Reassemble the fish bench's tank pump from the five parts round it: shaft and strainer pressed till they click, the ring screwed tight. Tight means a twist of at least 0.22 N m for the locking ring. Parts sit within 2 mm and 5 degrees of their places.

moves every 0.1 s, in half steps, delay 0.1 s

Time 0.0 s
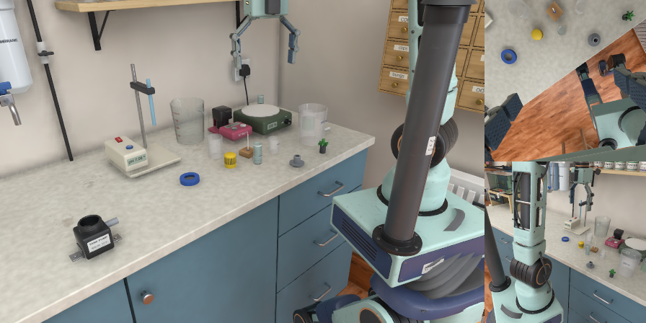C527 R512550487500600500594500533138e581487433

hold
B499502500
B497507500
B495513500
B492519500
B490525500
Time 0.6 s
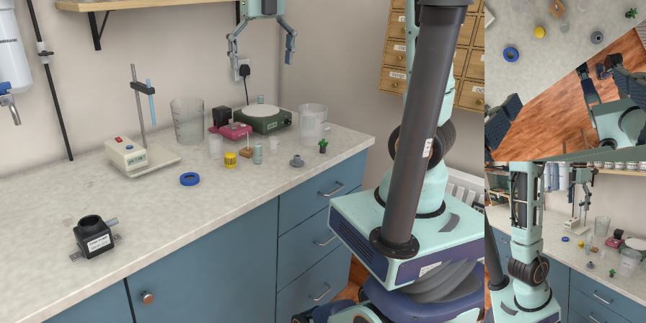C527 R508550484500600500594500533138e577487430

B488530501
B486533501
B486534500
B486534500
B486533501
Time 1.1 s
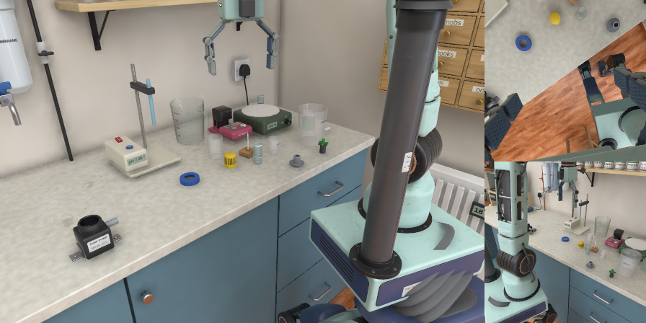C527 R494550471500600500594500533138e563487417

B487531501
B489527500
B491522500
B493517500
B496510500
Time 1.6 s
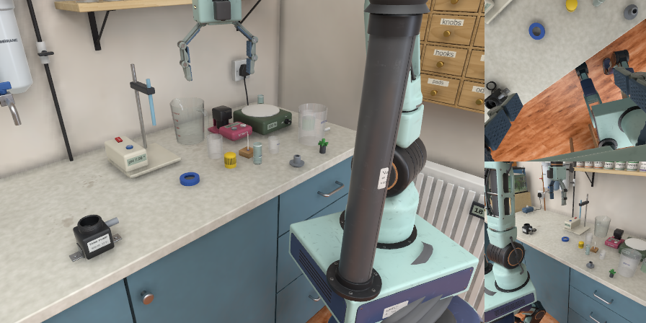C527 R483550462500600500594500533138e553487408

hold
hold
hold
hold
hold
R502502503500500500490
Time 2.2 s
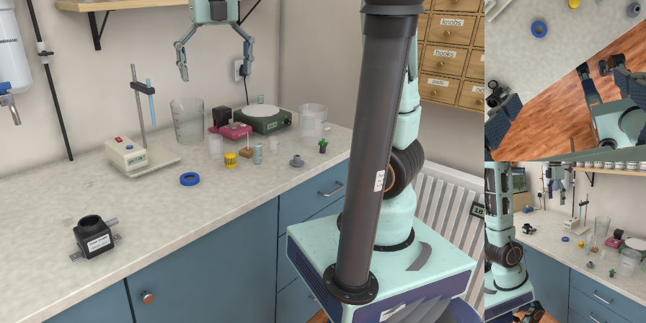C527 R482550461500600500594500533138e551487407

R507516522
R514534544500500500474
R519552566
R524562579500500500476
R526566585
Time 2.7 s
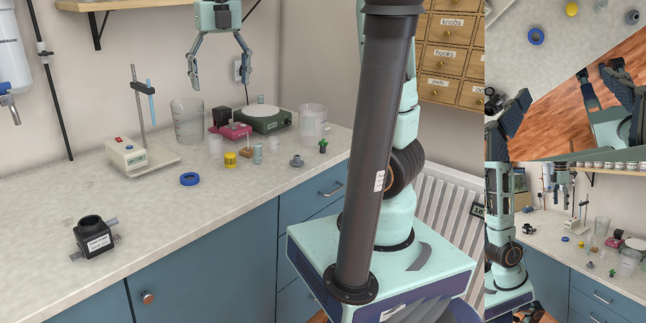C527 R485558471500600500594500533110e548488412

R527566587500502500472
R526566585
R526564585502500499476
R527566587
R526566585501500502473
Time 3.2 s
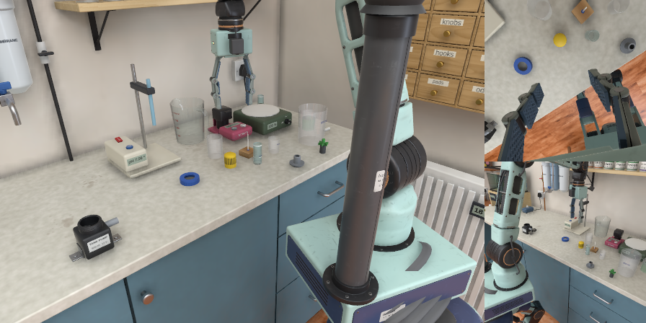C527 R492576495501600499594500533067e541493426

R526566585
R525562584503500501480
R522558576
R520554565502500499490
R513550546
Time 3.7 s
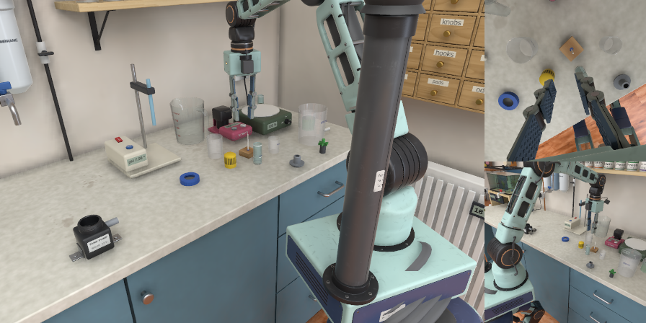C527 R498593517500600499594500533032e537502443

R507544526
R503524508
R501508502
hold
hold
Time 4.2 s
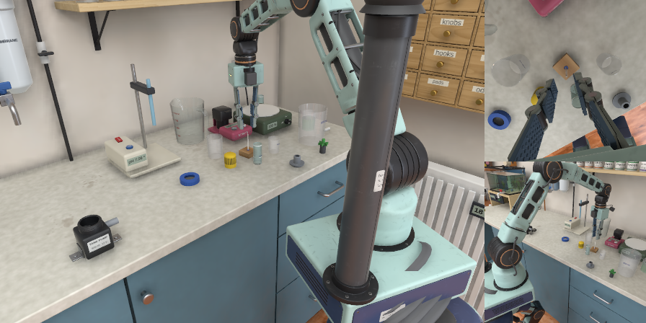C527 R500601522500600500594500533030e536505446

R501520502501500502497
R504538502501502502490
R504544502
R503534501
R502520499
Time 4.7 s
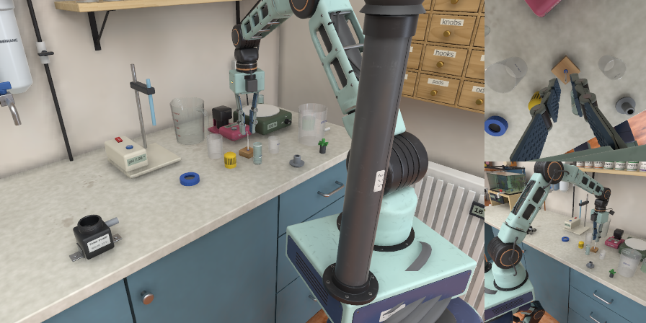C527 R500607522500600500595500532020e535506448

hold
hold
R500500500500500500480
hold
hold
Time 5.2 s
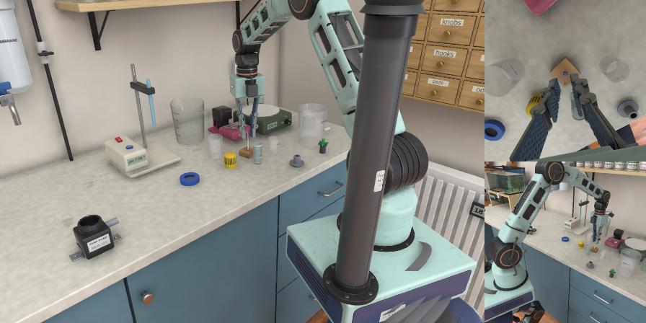C527 R500610522500600500595500532018e535506448

hold
hold
hold
hold
hold
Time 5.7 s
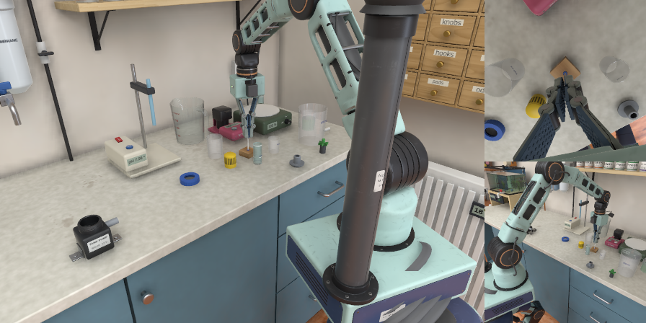C527 R500610522500600500595500532002e535506448

R500486500
R500472500
R499458498
R498448497
R489430486
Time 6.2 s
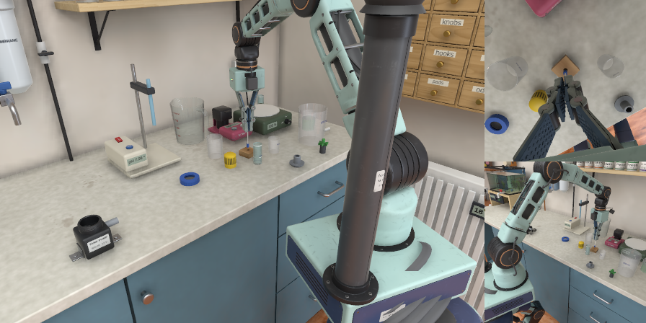C527 R500601522500600500595500532002e536504446

R476418470
R458428446
R444450431
R437474419
R432490415
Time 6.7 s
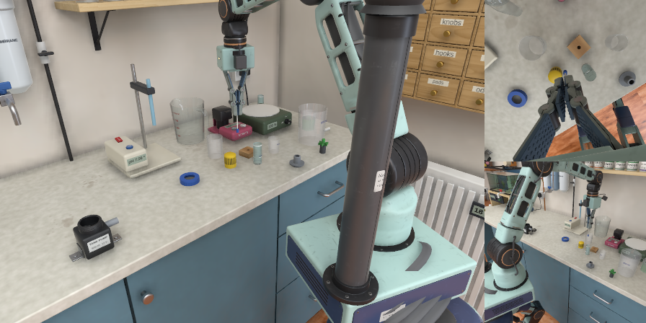C527 R490585510500600501595500532002e537499437

R431498414
R433500417
R434500414
R432500413
R432500413
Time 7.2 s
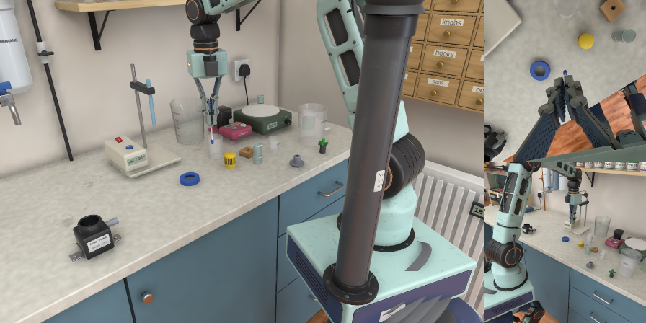C527 R471585483500600501595500532002e534495425

R432502415
R432500415
R433500417
R434500414
R434500414
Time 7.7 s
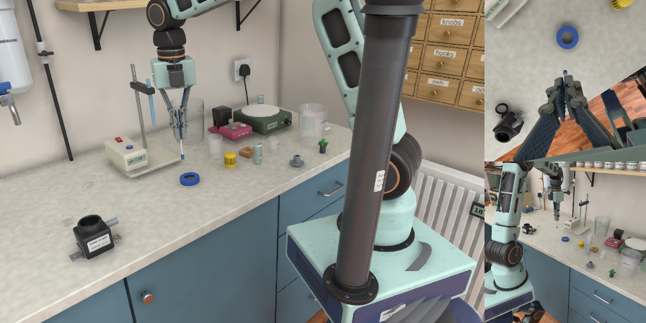C527 R452585460500600500595500532002e528495419

R432500415
R432500415500498500500
R432500415
R432500415
R432500413
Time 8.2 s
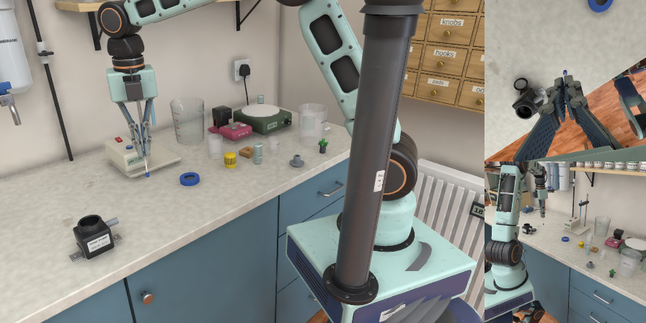C527 R434585436500600501595499533002e518499414

R431500414
R431500414
R434502419
R443502429
R453504442
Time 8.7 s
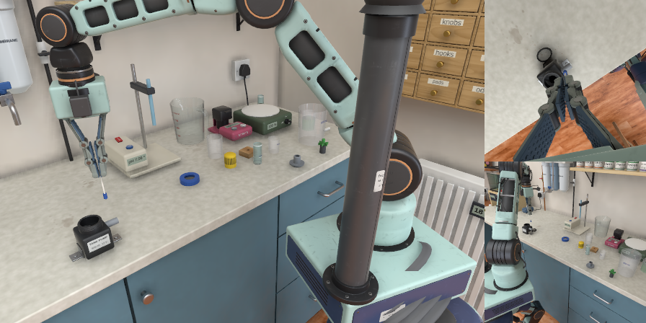C527 R418585416500600500595499533002e507506410

R468514461
R481524477
R491518489
hold
hold
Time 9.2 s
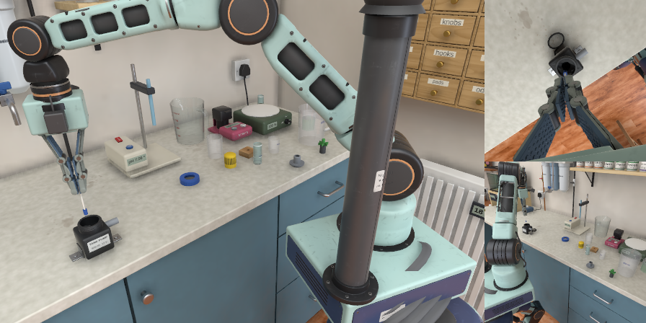C527 R412589408500600500595500533002e500511406

hold
hold
R501524502
R502548503
R502562503
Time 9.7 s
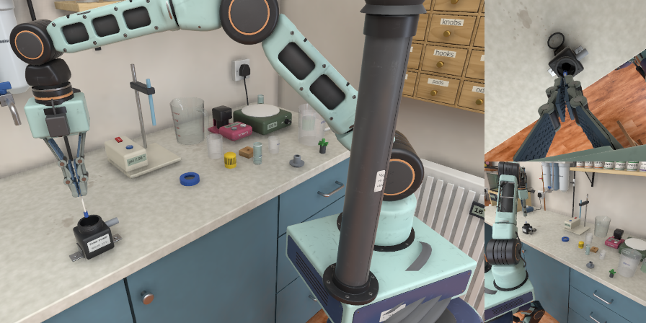C527 R412594408500600500595500533002e500512406

R501558502
R503548501
R501536502
R500528500
R500526500
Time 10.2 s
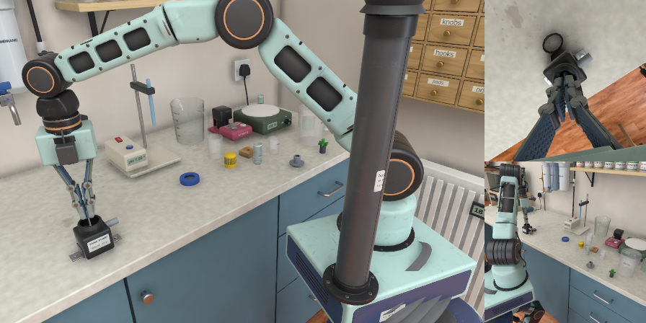C527 R413605408500600500595500533002e498513407

R502526499
R500528500
R500520500
R500520500
hold
hold
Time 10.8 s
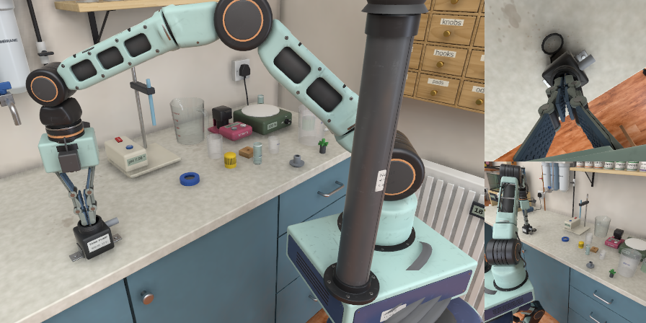C527 R413608408499600500595501533001e497514407

R500508500
R500498500
R500496500
hold
hold
R500496500500500500510
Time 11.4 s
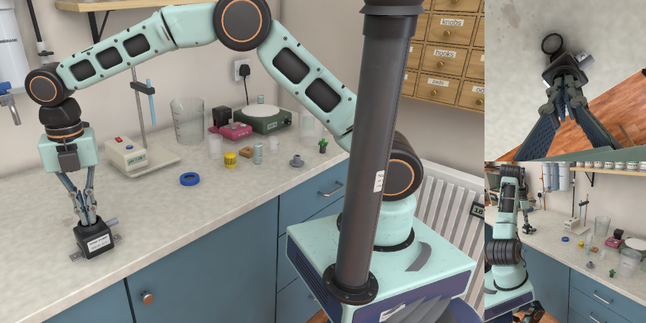C527 R413608408500600500595500533002e498514407

hold
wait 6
R500502500
hold
hold
R505476504
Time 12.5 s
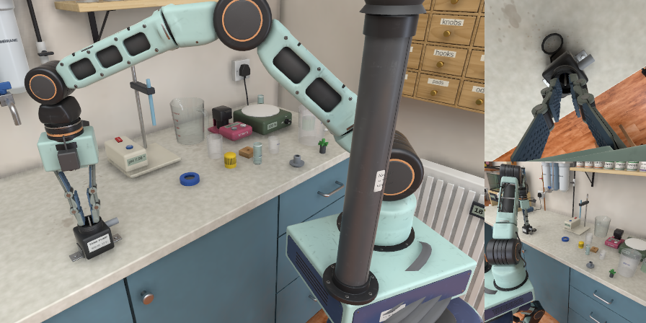C527 R413607408500600500595500533016e498514407

R513452509
R530448521
R550466537500500500503
R568484551
R581496560500500500503
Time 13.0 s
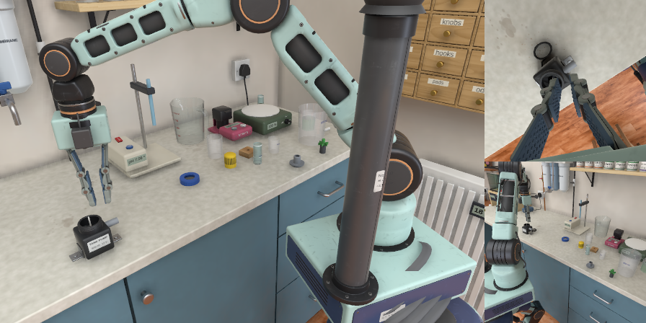C527 R423598416499600500595500533019e508505409

R587502566
R591502568
R591502568
R590502566499500498504
R589502565
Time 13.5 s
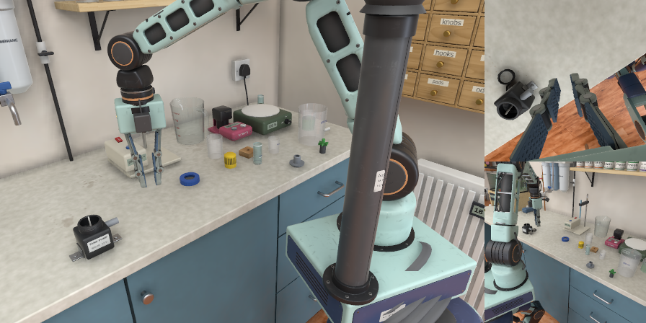C527 R444598433499600500594501533022e523496412

R591502568
R590502566
R589504565501500497504
R590502566
R588502567
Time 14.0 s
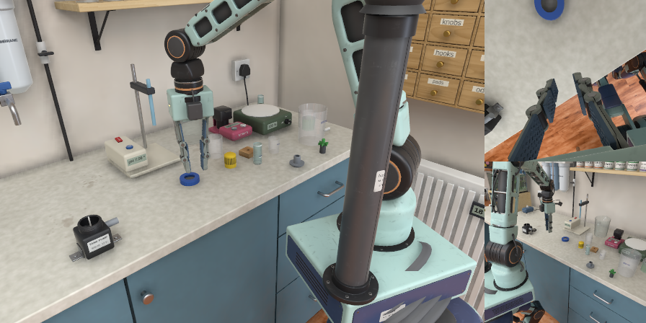C527 R471599453500600500594500533028e539490413

R591502568
R590502566500502500504
R589502565
R590504566
R591502568
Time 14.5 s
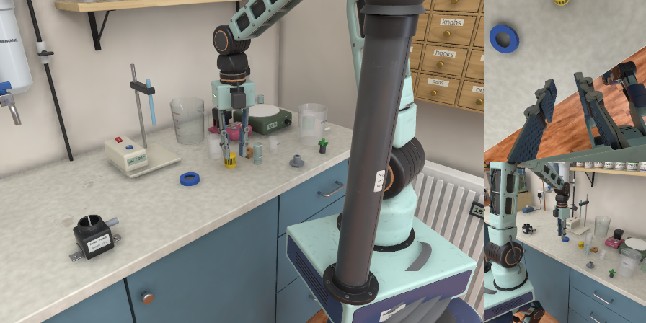C527 R493600469499600500595501532032e547489413

R591502568501500497503
R591502568
R588504567
R591502568502500499500
R588502567502500499504
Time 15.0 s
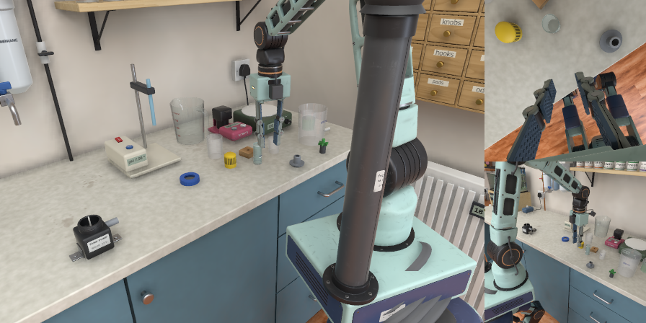C527 R519600490500600500595501532035e551489419

R591502568
R590502566
R590504566
R590504566502500499504
R589502569e503520550
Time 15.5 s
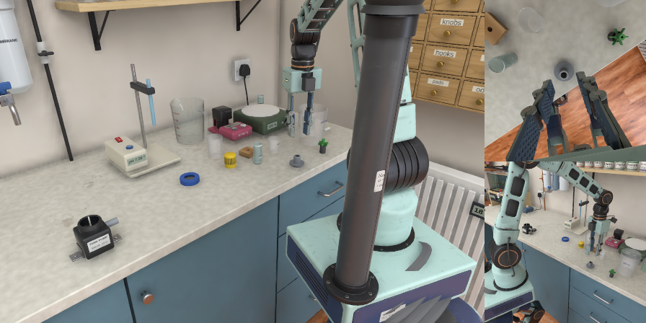C527 R544601508500600500595500533044e552492430

R590502566
R576504556
R561508544
R538520530
R523532518
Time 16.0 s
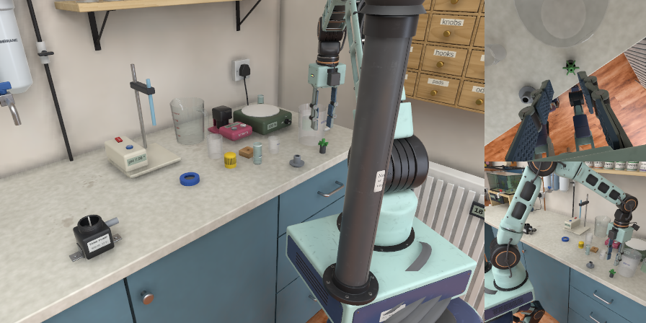C527 R562604523500600500595500532043e555498442

R510524508
hold
hold
R499500498500500500500
hold
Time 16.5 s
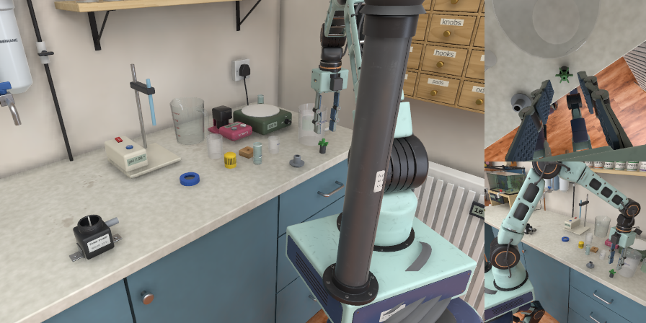C527 R563607524500600500595500533043e555499444

R499512498500500500497
R497530499
R497538499500500500482
R499534498
R499524498
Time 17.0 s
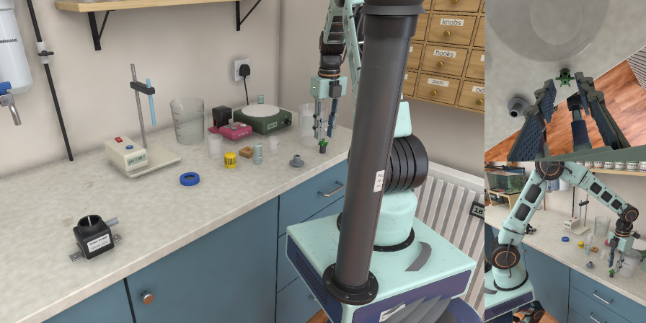C527 R563613523500600500595500532029e555500446

R500512500
hold
hold
R500498500500500500483
hold
R500500500
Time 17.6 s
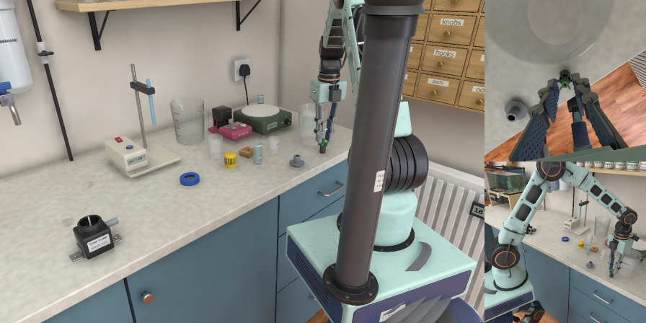C527 R563615523500600500595500532023e554501447

hold
hold
hold
hold
hold
R500478500
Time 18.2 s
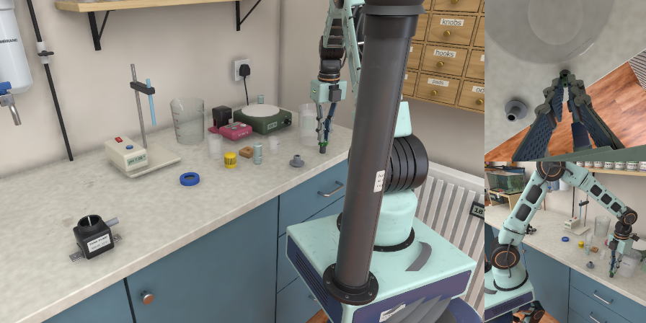C527 R563615523500600500595500532010e554501447

R500452500
R495422496
R487406491
R469404477
R450420463
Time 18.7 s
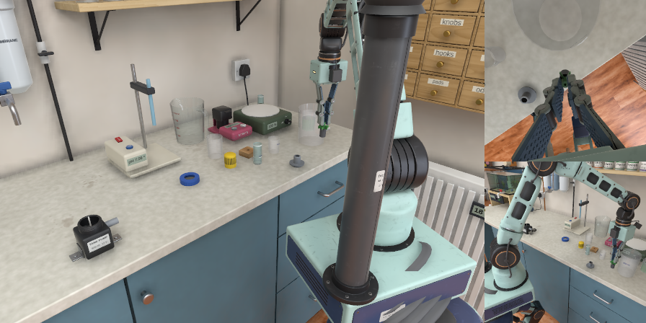C527 R561597522500600501595500532010e555497440

R429446448
R418472438
R412488433
R410496434
R410500434
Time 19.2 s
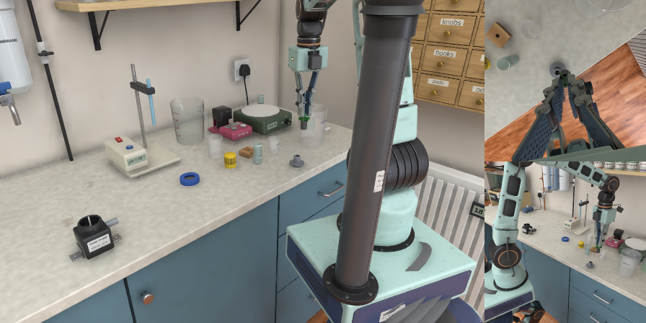C527 R538587504500600501595499532010e554490421

R410502434
R409500432
R410500434
R413500434
R413500434
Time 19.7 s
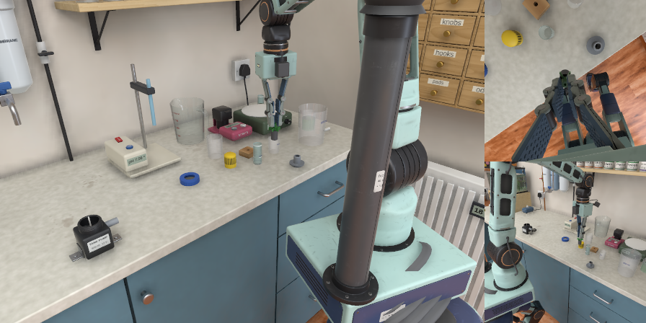C527 R517587488501600501595499532010e553488413

R410500434
R410500434
R411500435
R410500434
R409500432
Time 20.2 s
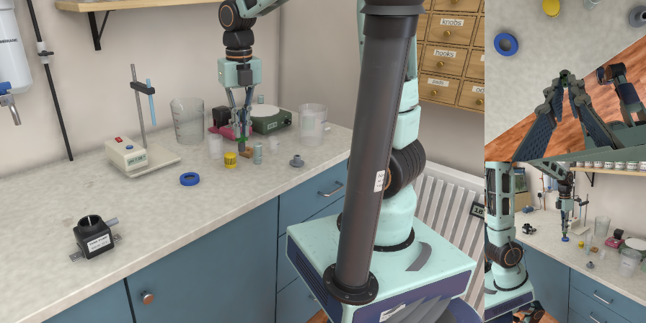C527 R493587469500600501595499532010e551487410

R410500434
R411500435
R411500435
R410500434
R410500434
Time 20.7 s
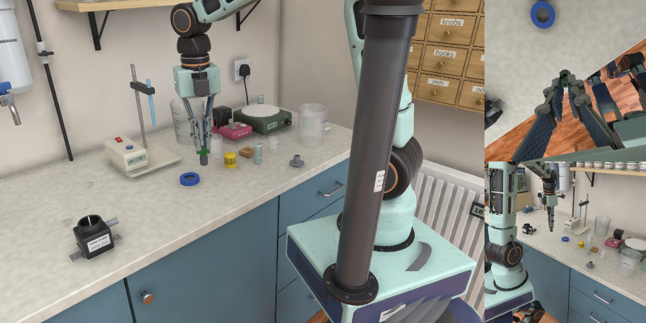C527 R468587451500600500595500532010e543489411

R411500435
R409500435
R410500434
R410500434e437524495
R410500434
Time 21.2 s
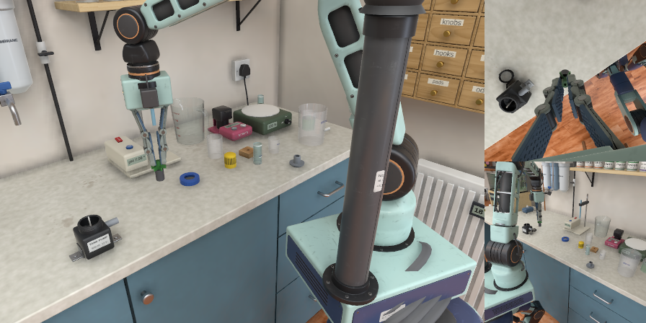C527 R442587431500600500595500532010e525495412

R410500434
R410500434
R411500435
R424500444
R438504454
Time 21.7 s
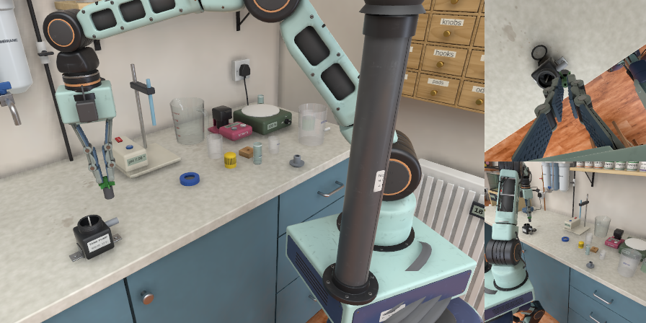C527 R421587415501600500595500532010e510504410

R459516469
R475524480
R488518493
R496506498
hold
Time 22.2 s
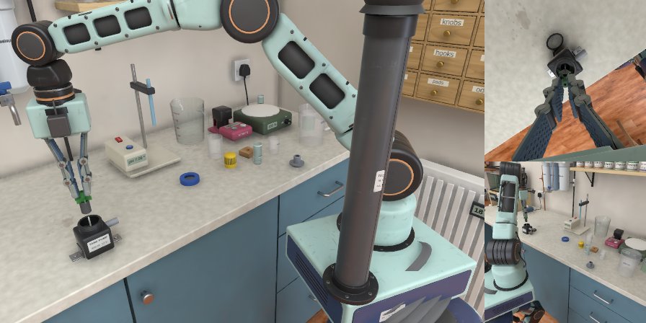C527 R413591408500600500595500532010e500511408

hold
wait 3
R498498501
hold
hold
hold
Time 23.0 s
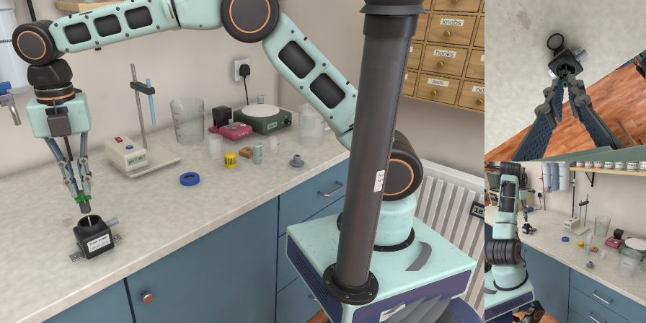C527 R413590408500600500595500532010e500511408

R503512501
R503522501
R500524500
R500522500
R500530500
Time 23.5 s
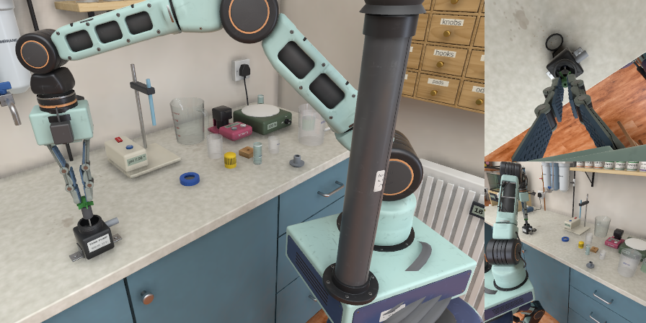C527 R413595408500600500595500532010e500511408

R500540500
R500546500
R500542500
R503534501
R500522500
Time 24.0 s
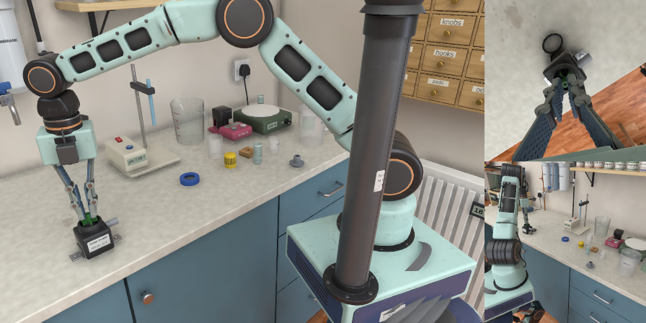C527 R413606408500600500595500532010e498513408

R500510500
hold
R500500500
hold
R500500500500500500513
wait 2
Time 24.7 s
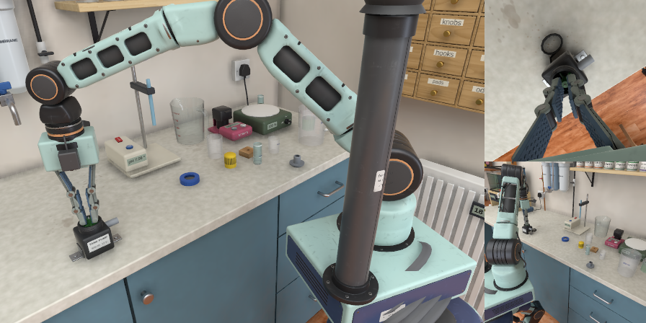C527 R413608408500600500595500532014e498514408

hold
hold
hold
R504476502
R510452508
R528448522500500500503
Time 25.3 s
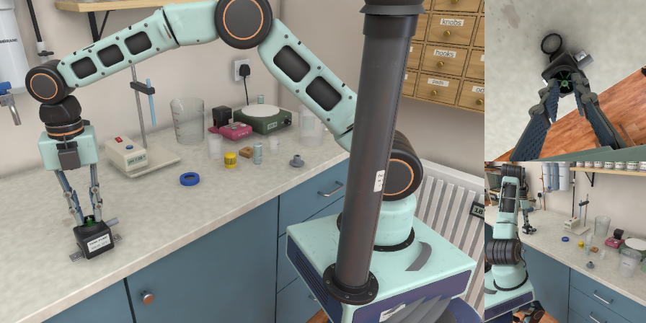C527 R413604409500600500595500532023e500512409

R549464535500500500505
R566484548
R575496554500500500503
R584502561
R587502563
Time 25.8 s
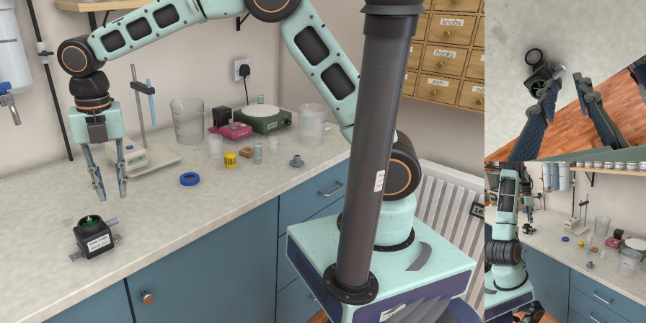C527 R429598420499600500595501532031e515500412

R587502563
R587504563501500497505
R589504565
R587502563499500498503
R586502561
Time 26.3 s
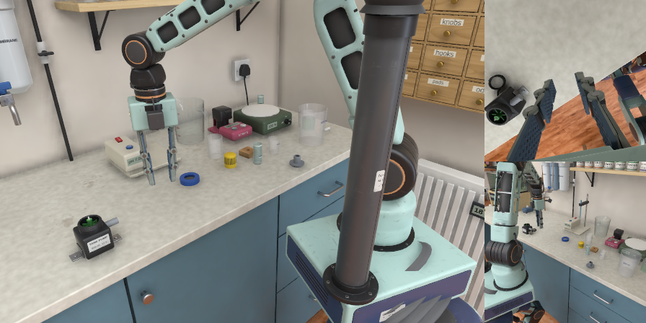C527 R450599437499600500595501533036e529494413

R587502563
R589504565502500499503
R587504563502500499505
R587502563
R587502563499500498503
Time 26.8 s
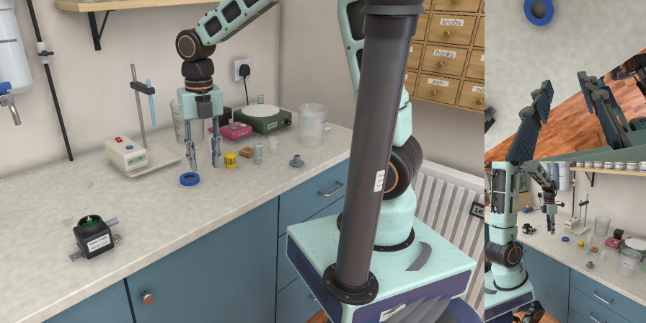C527 R474600454499600500595501533044e542490413

R587504566
R589504565501500497503
R587502563502500499500
R587502563
R586504564
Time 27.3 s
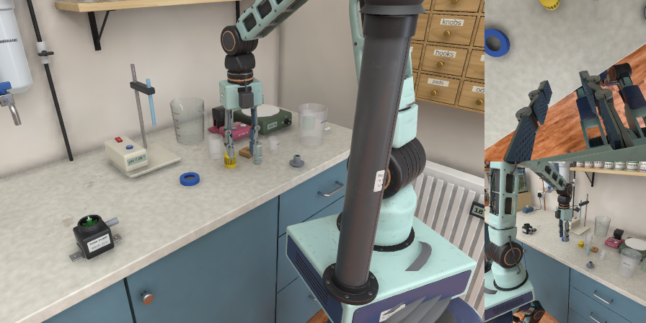C527 R498600472499600500595501533050e549488413

R587504563501500497505
R587502563
R587502563502500499503
R585504562
R580506558
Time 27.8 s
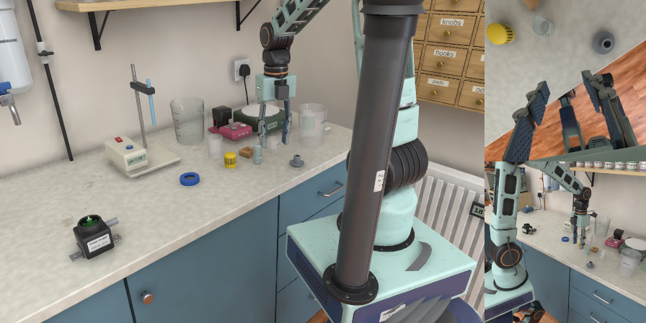C527 R523601491500600500594500533058e552489420

R568518551
R557532542
R535542525
R515544512
R504530502
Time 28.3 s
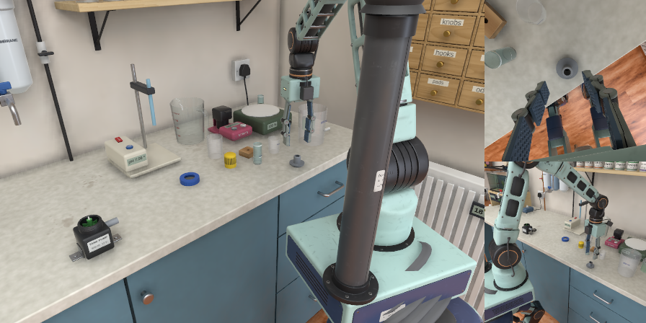C527 R538607502500600500595500533058e552492428

hold
R500500500
hold
R500504500500500500496
R500522500
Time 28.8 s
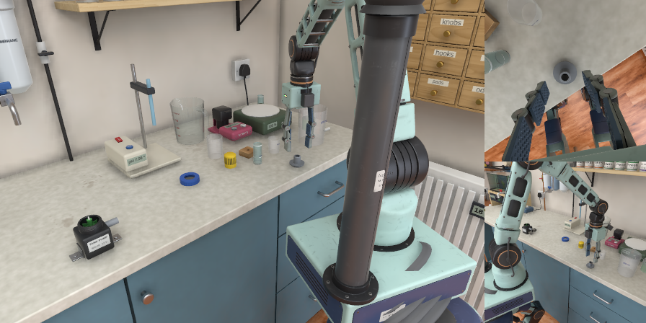C527 R538611502500600500594500533058e551492430

R500544500500500500480
R498548501
R500538500
R500520500500500500500
hold
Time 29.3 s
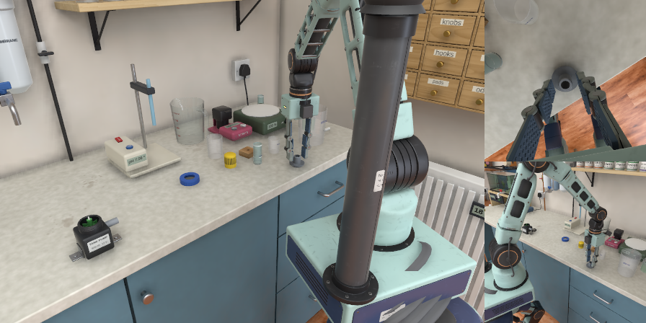C527 R538621502500600500595500533038e550495435

R500500500
R502500499500500500477
hold
R500500500
hold
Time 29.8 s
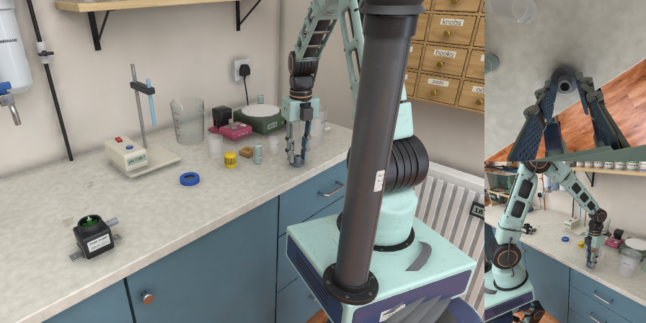C527 R538621502500600500595500533022e550495435

hold
hold
hold
hold
R500476500
R500450500
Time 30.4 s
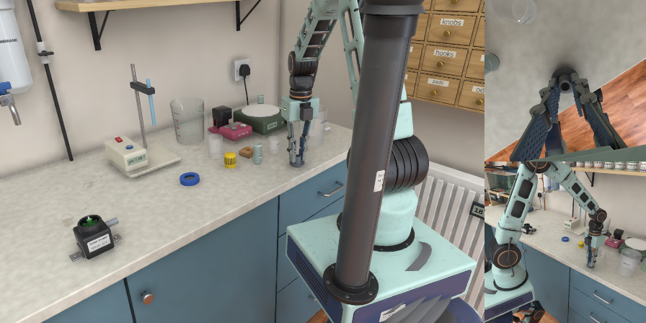C527 R538620502500600500595500533020e550494434

R496420498
R488404493
R470402479
R449416464
R427442449
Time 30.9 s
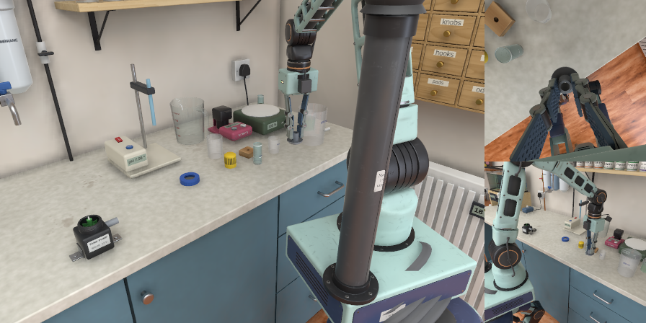C527 R532596498500600501595500533020e553489420

R415470441
R408490438
R404498435
R406502434
R406502434
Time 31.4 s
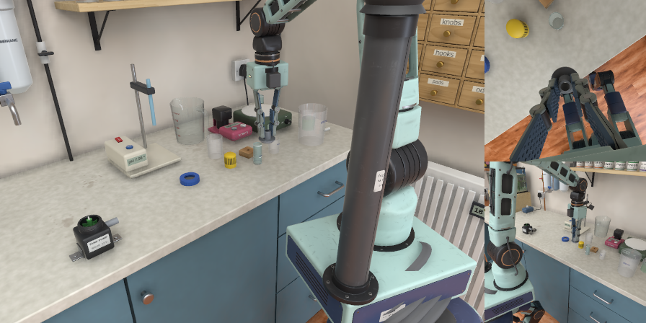C527 R508592480501600501595499533020e552488412

R407500436
R405500437
R407500436
R407500436
R408500438
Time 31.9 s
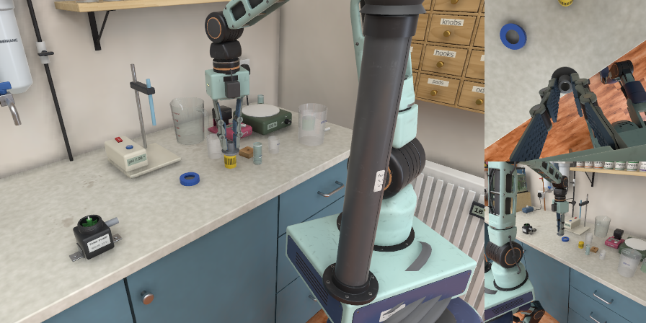C527 R485592464501600500595499533020e548488412

R407500436
R407500436
R406500434
R405500437
R405500437
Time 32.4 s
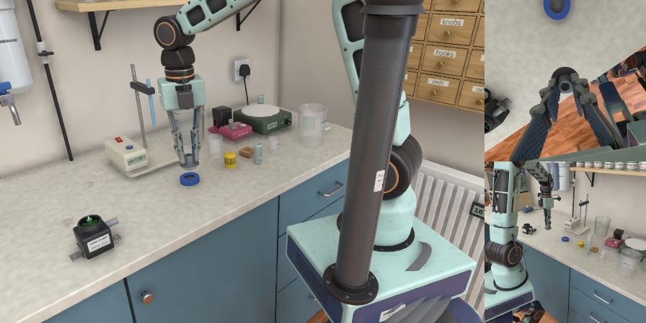C527 R460592446501600500595499533020e537491414

R407500436
R408500438
R410500437
R406500434
R407502436
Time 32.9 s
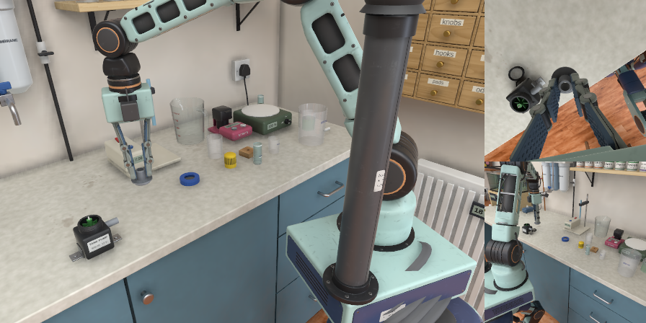C527 R433592427500600500595500532020e517500415

R408502438
R420500445
R433502455
R455514470
R472526482
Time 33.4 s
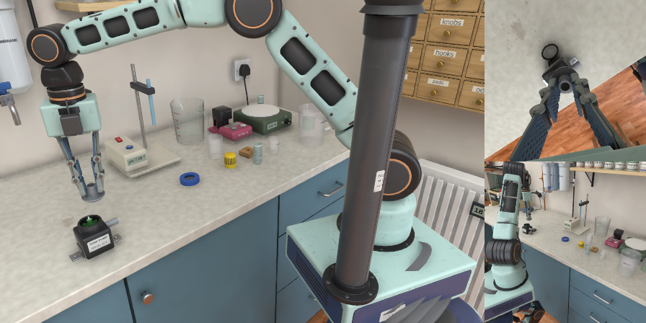C527 R413594413500600500595500532020e500512411

R488520493
hold
hold
R504512488
R508526476
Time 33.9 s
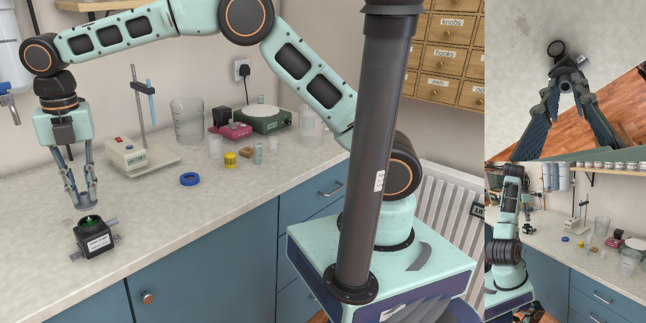C527 R412596412500600500595501532020e499513411

R506530480
R503528493
R501526502
R501520502
R500510500
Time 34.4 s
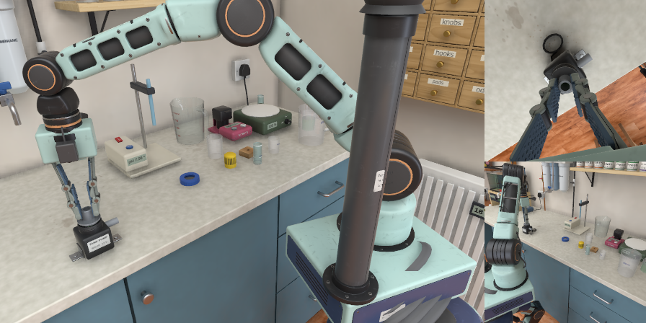C527 R413604408500600500595500532020e499513410

hold
hold
R500500500500500500517
hold
hold
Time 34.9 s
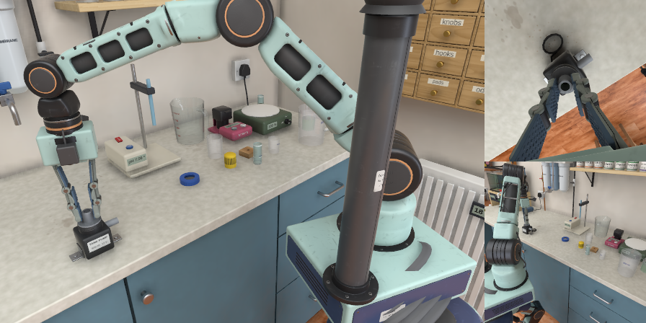C527 R413605408500600500595500532033e499513410

hold
hold
hold
R501474502500484500500
R505450508500468500504
R517448527500462500500
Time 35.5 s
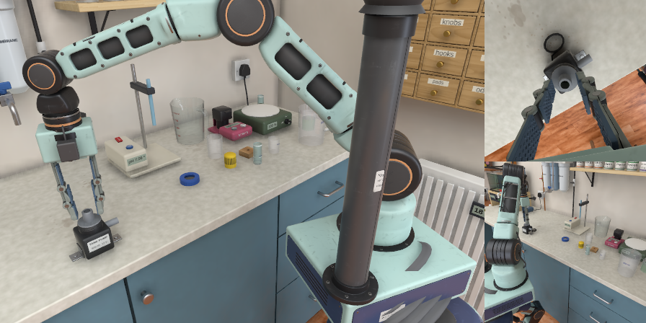C527 R413601409500600500592500540038e499513410

R529464546500460500508
R541484564500460500500
R548498576500462500505
R554510584501462497500
R555512590499462498506
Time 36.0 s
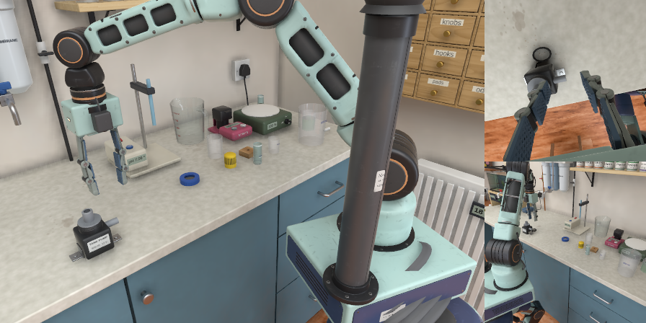C527 R424596427500600500569500573052e510506419

R557510594500462500500
R558510591500462500507
R557510589502462499500
R557512594502460499506
R557510594500460500500
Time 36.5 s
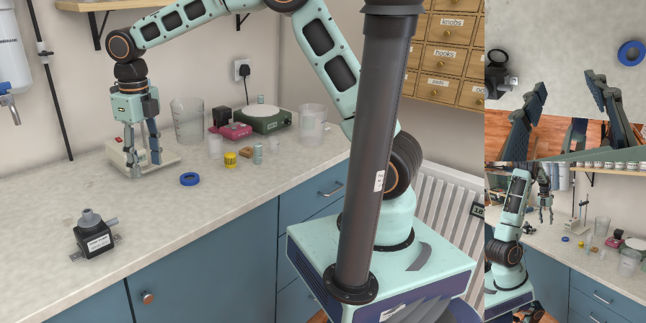C527 R439599452499600500538500592070e520502428

R557510589499462498506
R556510588501462497500
R554516584502462499504
R547530574500462500500
R538544559500460500500
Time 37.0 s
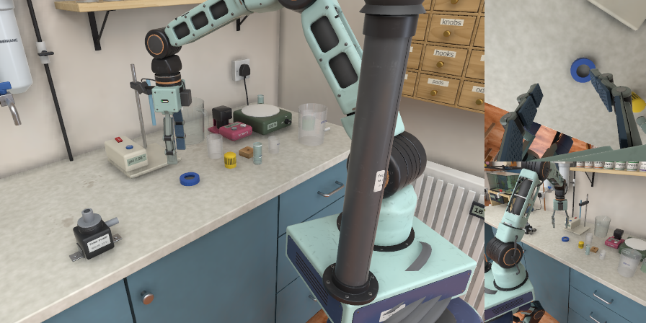C527 R452602474500600500507500600080e527502436

R520552535502460499500
R508550516502464499500
R503530505500478500500
hold
hold
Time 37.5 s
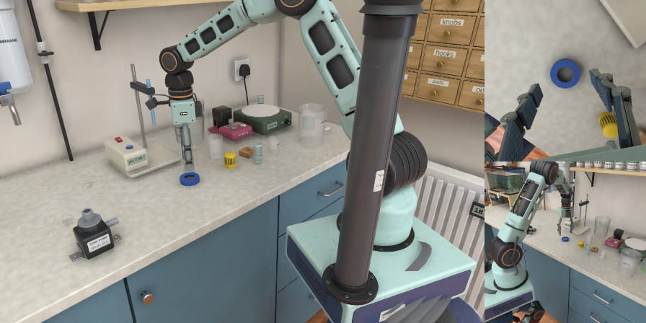C527 R457613481500600499479501598080e528506444

hold
R498528501
R498556501502500499494
R500562500
R500546500
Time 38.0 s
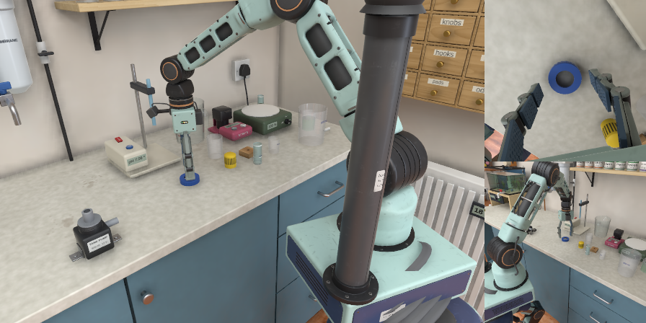C527 R456622480501600500479500598074e525509446

R500526500
hold
hold
R500498500500500500478
R500500500
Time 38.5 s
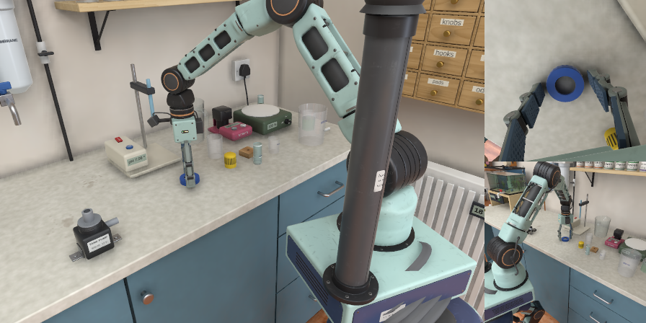C527 R456625480500600500479500598074e524510447

hold
hold
hold
hold
R500500500500500500494
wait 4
R500478500500484500500
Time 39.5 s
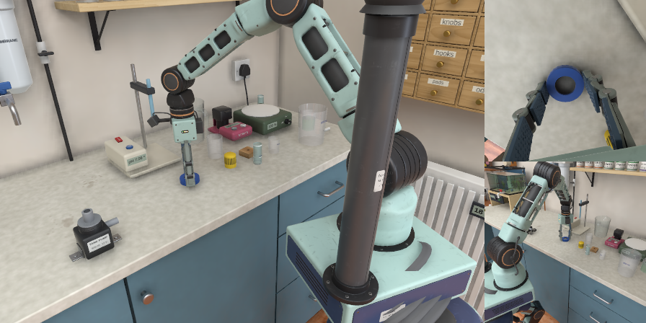C527 R456625480501600500479500598056e524510447

R500452500500468500500
R500424500500462500500
R498410497498462501500
R489402483498462501500
R478404466500462500500
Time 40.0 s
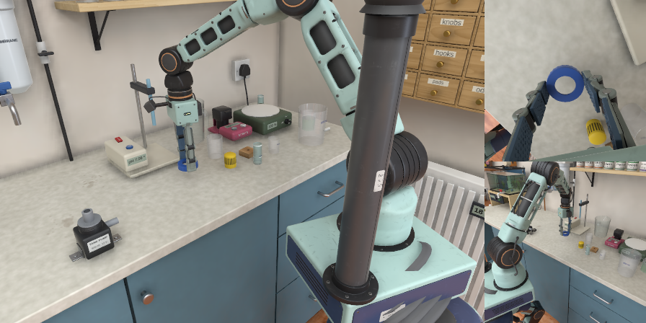C527 R456607480500600500451500587056e530505443

R466426443501462497500
R454450425499462498500
R445476414500462500500
R442490409500460500500
R442500409500462500500
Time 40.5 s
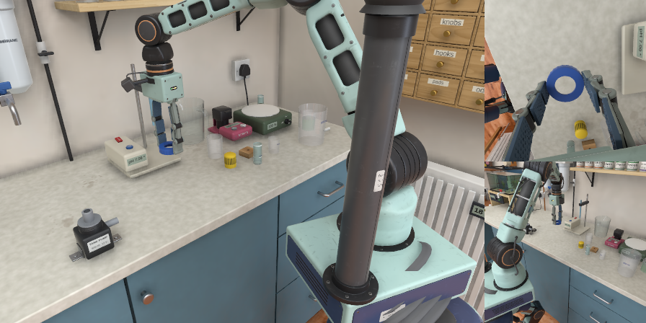C527 R446593464500600500426500567056e528503437

R442502409498462501500
R444502408498462501500
R443500406498462501500
R443500406500462500500
R442500409500462500500
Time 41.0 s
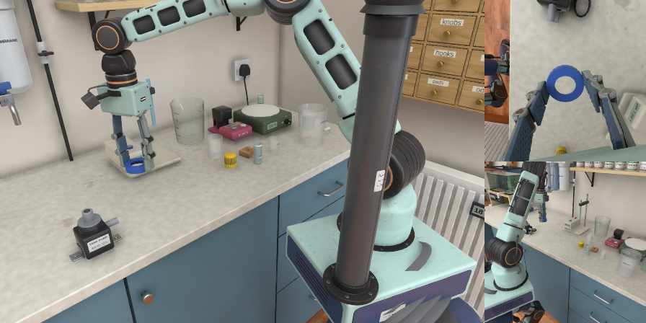C527 R431593439500600500407500536056e518506433

R442500409498462501500
R444502412498462501500
R453502423501462502500
R461504435501462502500
R473512458498462501500
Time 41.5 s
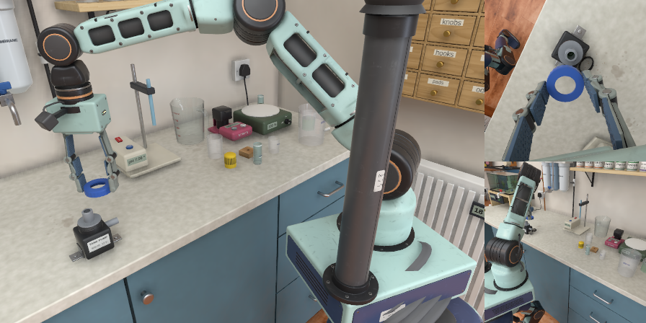C527 R416593413500600501400500497056e502515425

R483524477498458501500
R494520490498442501500
R500506496500424500500
R500500500500416500500
R498500501500414500500
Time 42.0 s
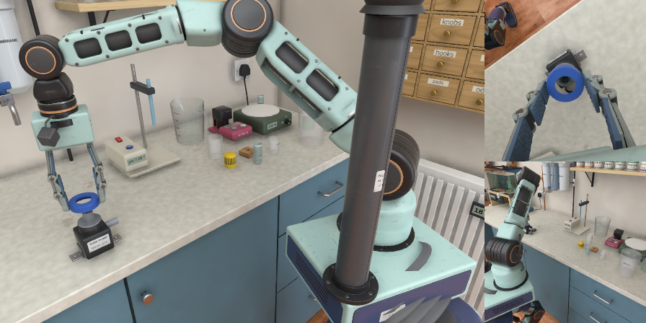C527 R413596408500600500416500446056e499519427

R500500500500414500500
R500500500500420500500
R500500500500450500500
hold
hold
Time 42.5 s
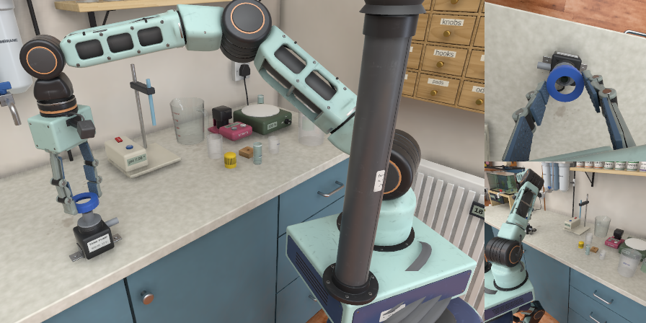C527 R413596408500600500463500407056e498521430

R500500500499500498500
hold
R500500500500500500500
hold
hold
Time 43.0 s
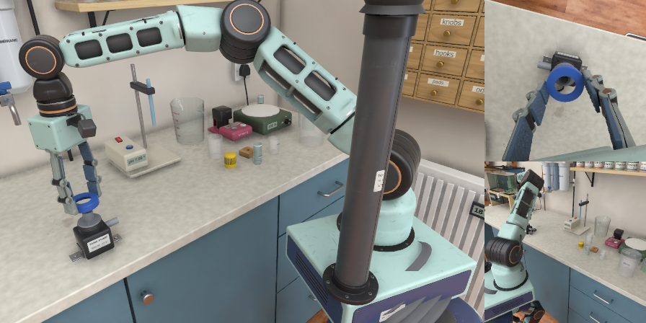C527 R413596408500600500464500407056e498521430

R501516502
R502532503
R501540502
R500534500
R500526500
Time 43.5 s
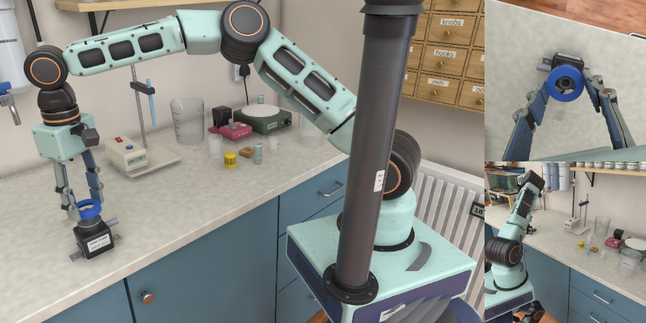C527 R413603409500600500464500407056e498523431

R500520500
R500516500
R500514500
R500508500
hold
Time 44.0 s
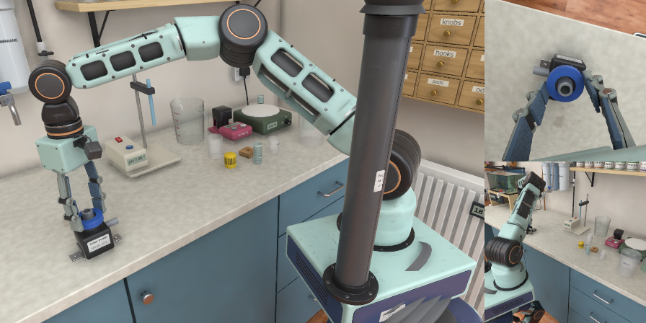C527 R413607409500600500464500407056e497524432

hold
R500506500500542500500
R500506500500586500500
R500506500500604500500
R500506500500604500500
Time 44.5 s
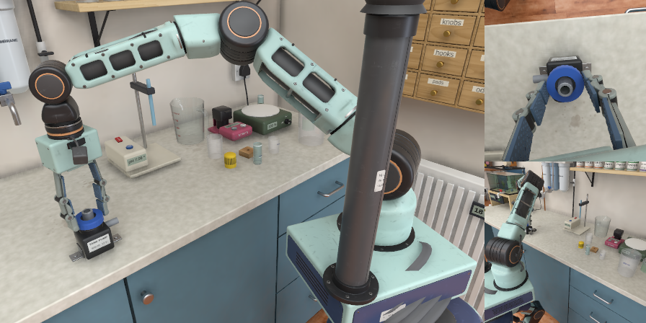C527 R413607408500600500424500435056e497522429

R500506500500606500500
R498504501500604500500
R498504501500606500500e498492482
R498504501500606500500
R498504501500606500500
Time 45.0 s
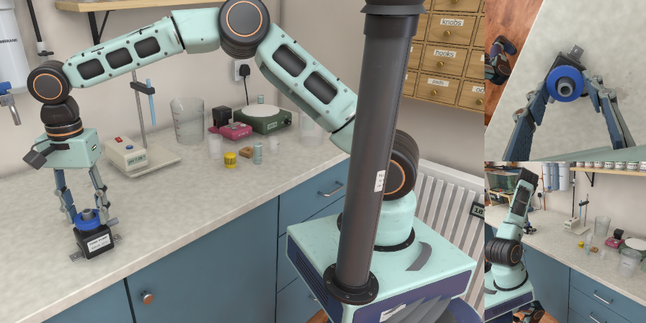C527 R413607408500600500401500516056e498519424

R498504501502604499500
R498504501502604499500
R498504501500604500500
R498504501500606500500
R498504501502606499500
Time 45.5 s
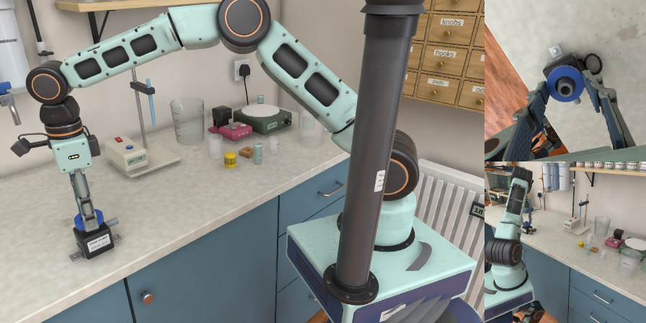C527 R413607408500600500458500591056e498516418

R499504503502604499500
R499504503501606502500
R499504503501606502500
R499504503502606499500
R499504503502606499500
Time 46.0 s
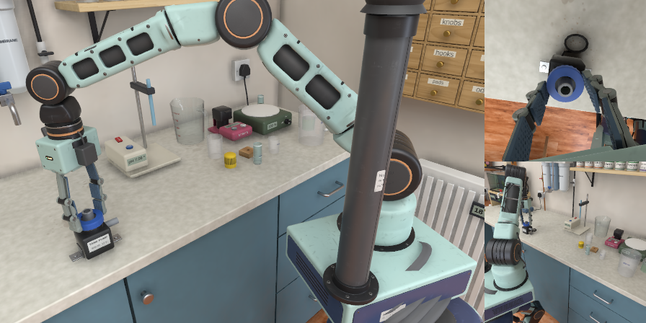C527 R413608409500600500559500581056e498514411

R499504503502604499500
R499504503502604499500
R499504503502604499500
R501504502502606499500
R501502502502606499500
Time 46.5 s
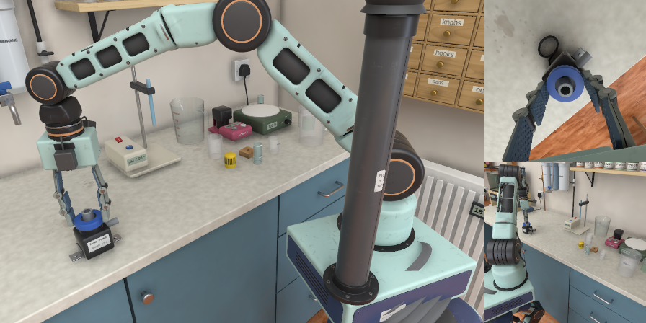C527 R413608409500600499600500507056e497514406

R501502502502606499500
R501502502502606499500
R501502502502602499500
R501502502502604499500
R501502502502606499500
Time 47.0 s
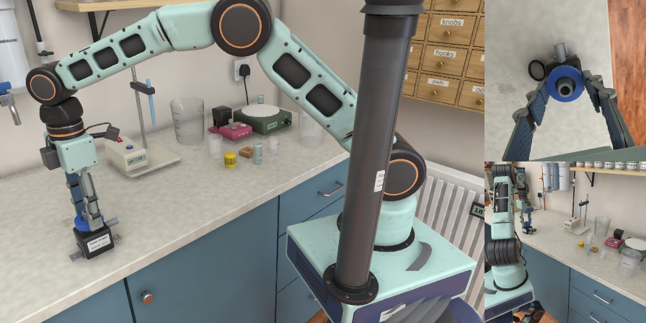C527 R413608408499600500562500422056e497513400

R501502502502598499500
R501502502500576500500
R501502502499554498500
R501504502501542497500e490514462
R501504502499540498500e484528423
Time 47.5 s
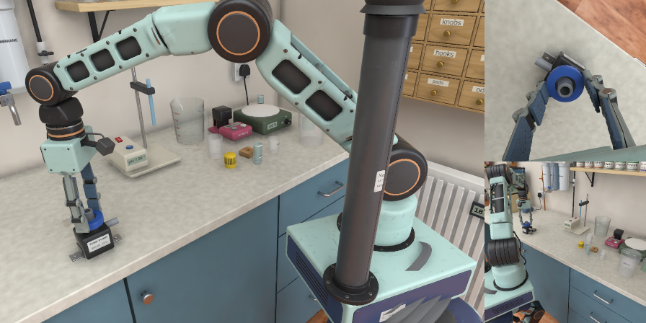C527 R413608408500600500491500400056e496515392

R501502502500540500500e480540406
R498500501502526499500e486534433
hold
hold
hold
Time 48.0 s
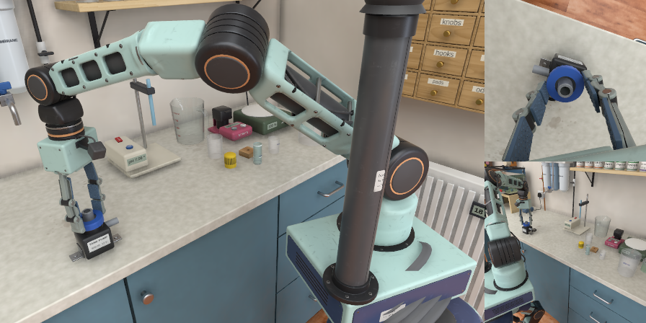C527 R413608408500600499472500404056e494520379

R499500503502500499518
hold
hold
R501500497501498502500
hold
hold
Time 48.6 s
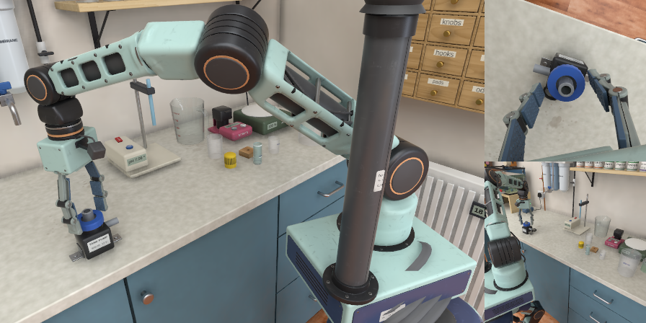C527 R413608408500600500472500404075e494520379

R500500500500480500500
R500500500499440498500
R500500500499408498500
R498500501500396500500
R500500500500394500500
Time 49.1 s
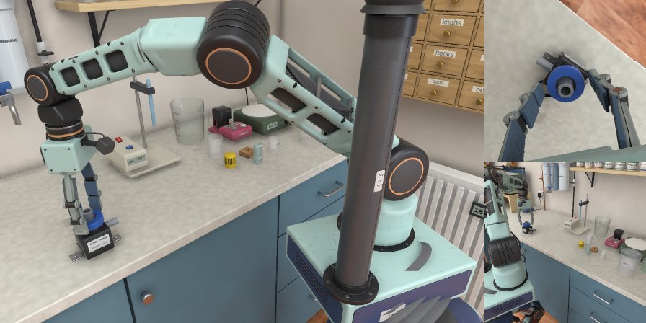C527 R413608408500600500521500402075e494518383

R500500500500394500500
R500500500498396501500e505492518
R500500500498396501500
R500500500500394500500
R500500500500394500500
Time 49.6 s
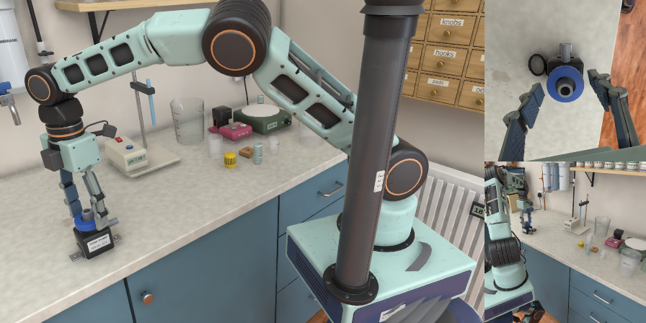C527 R413608408500600500593500463074e496516389

R500498500500394500500
R500500500500394500500
R500500500500396500500
R500500500500396500500
R500500500500396500500
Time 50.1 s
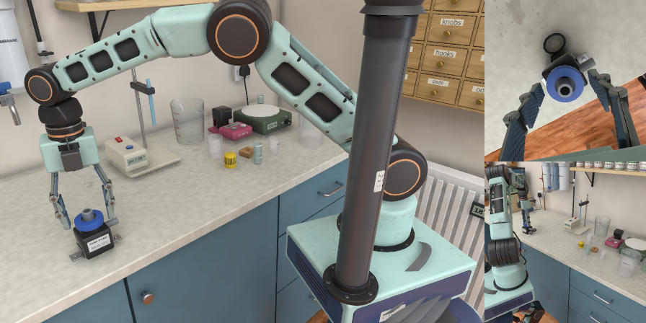C527 R413608408500600500582500558074e497514395

R500500500500396500500
R500500500499394498500e501498516
R500500500499396498500
R499502498500394500500
R501500502500394500500
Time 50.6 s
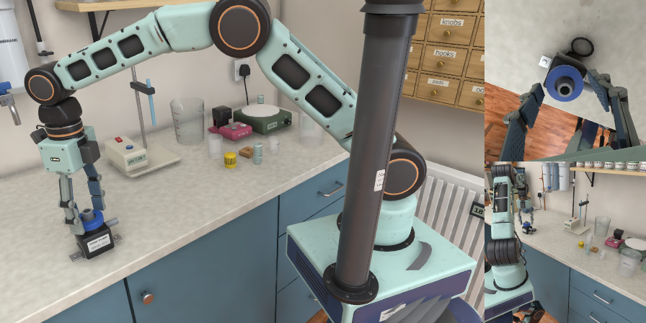C527 R413608408500600500498500600075e497513401

R501498502500394500500
R500500500500396500500
R500500500500396500500
R500500500500396500500
R500500500500396500500
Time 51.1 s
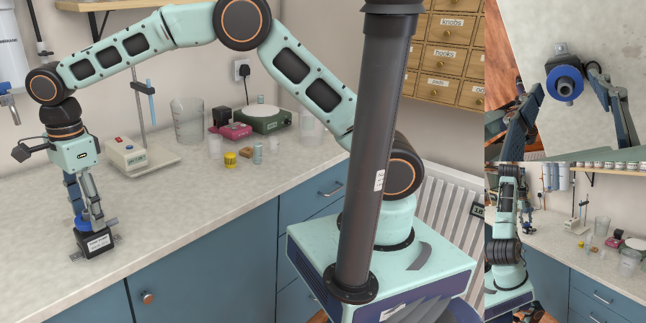C527 R413608409500600500415500553075e498513408

R500502500499394498500
R500500500499396498500e499506517
R498500501500396500500
R499500498500396500500
R500500500500394500500
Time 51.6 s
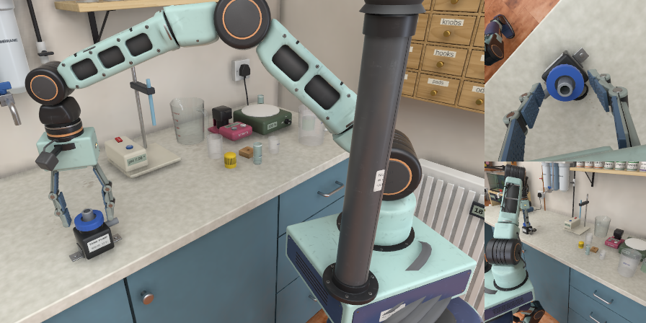C527 R413608409500600500409500459074e498515413

R500500500500394500500
R502500499500396500500
R500500500500408500500
R500500500499434498500
R500500500499452498500
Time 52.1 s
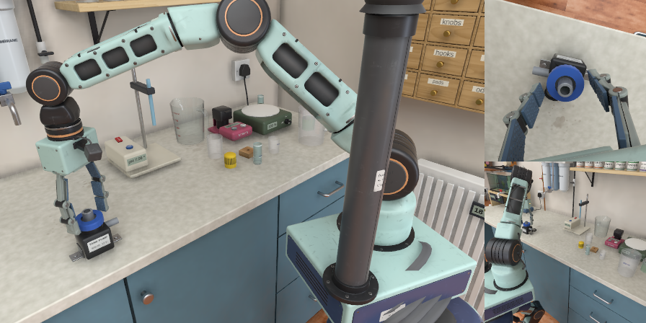C527 R413608409500600501471501404075e498516418

R500502500500460500500
R502502499500460500500e501510523
R502500499500464500500e500524548
R499500503498480501500
hold
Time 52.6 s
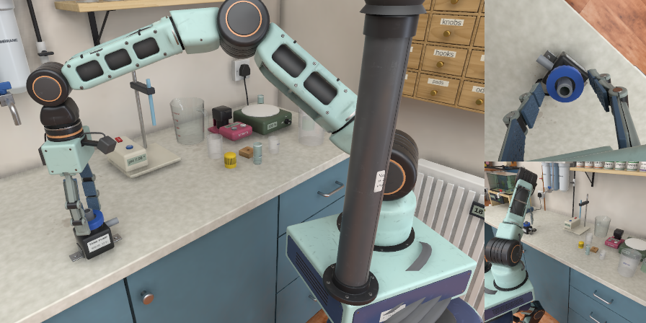C527 R413608408500600501511501401075e497519425

hold
R499500498500502500475
hold
hold
hold
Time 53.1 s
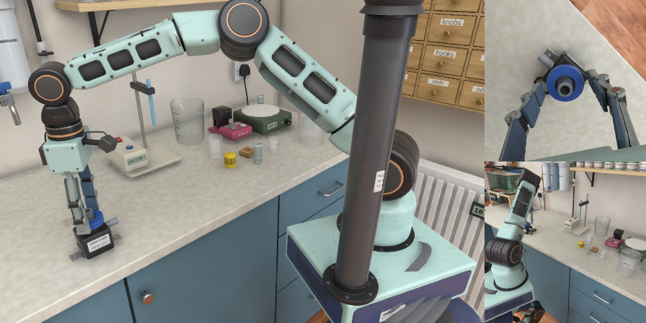C527 R413608408500600500513500401067e498520426

hold
hold
hold
R500500500500500500504
hold
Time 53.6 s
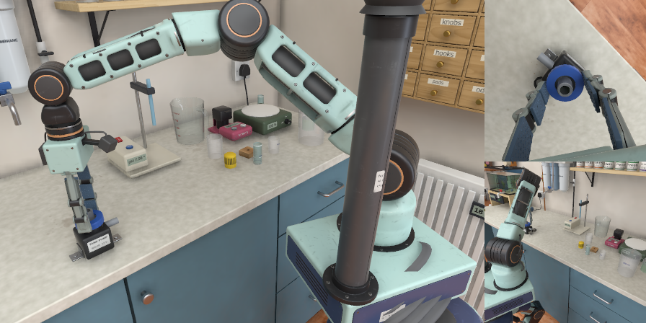C527 R413608408500600500513500401056e498520426

hold
hold
hold
R500500500500542500500
R500502500500586500500
R500502500500604500500
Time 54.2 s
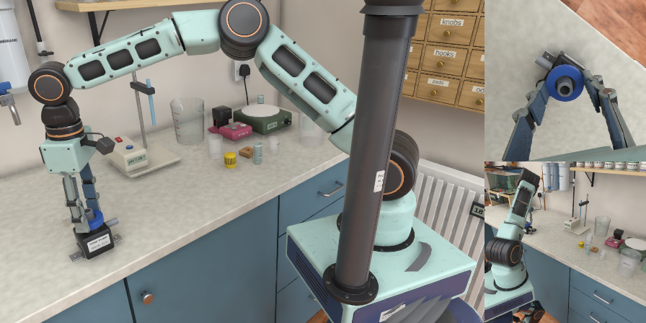C527 R413608409500600500483500402057e498519425

R500502500500606500500
R500502500500604500500
R500502500500606500500
R500502500500604500500
R500502500500604500500
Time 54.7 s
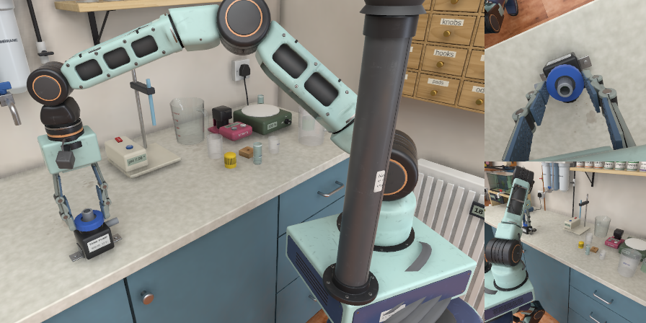C527 R413608409500600500409500460057e498517418

R500502500500606500500
R500502500500606500500
R500502500500604500500
R500502500500604500500
R500502500502606499500
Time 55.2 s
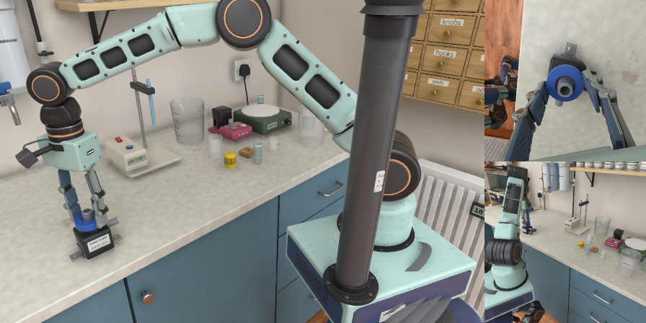C527 R413608409500600500411500545057e498515414

R500502500502606499500
R500502500500606500500
R500502500500606500500
R500502500500604500500
R500502500502606499500
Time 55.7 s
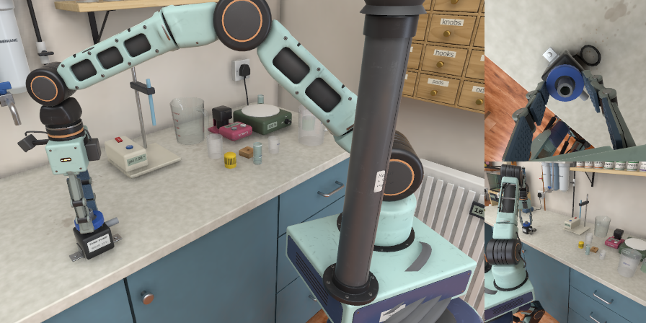C527 R413608408500600500498500600057e498514407

R500502500502606499500
R500502500502606499500
R500502500503604501500
R500502500503604501500
R500504500502604499500
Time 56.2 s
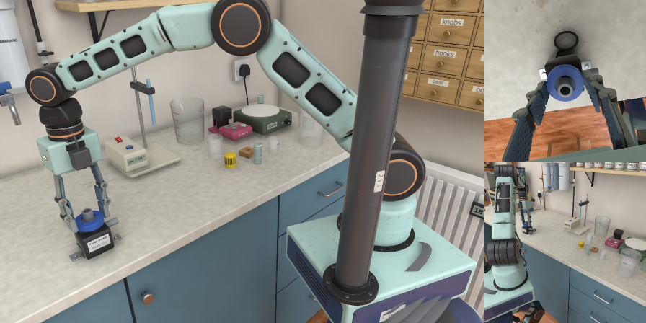C527 R413608408500600500582500557057e497514400

R500504500502604499500
R500504500502604499500
R500502500502604499500
R500504500500606500500
R501504502500606500500
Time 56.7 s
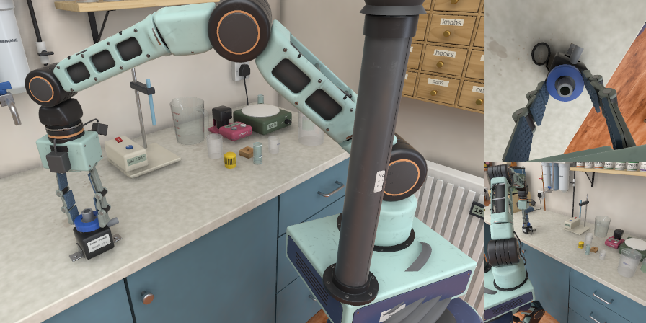C527 R413608408500600500596500472057e497514396

R501504502500602500500
R500504500500604500500e493508471
R500504500501604497500
R500504500501602497500
R500504500500582500500
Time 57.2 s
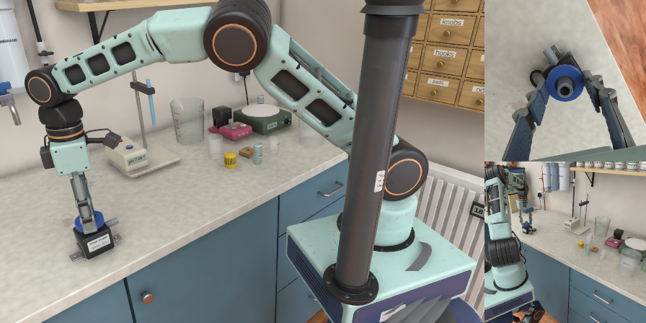C527 R413609408500600500524500403057e495516388

R502502499500560500500
R502502499500544500500
R500502500500534500500
R500502500500522500500
hold
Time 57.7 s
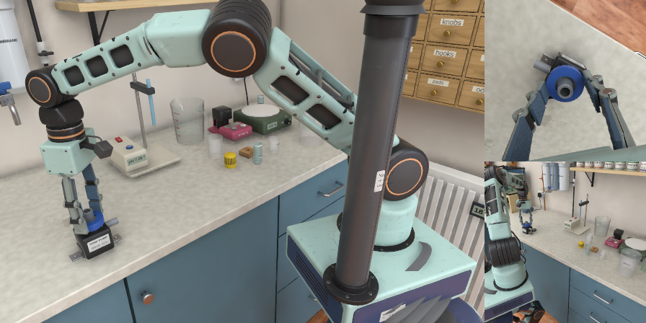C527 R413609408500600500487500401057e495517386

hold
R500502500500506500518
hold
hold
hold
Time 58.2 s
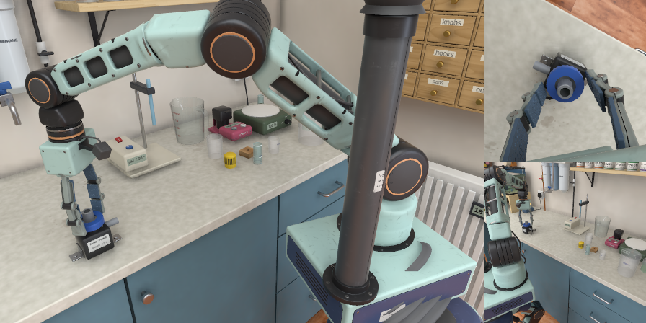C527 R413609408500600500485500401074e495517385

hold
hold
R500472500500484500500
R501444502500468500500
R510432512500462500500
R521440525499462498500
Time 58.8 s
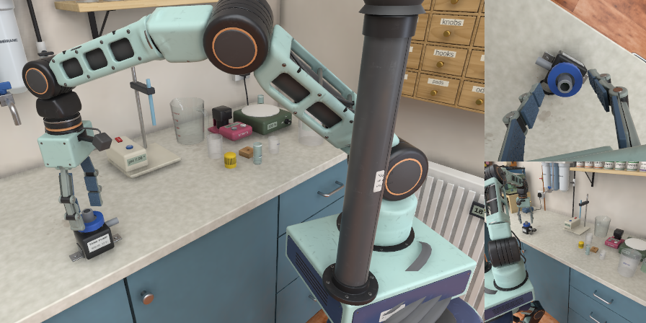C527 R413601409499600500500500400075e498514388

R535462544499462498500
R549486561500462500497
R560502576500462500500
R565506584500462500500
R569508589500462500500
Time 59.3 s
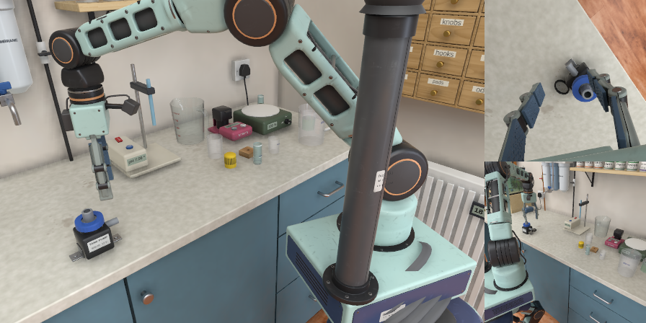C527 R423595422500600500531500405072e505506394

R570508588500462500497
R570508588502462499500
R569508586502462499500
R568506585501462497500
R570508588499460498497
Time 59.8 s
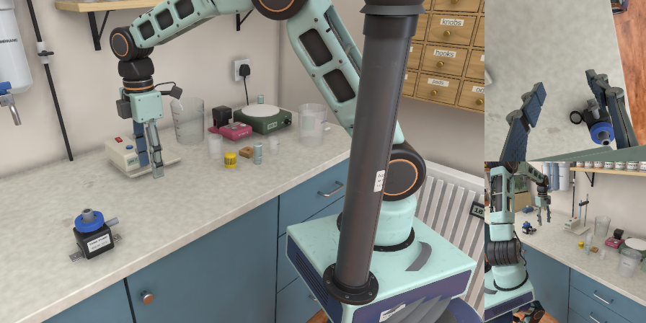C527 R442597446499600500563501422069e515500404

R570508588500460500500e519492530
R569508586502462499500
R569506586502462499500
R570508591500462500497
R568508587500462500500
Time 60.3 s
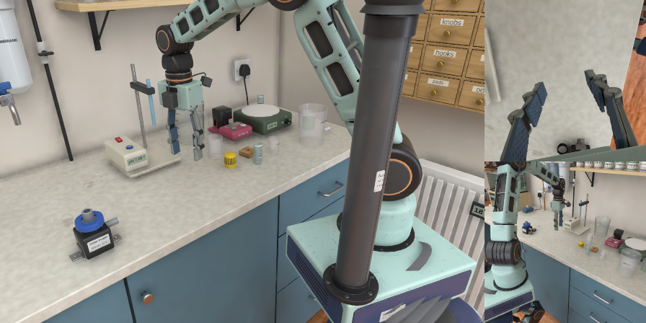C527 R462599472500600500588500453064e521498416

R568508587502460499500
R568506587502460499500
R567508583500462500497
R557512571500462500500
R545518556502462499500
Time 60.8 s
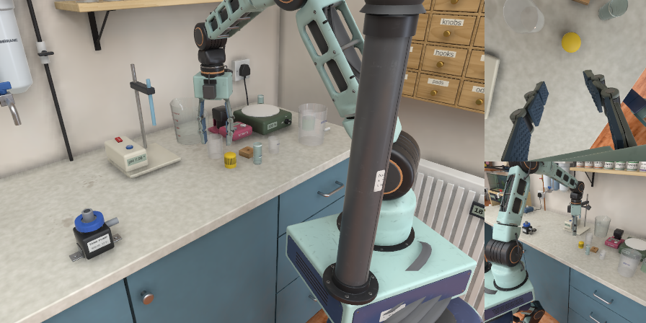C527 R479601494500600499599500484060e524499426

R529530538502462499500
R517538523502464499500
R506526510500476500500
R501508502
hold
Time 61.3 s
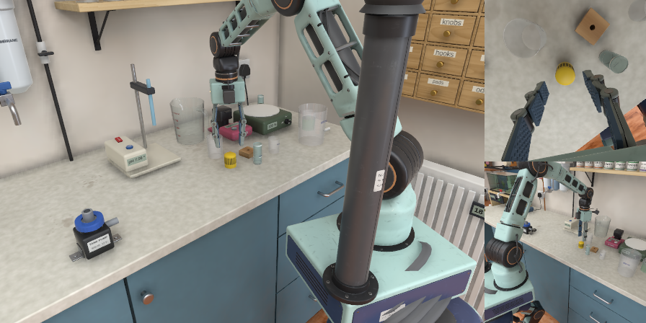C527 R486608503500600499599500516060e525502433

hold
R499520498
R501542497502500499496
R500552500
R500546500501500502494
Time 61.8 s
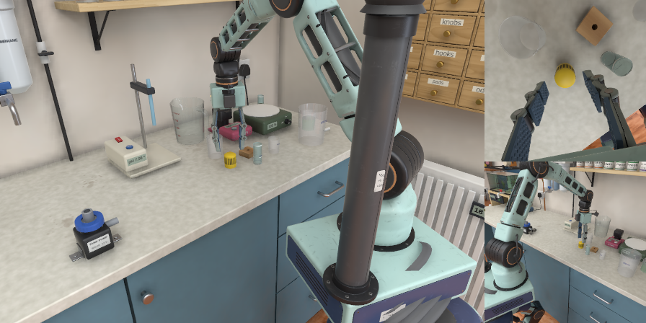C527 R486614503501600500599499516056e523504435

R502540499
R500530500
R498516501
R500506500
hold
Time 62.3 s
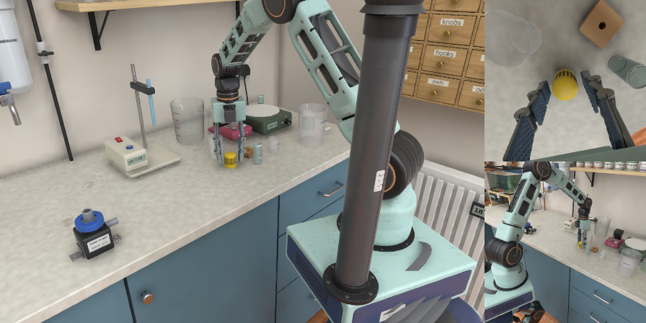C527 R486622503500600500599500516053e521506437

R500500500500500500474
hold
hold
hold
hold
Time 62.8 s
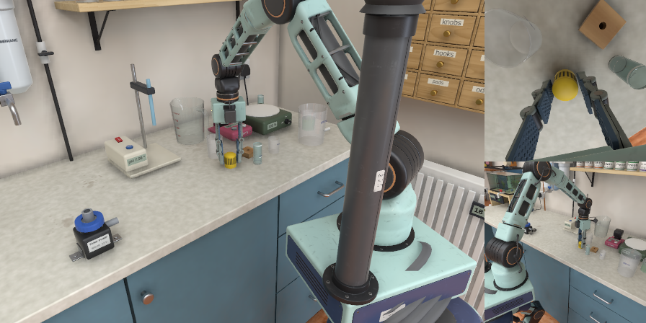C527 R486622503500600500599500516036e521506437

hold
hold
hold
R500478500
R500452500500498500500
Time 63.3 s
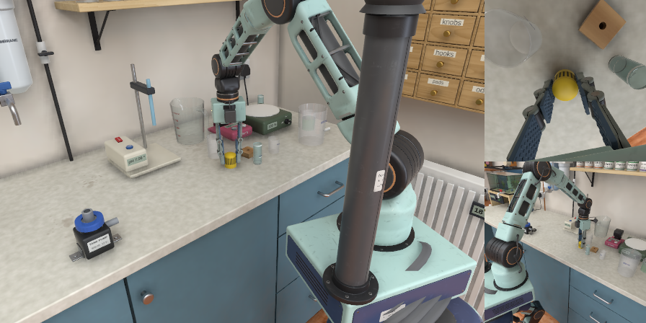C527 R486622503500600500599500516035e521506437

R500424500500496500500
R498408497
R490400488499496498500
R478404473
R461422454499496498500
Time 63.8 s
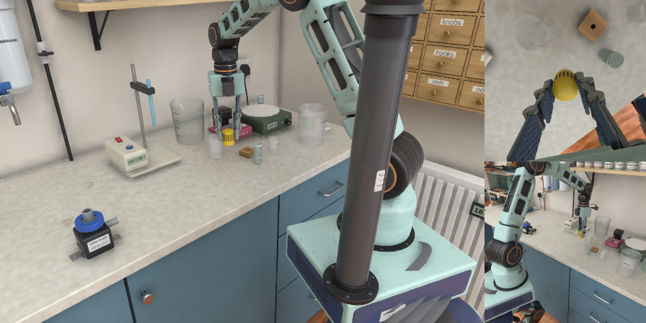C527 R484597500500600500598500519035e528499429

R447444436500496500500
R437468427500496500500
R432488420e486494464
R431500418498498501500
R428502418498496501500
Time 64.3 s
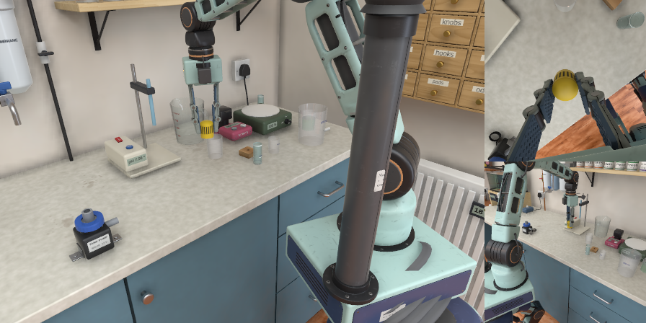C527 R469589482500600500598500521035e528496421

R432500420
R430500416500496500500
R429500415500496500500
R431500421498496501500
R430500419498496501500
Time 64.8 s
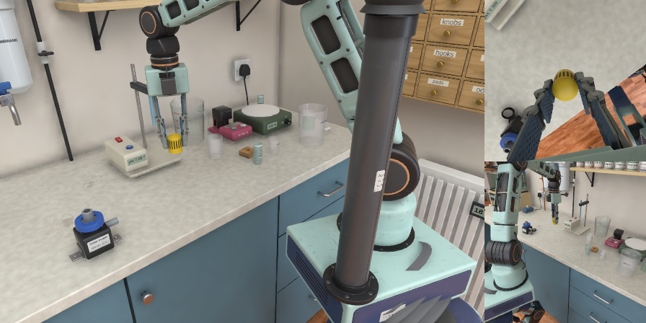C527 R449589457500600500597500525035e521497413

R431500418
R430500416500496500500
R432500420
R431502418498496501500
R430500419
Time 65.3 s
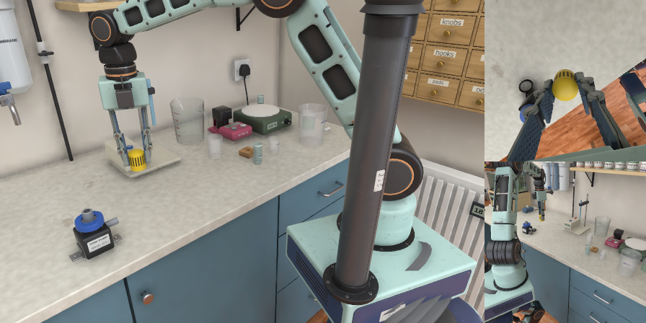C527 R430589435500600500596499528035e512502407

R431500421499496503500
R432500420
R442500431500496500500
R453504445
R467516464498496501500
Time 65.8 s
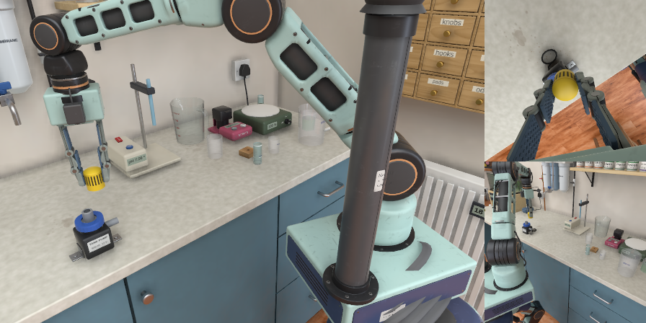C527 R414589415501600500595499531035e500511402

R482524479
R492518491
hold
R500500500
hold
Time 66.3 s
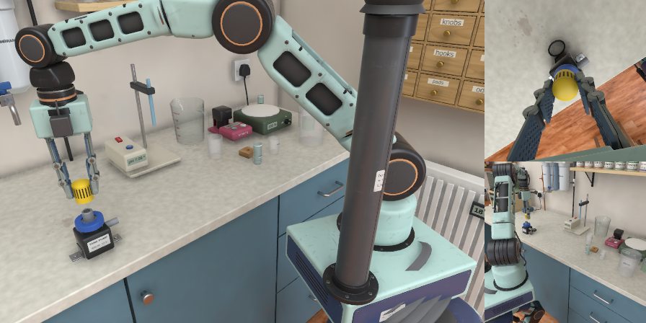C527 R411592412500600499595500532035e498512401

R501502497
R506510487
R510520475
R508528479502500499500e503498482
R502530492e496504486
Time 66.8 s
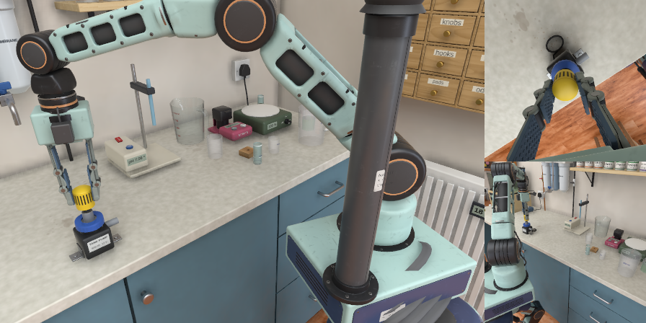C527 R413596408500600500595500532035e499511398

R500532500
R501532502
R500532500
R500542500
R500544500
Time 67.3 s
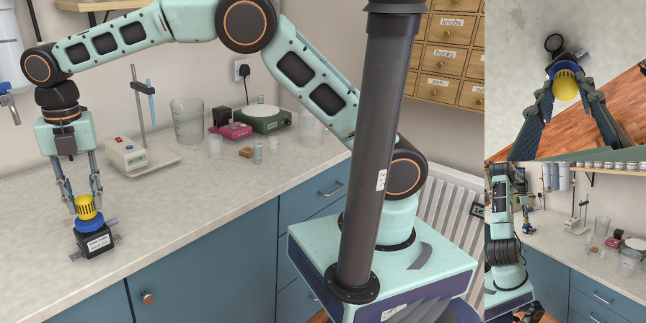C527 R413600408499600500595501532035e498512398

hold
hold
R500520500
R500500500
R500496500
hold
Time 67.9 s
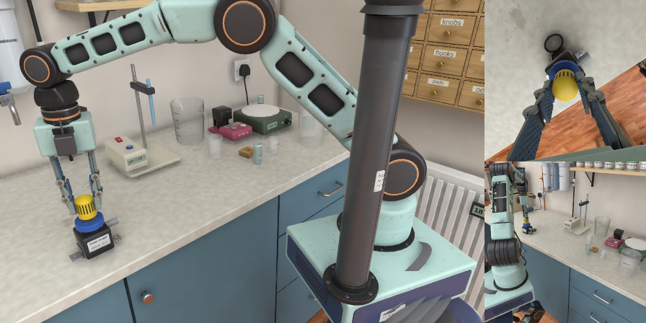C527 R413600408499600500595501532035e499512398

hold
R500496500499500498520
hold
hold
hold
hold
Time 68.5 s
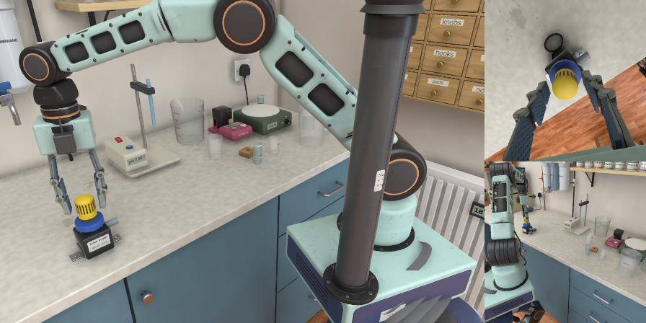C527 R413599408500600500595500532055e499512398

hold
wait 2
R500478500500500500509
R502454499500500500521
R502434496
R506428494502500499521
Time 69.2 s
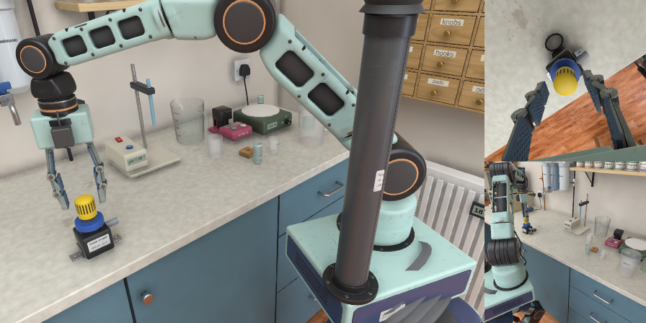C527 R413593408500600500595500532070e500510398

R514426484
R520426475500500500505
R520436475
R516450480
R510474489
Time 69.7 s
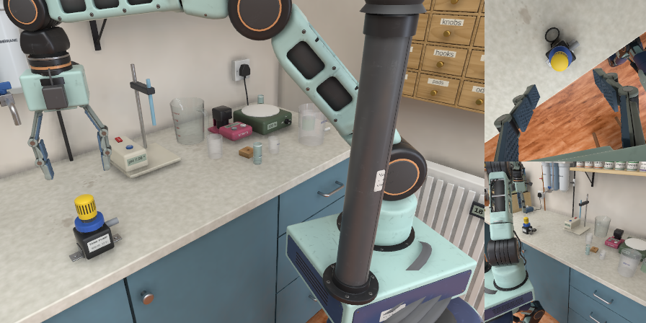C527 R417574404500600500595500532090e505506396

hold
hold
hold
hold
hold
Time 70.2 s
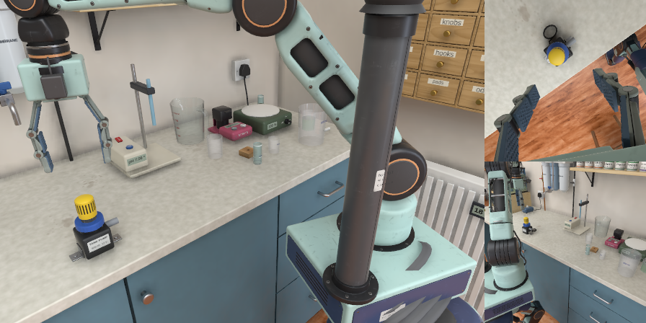C527 R418572403500600500595500532090e506506396

hold
hold
hold
hold
hold
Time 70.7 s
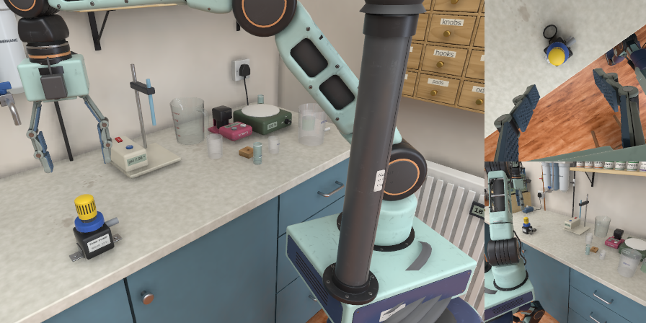C527 R418572403500600500595500532090e506506396

hold
hold
hold
hold
hold
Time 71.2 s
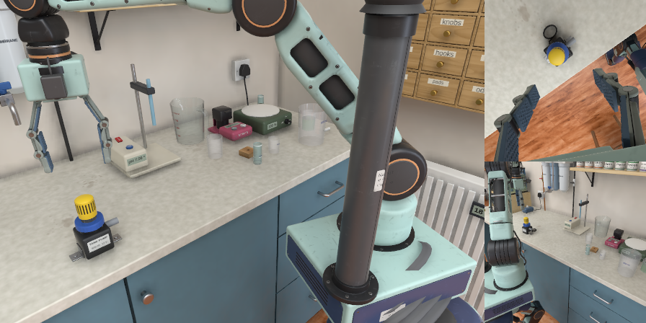C527 R418572403500600500595500532090e506506396

done
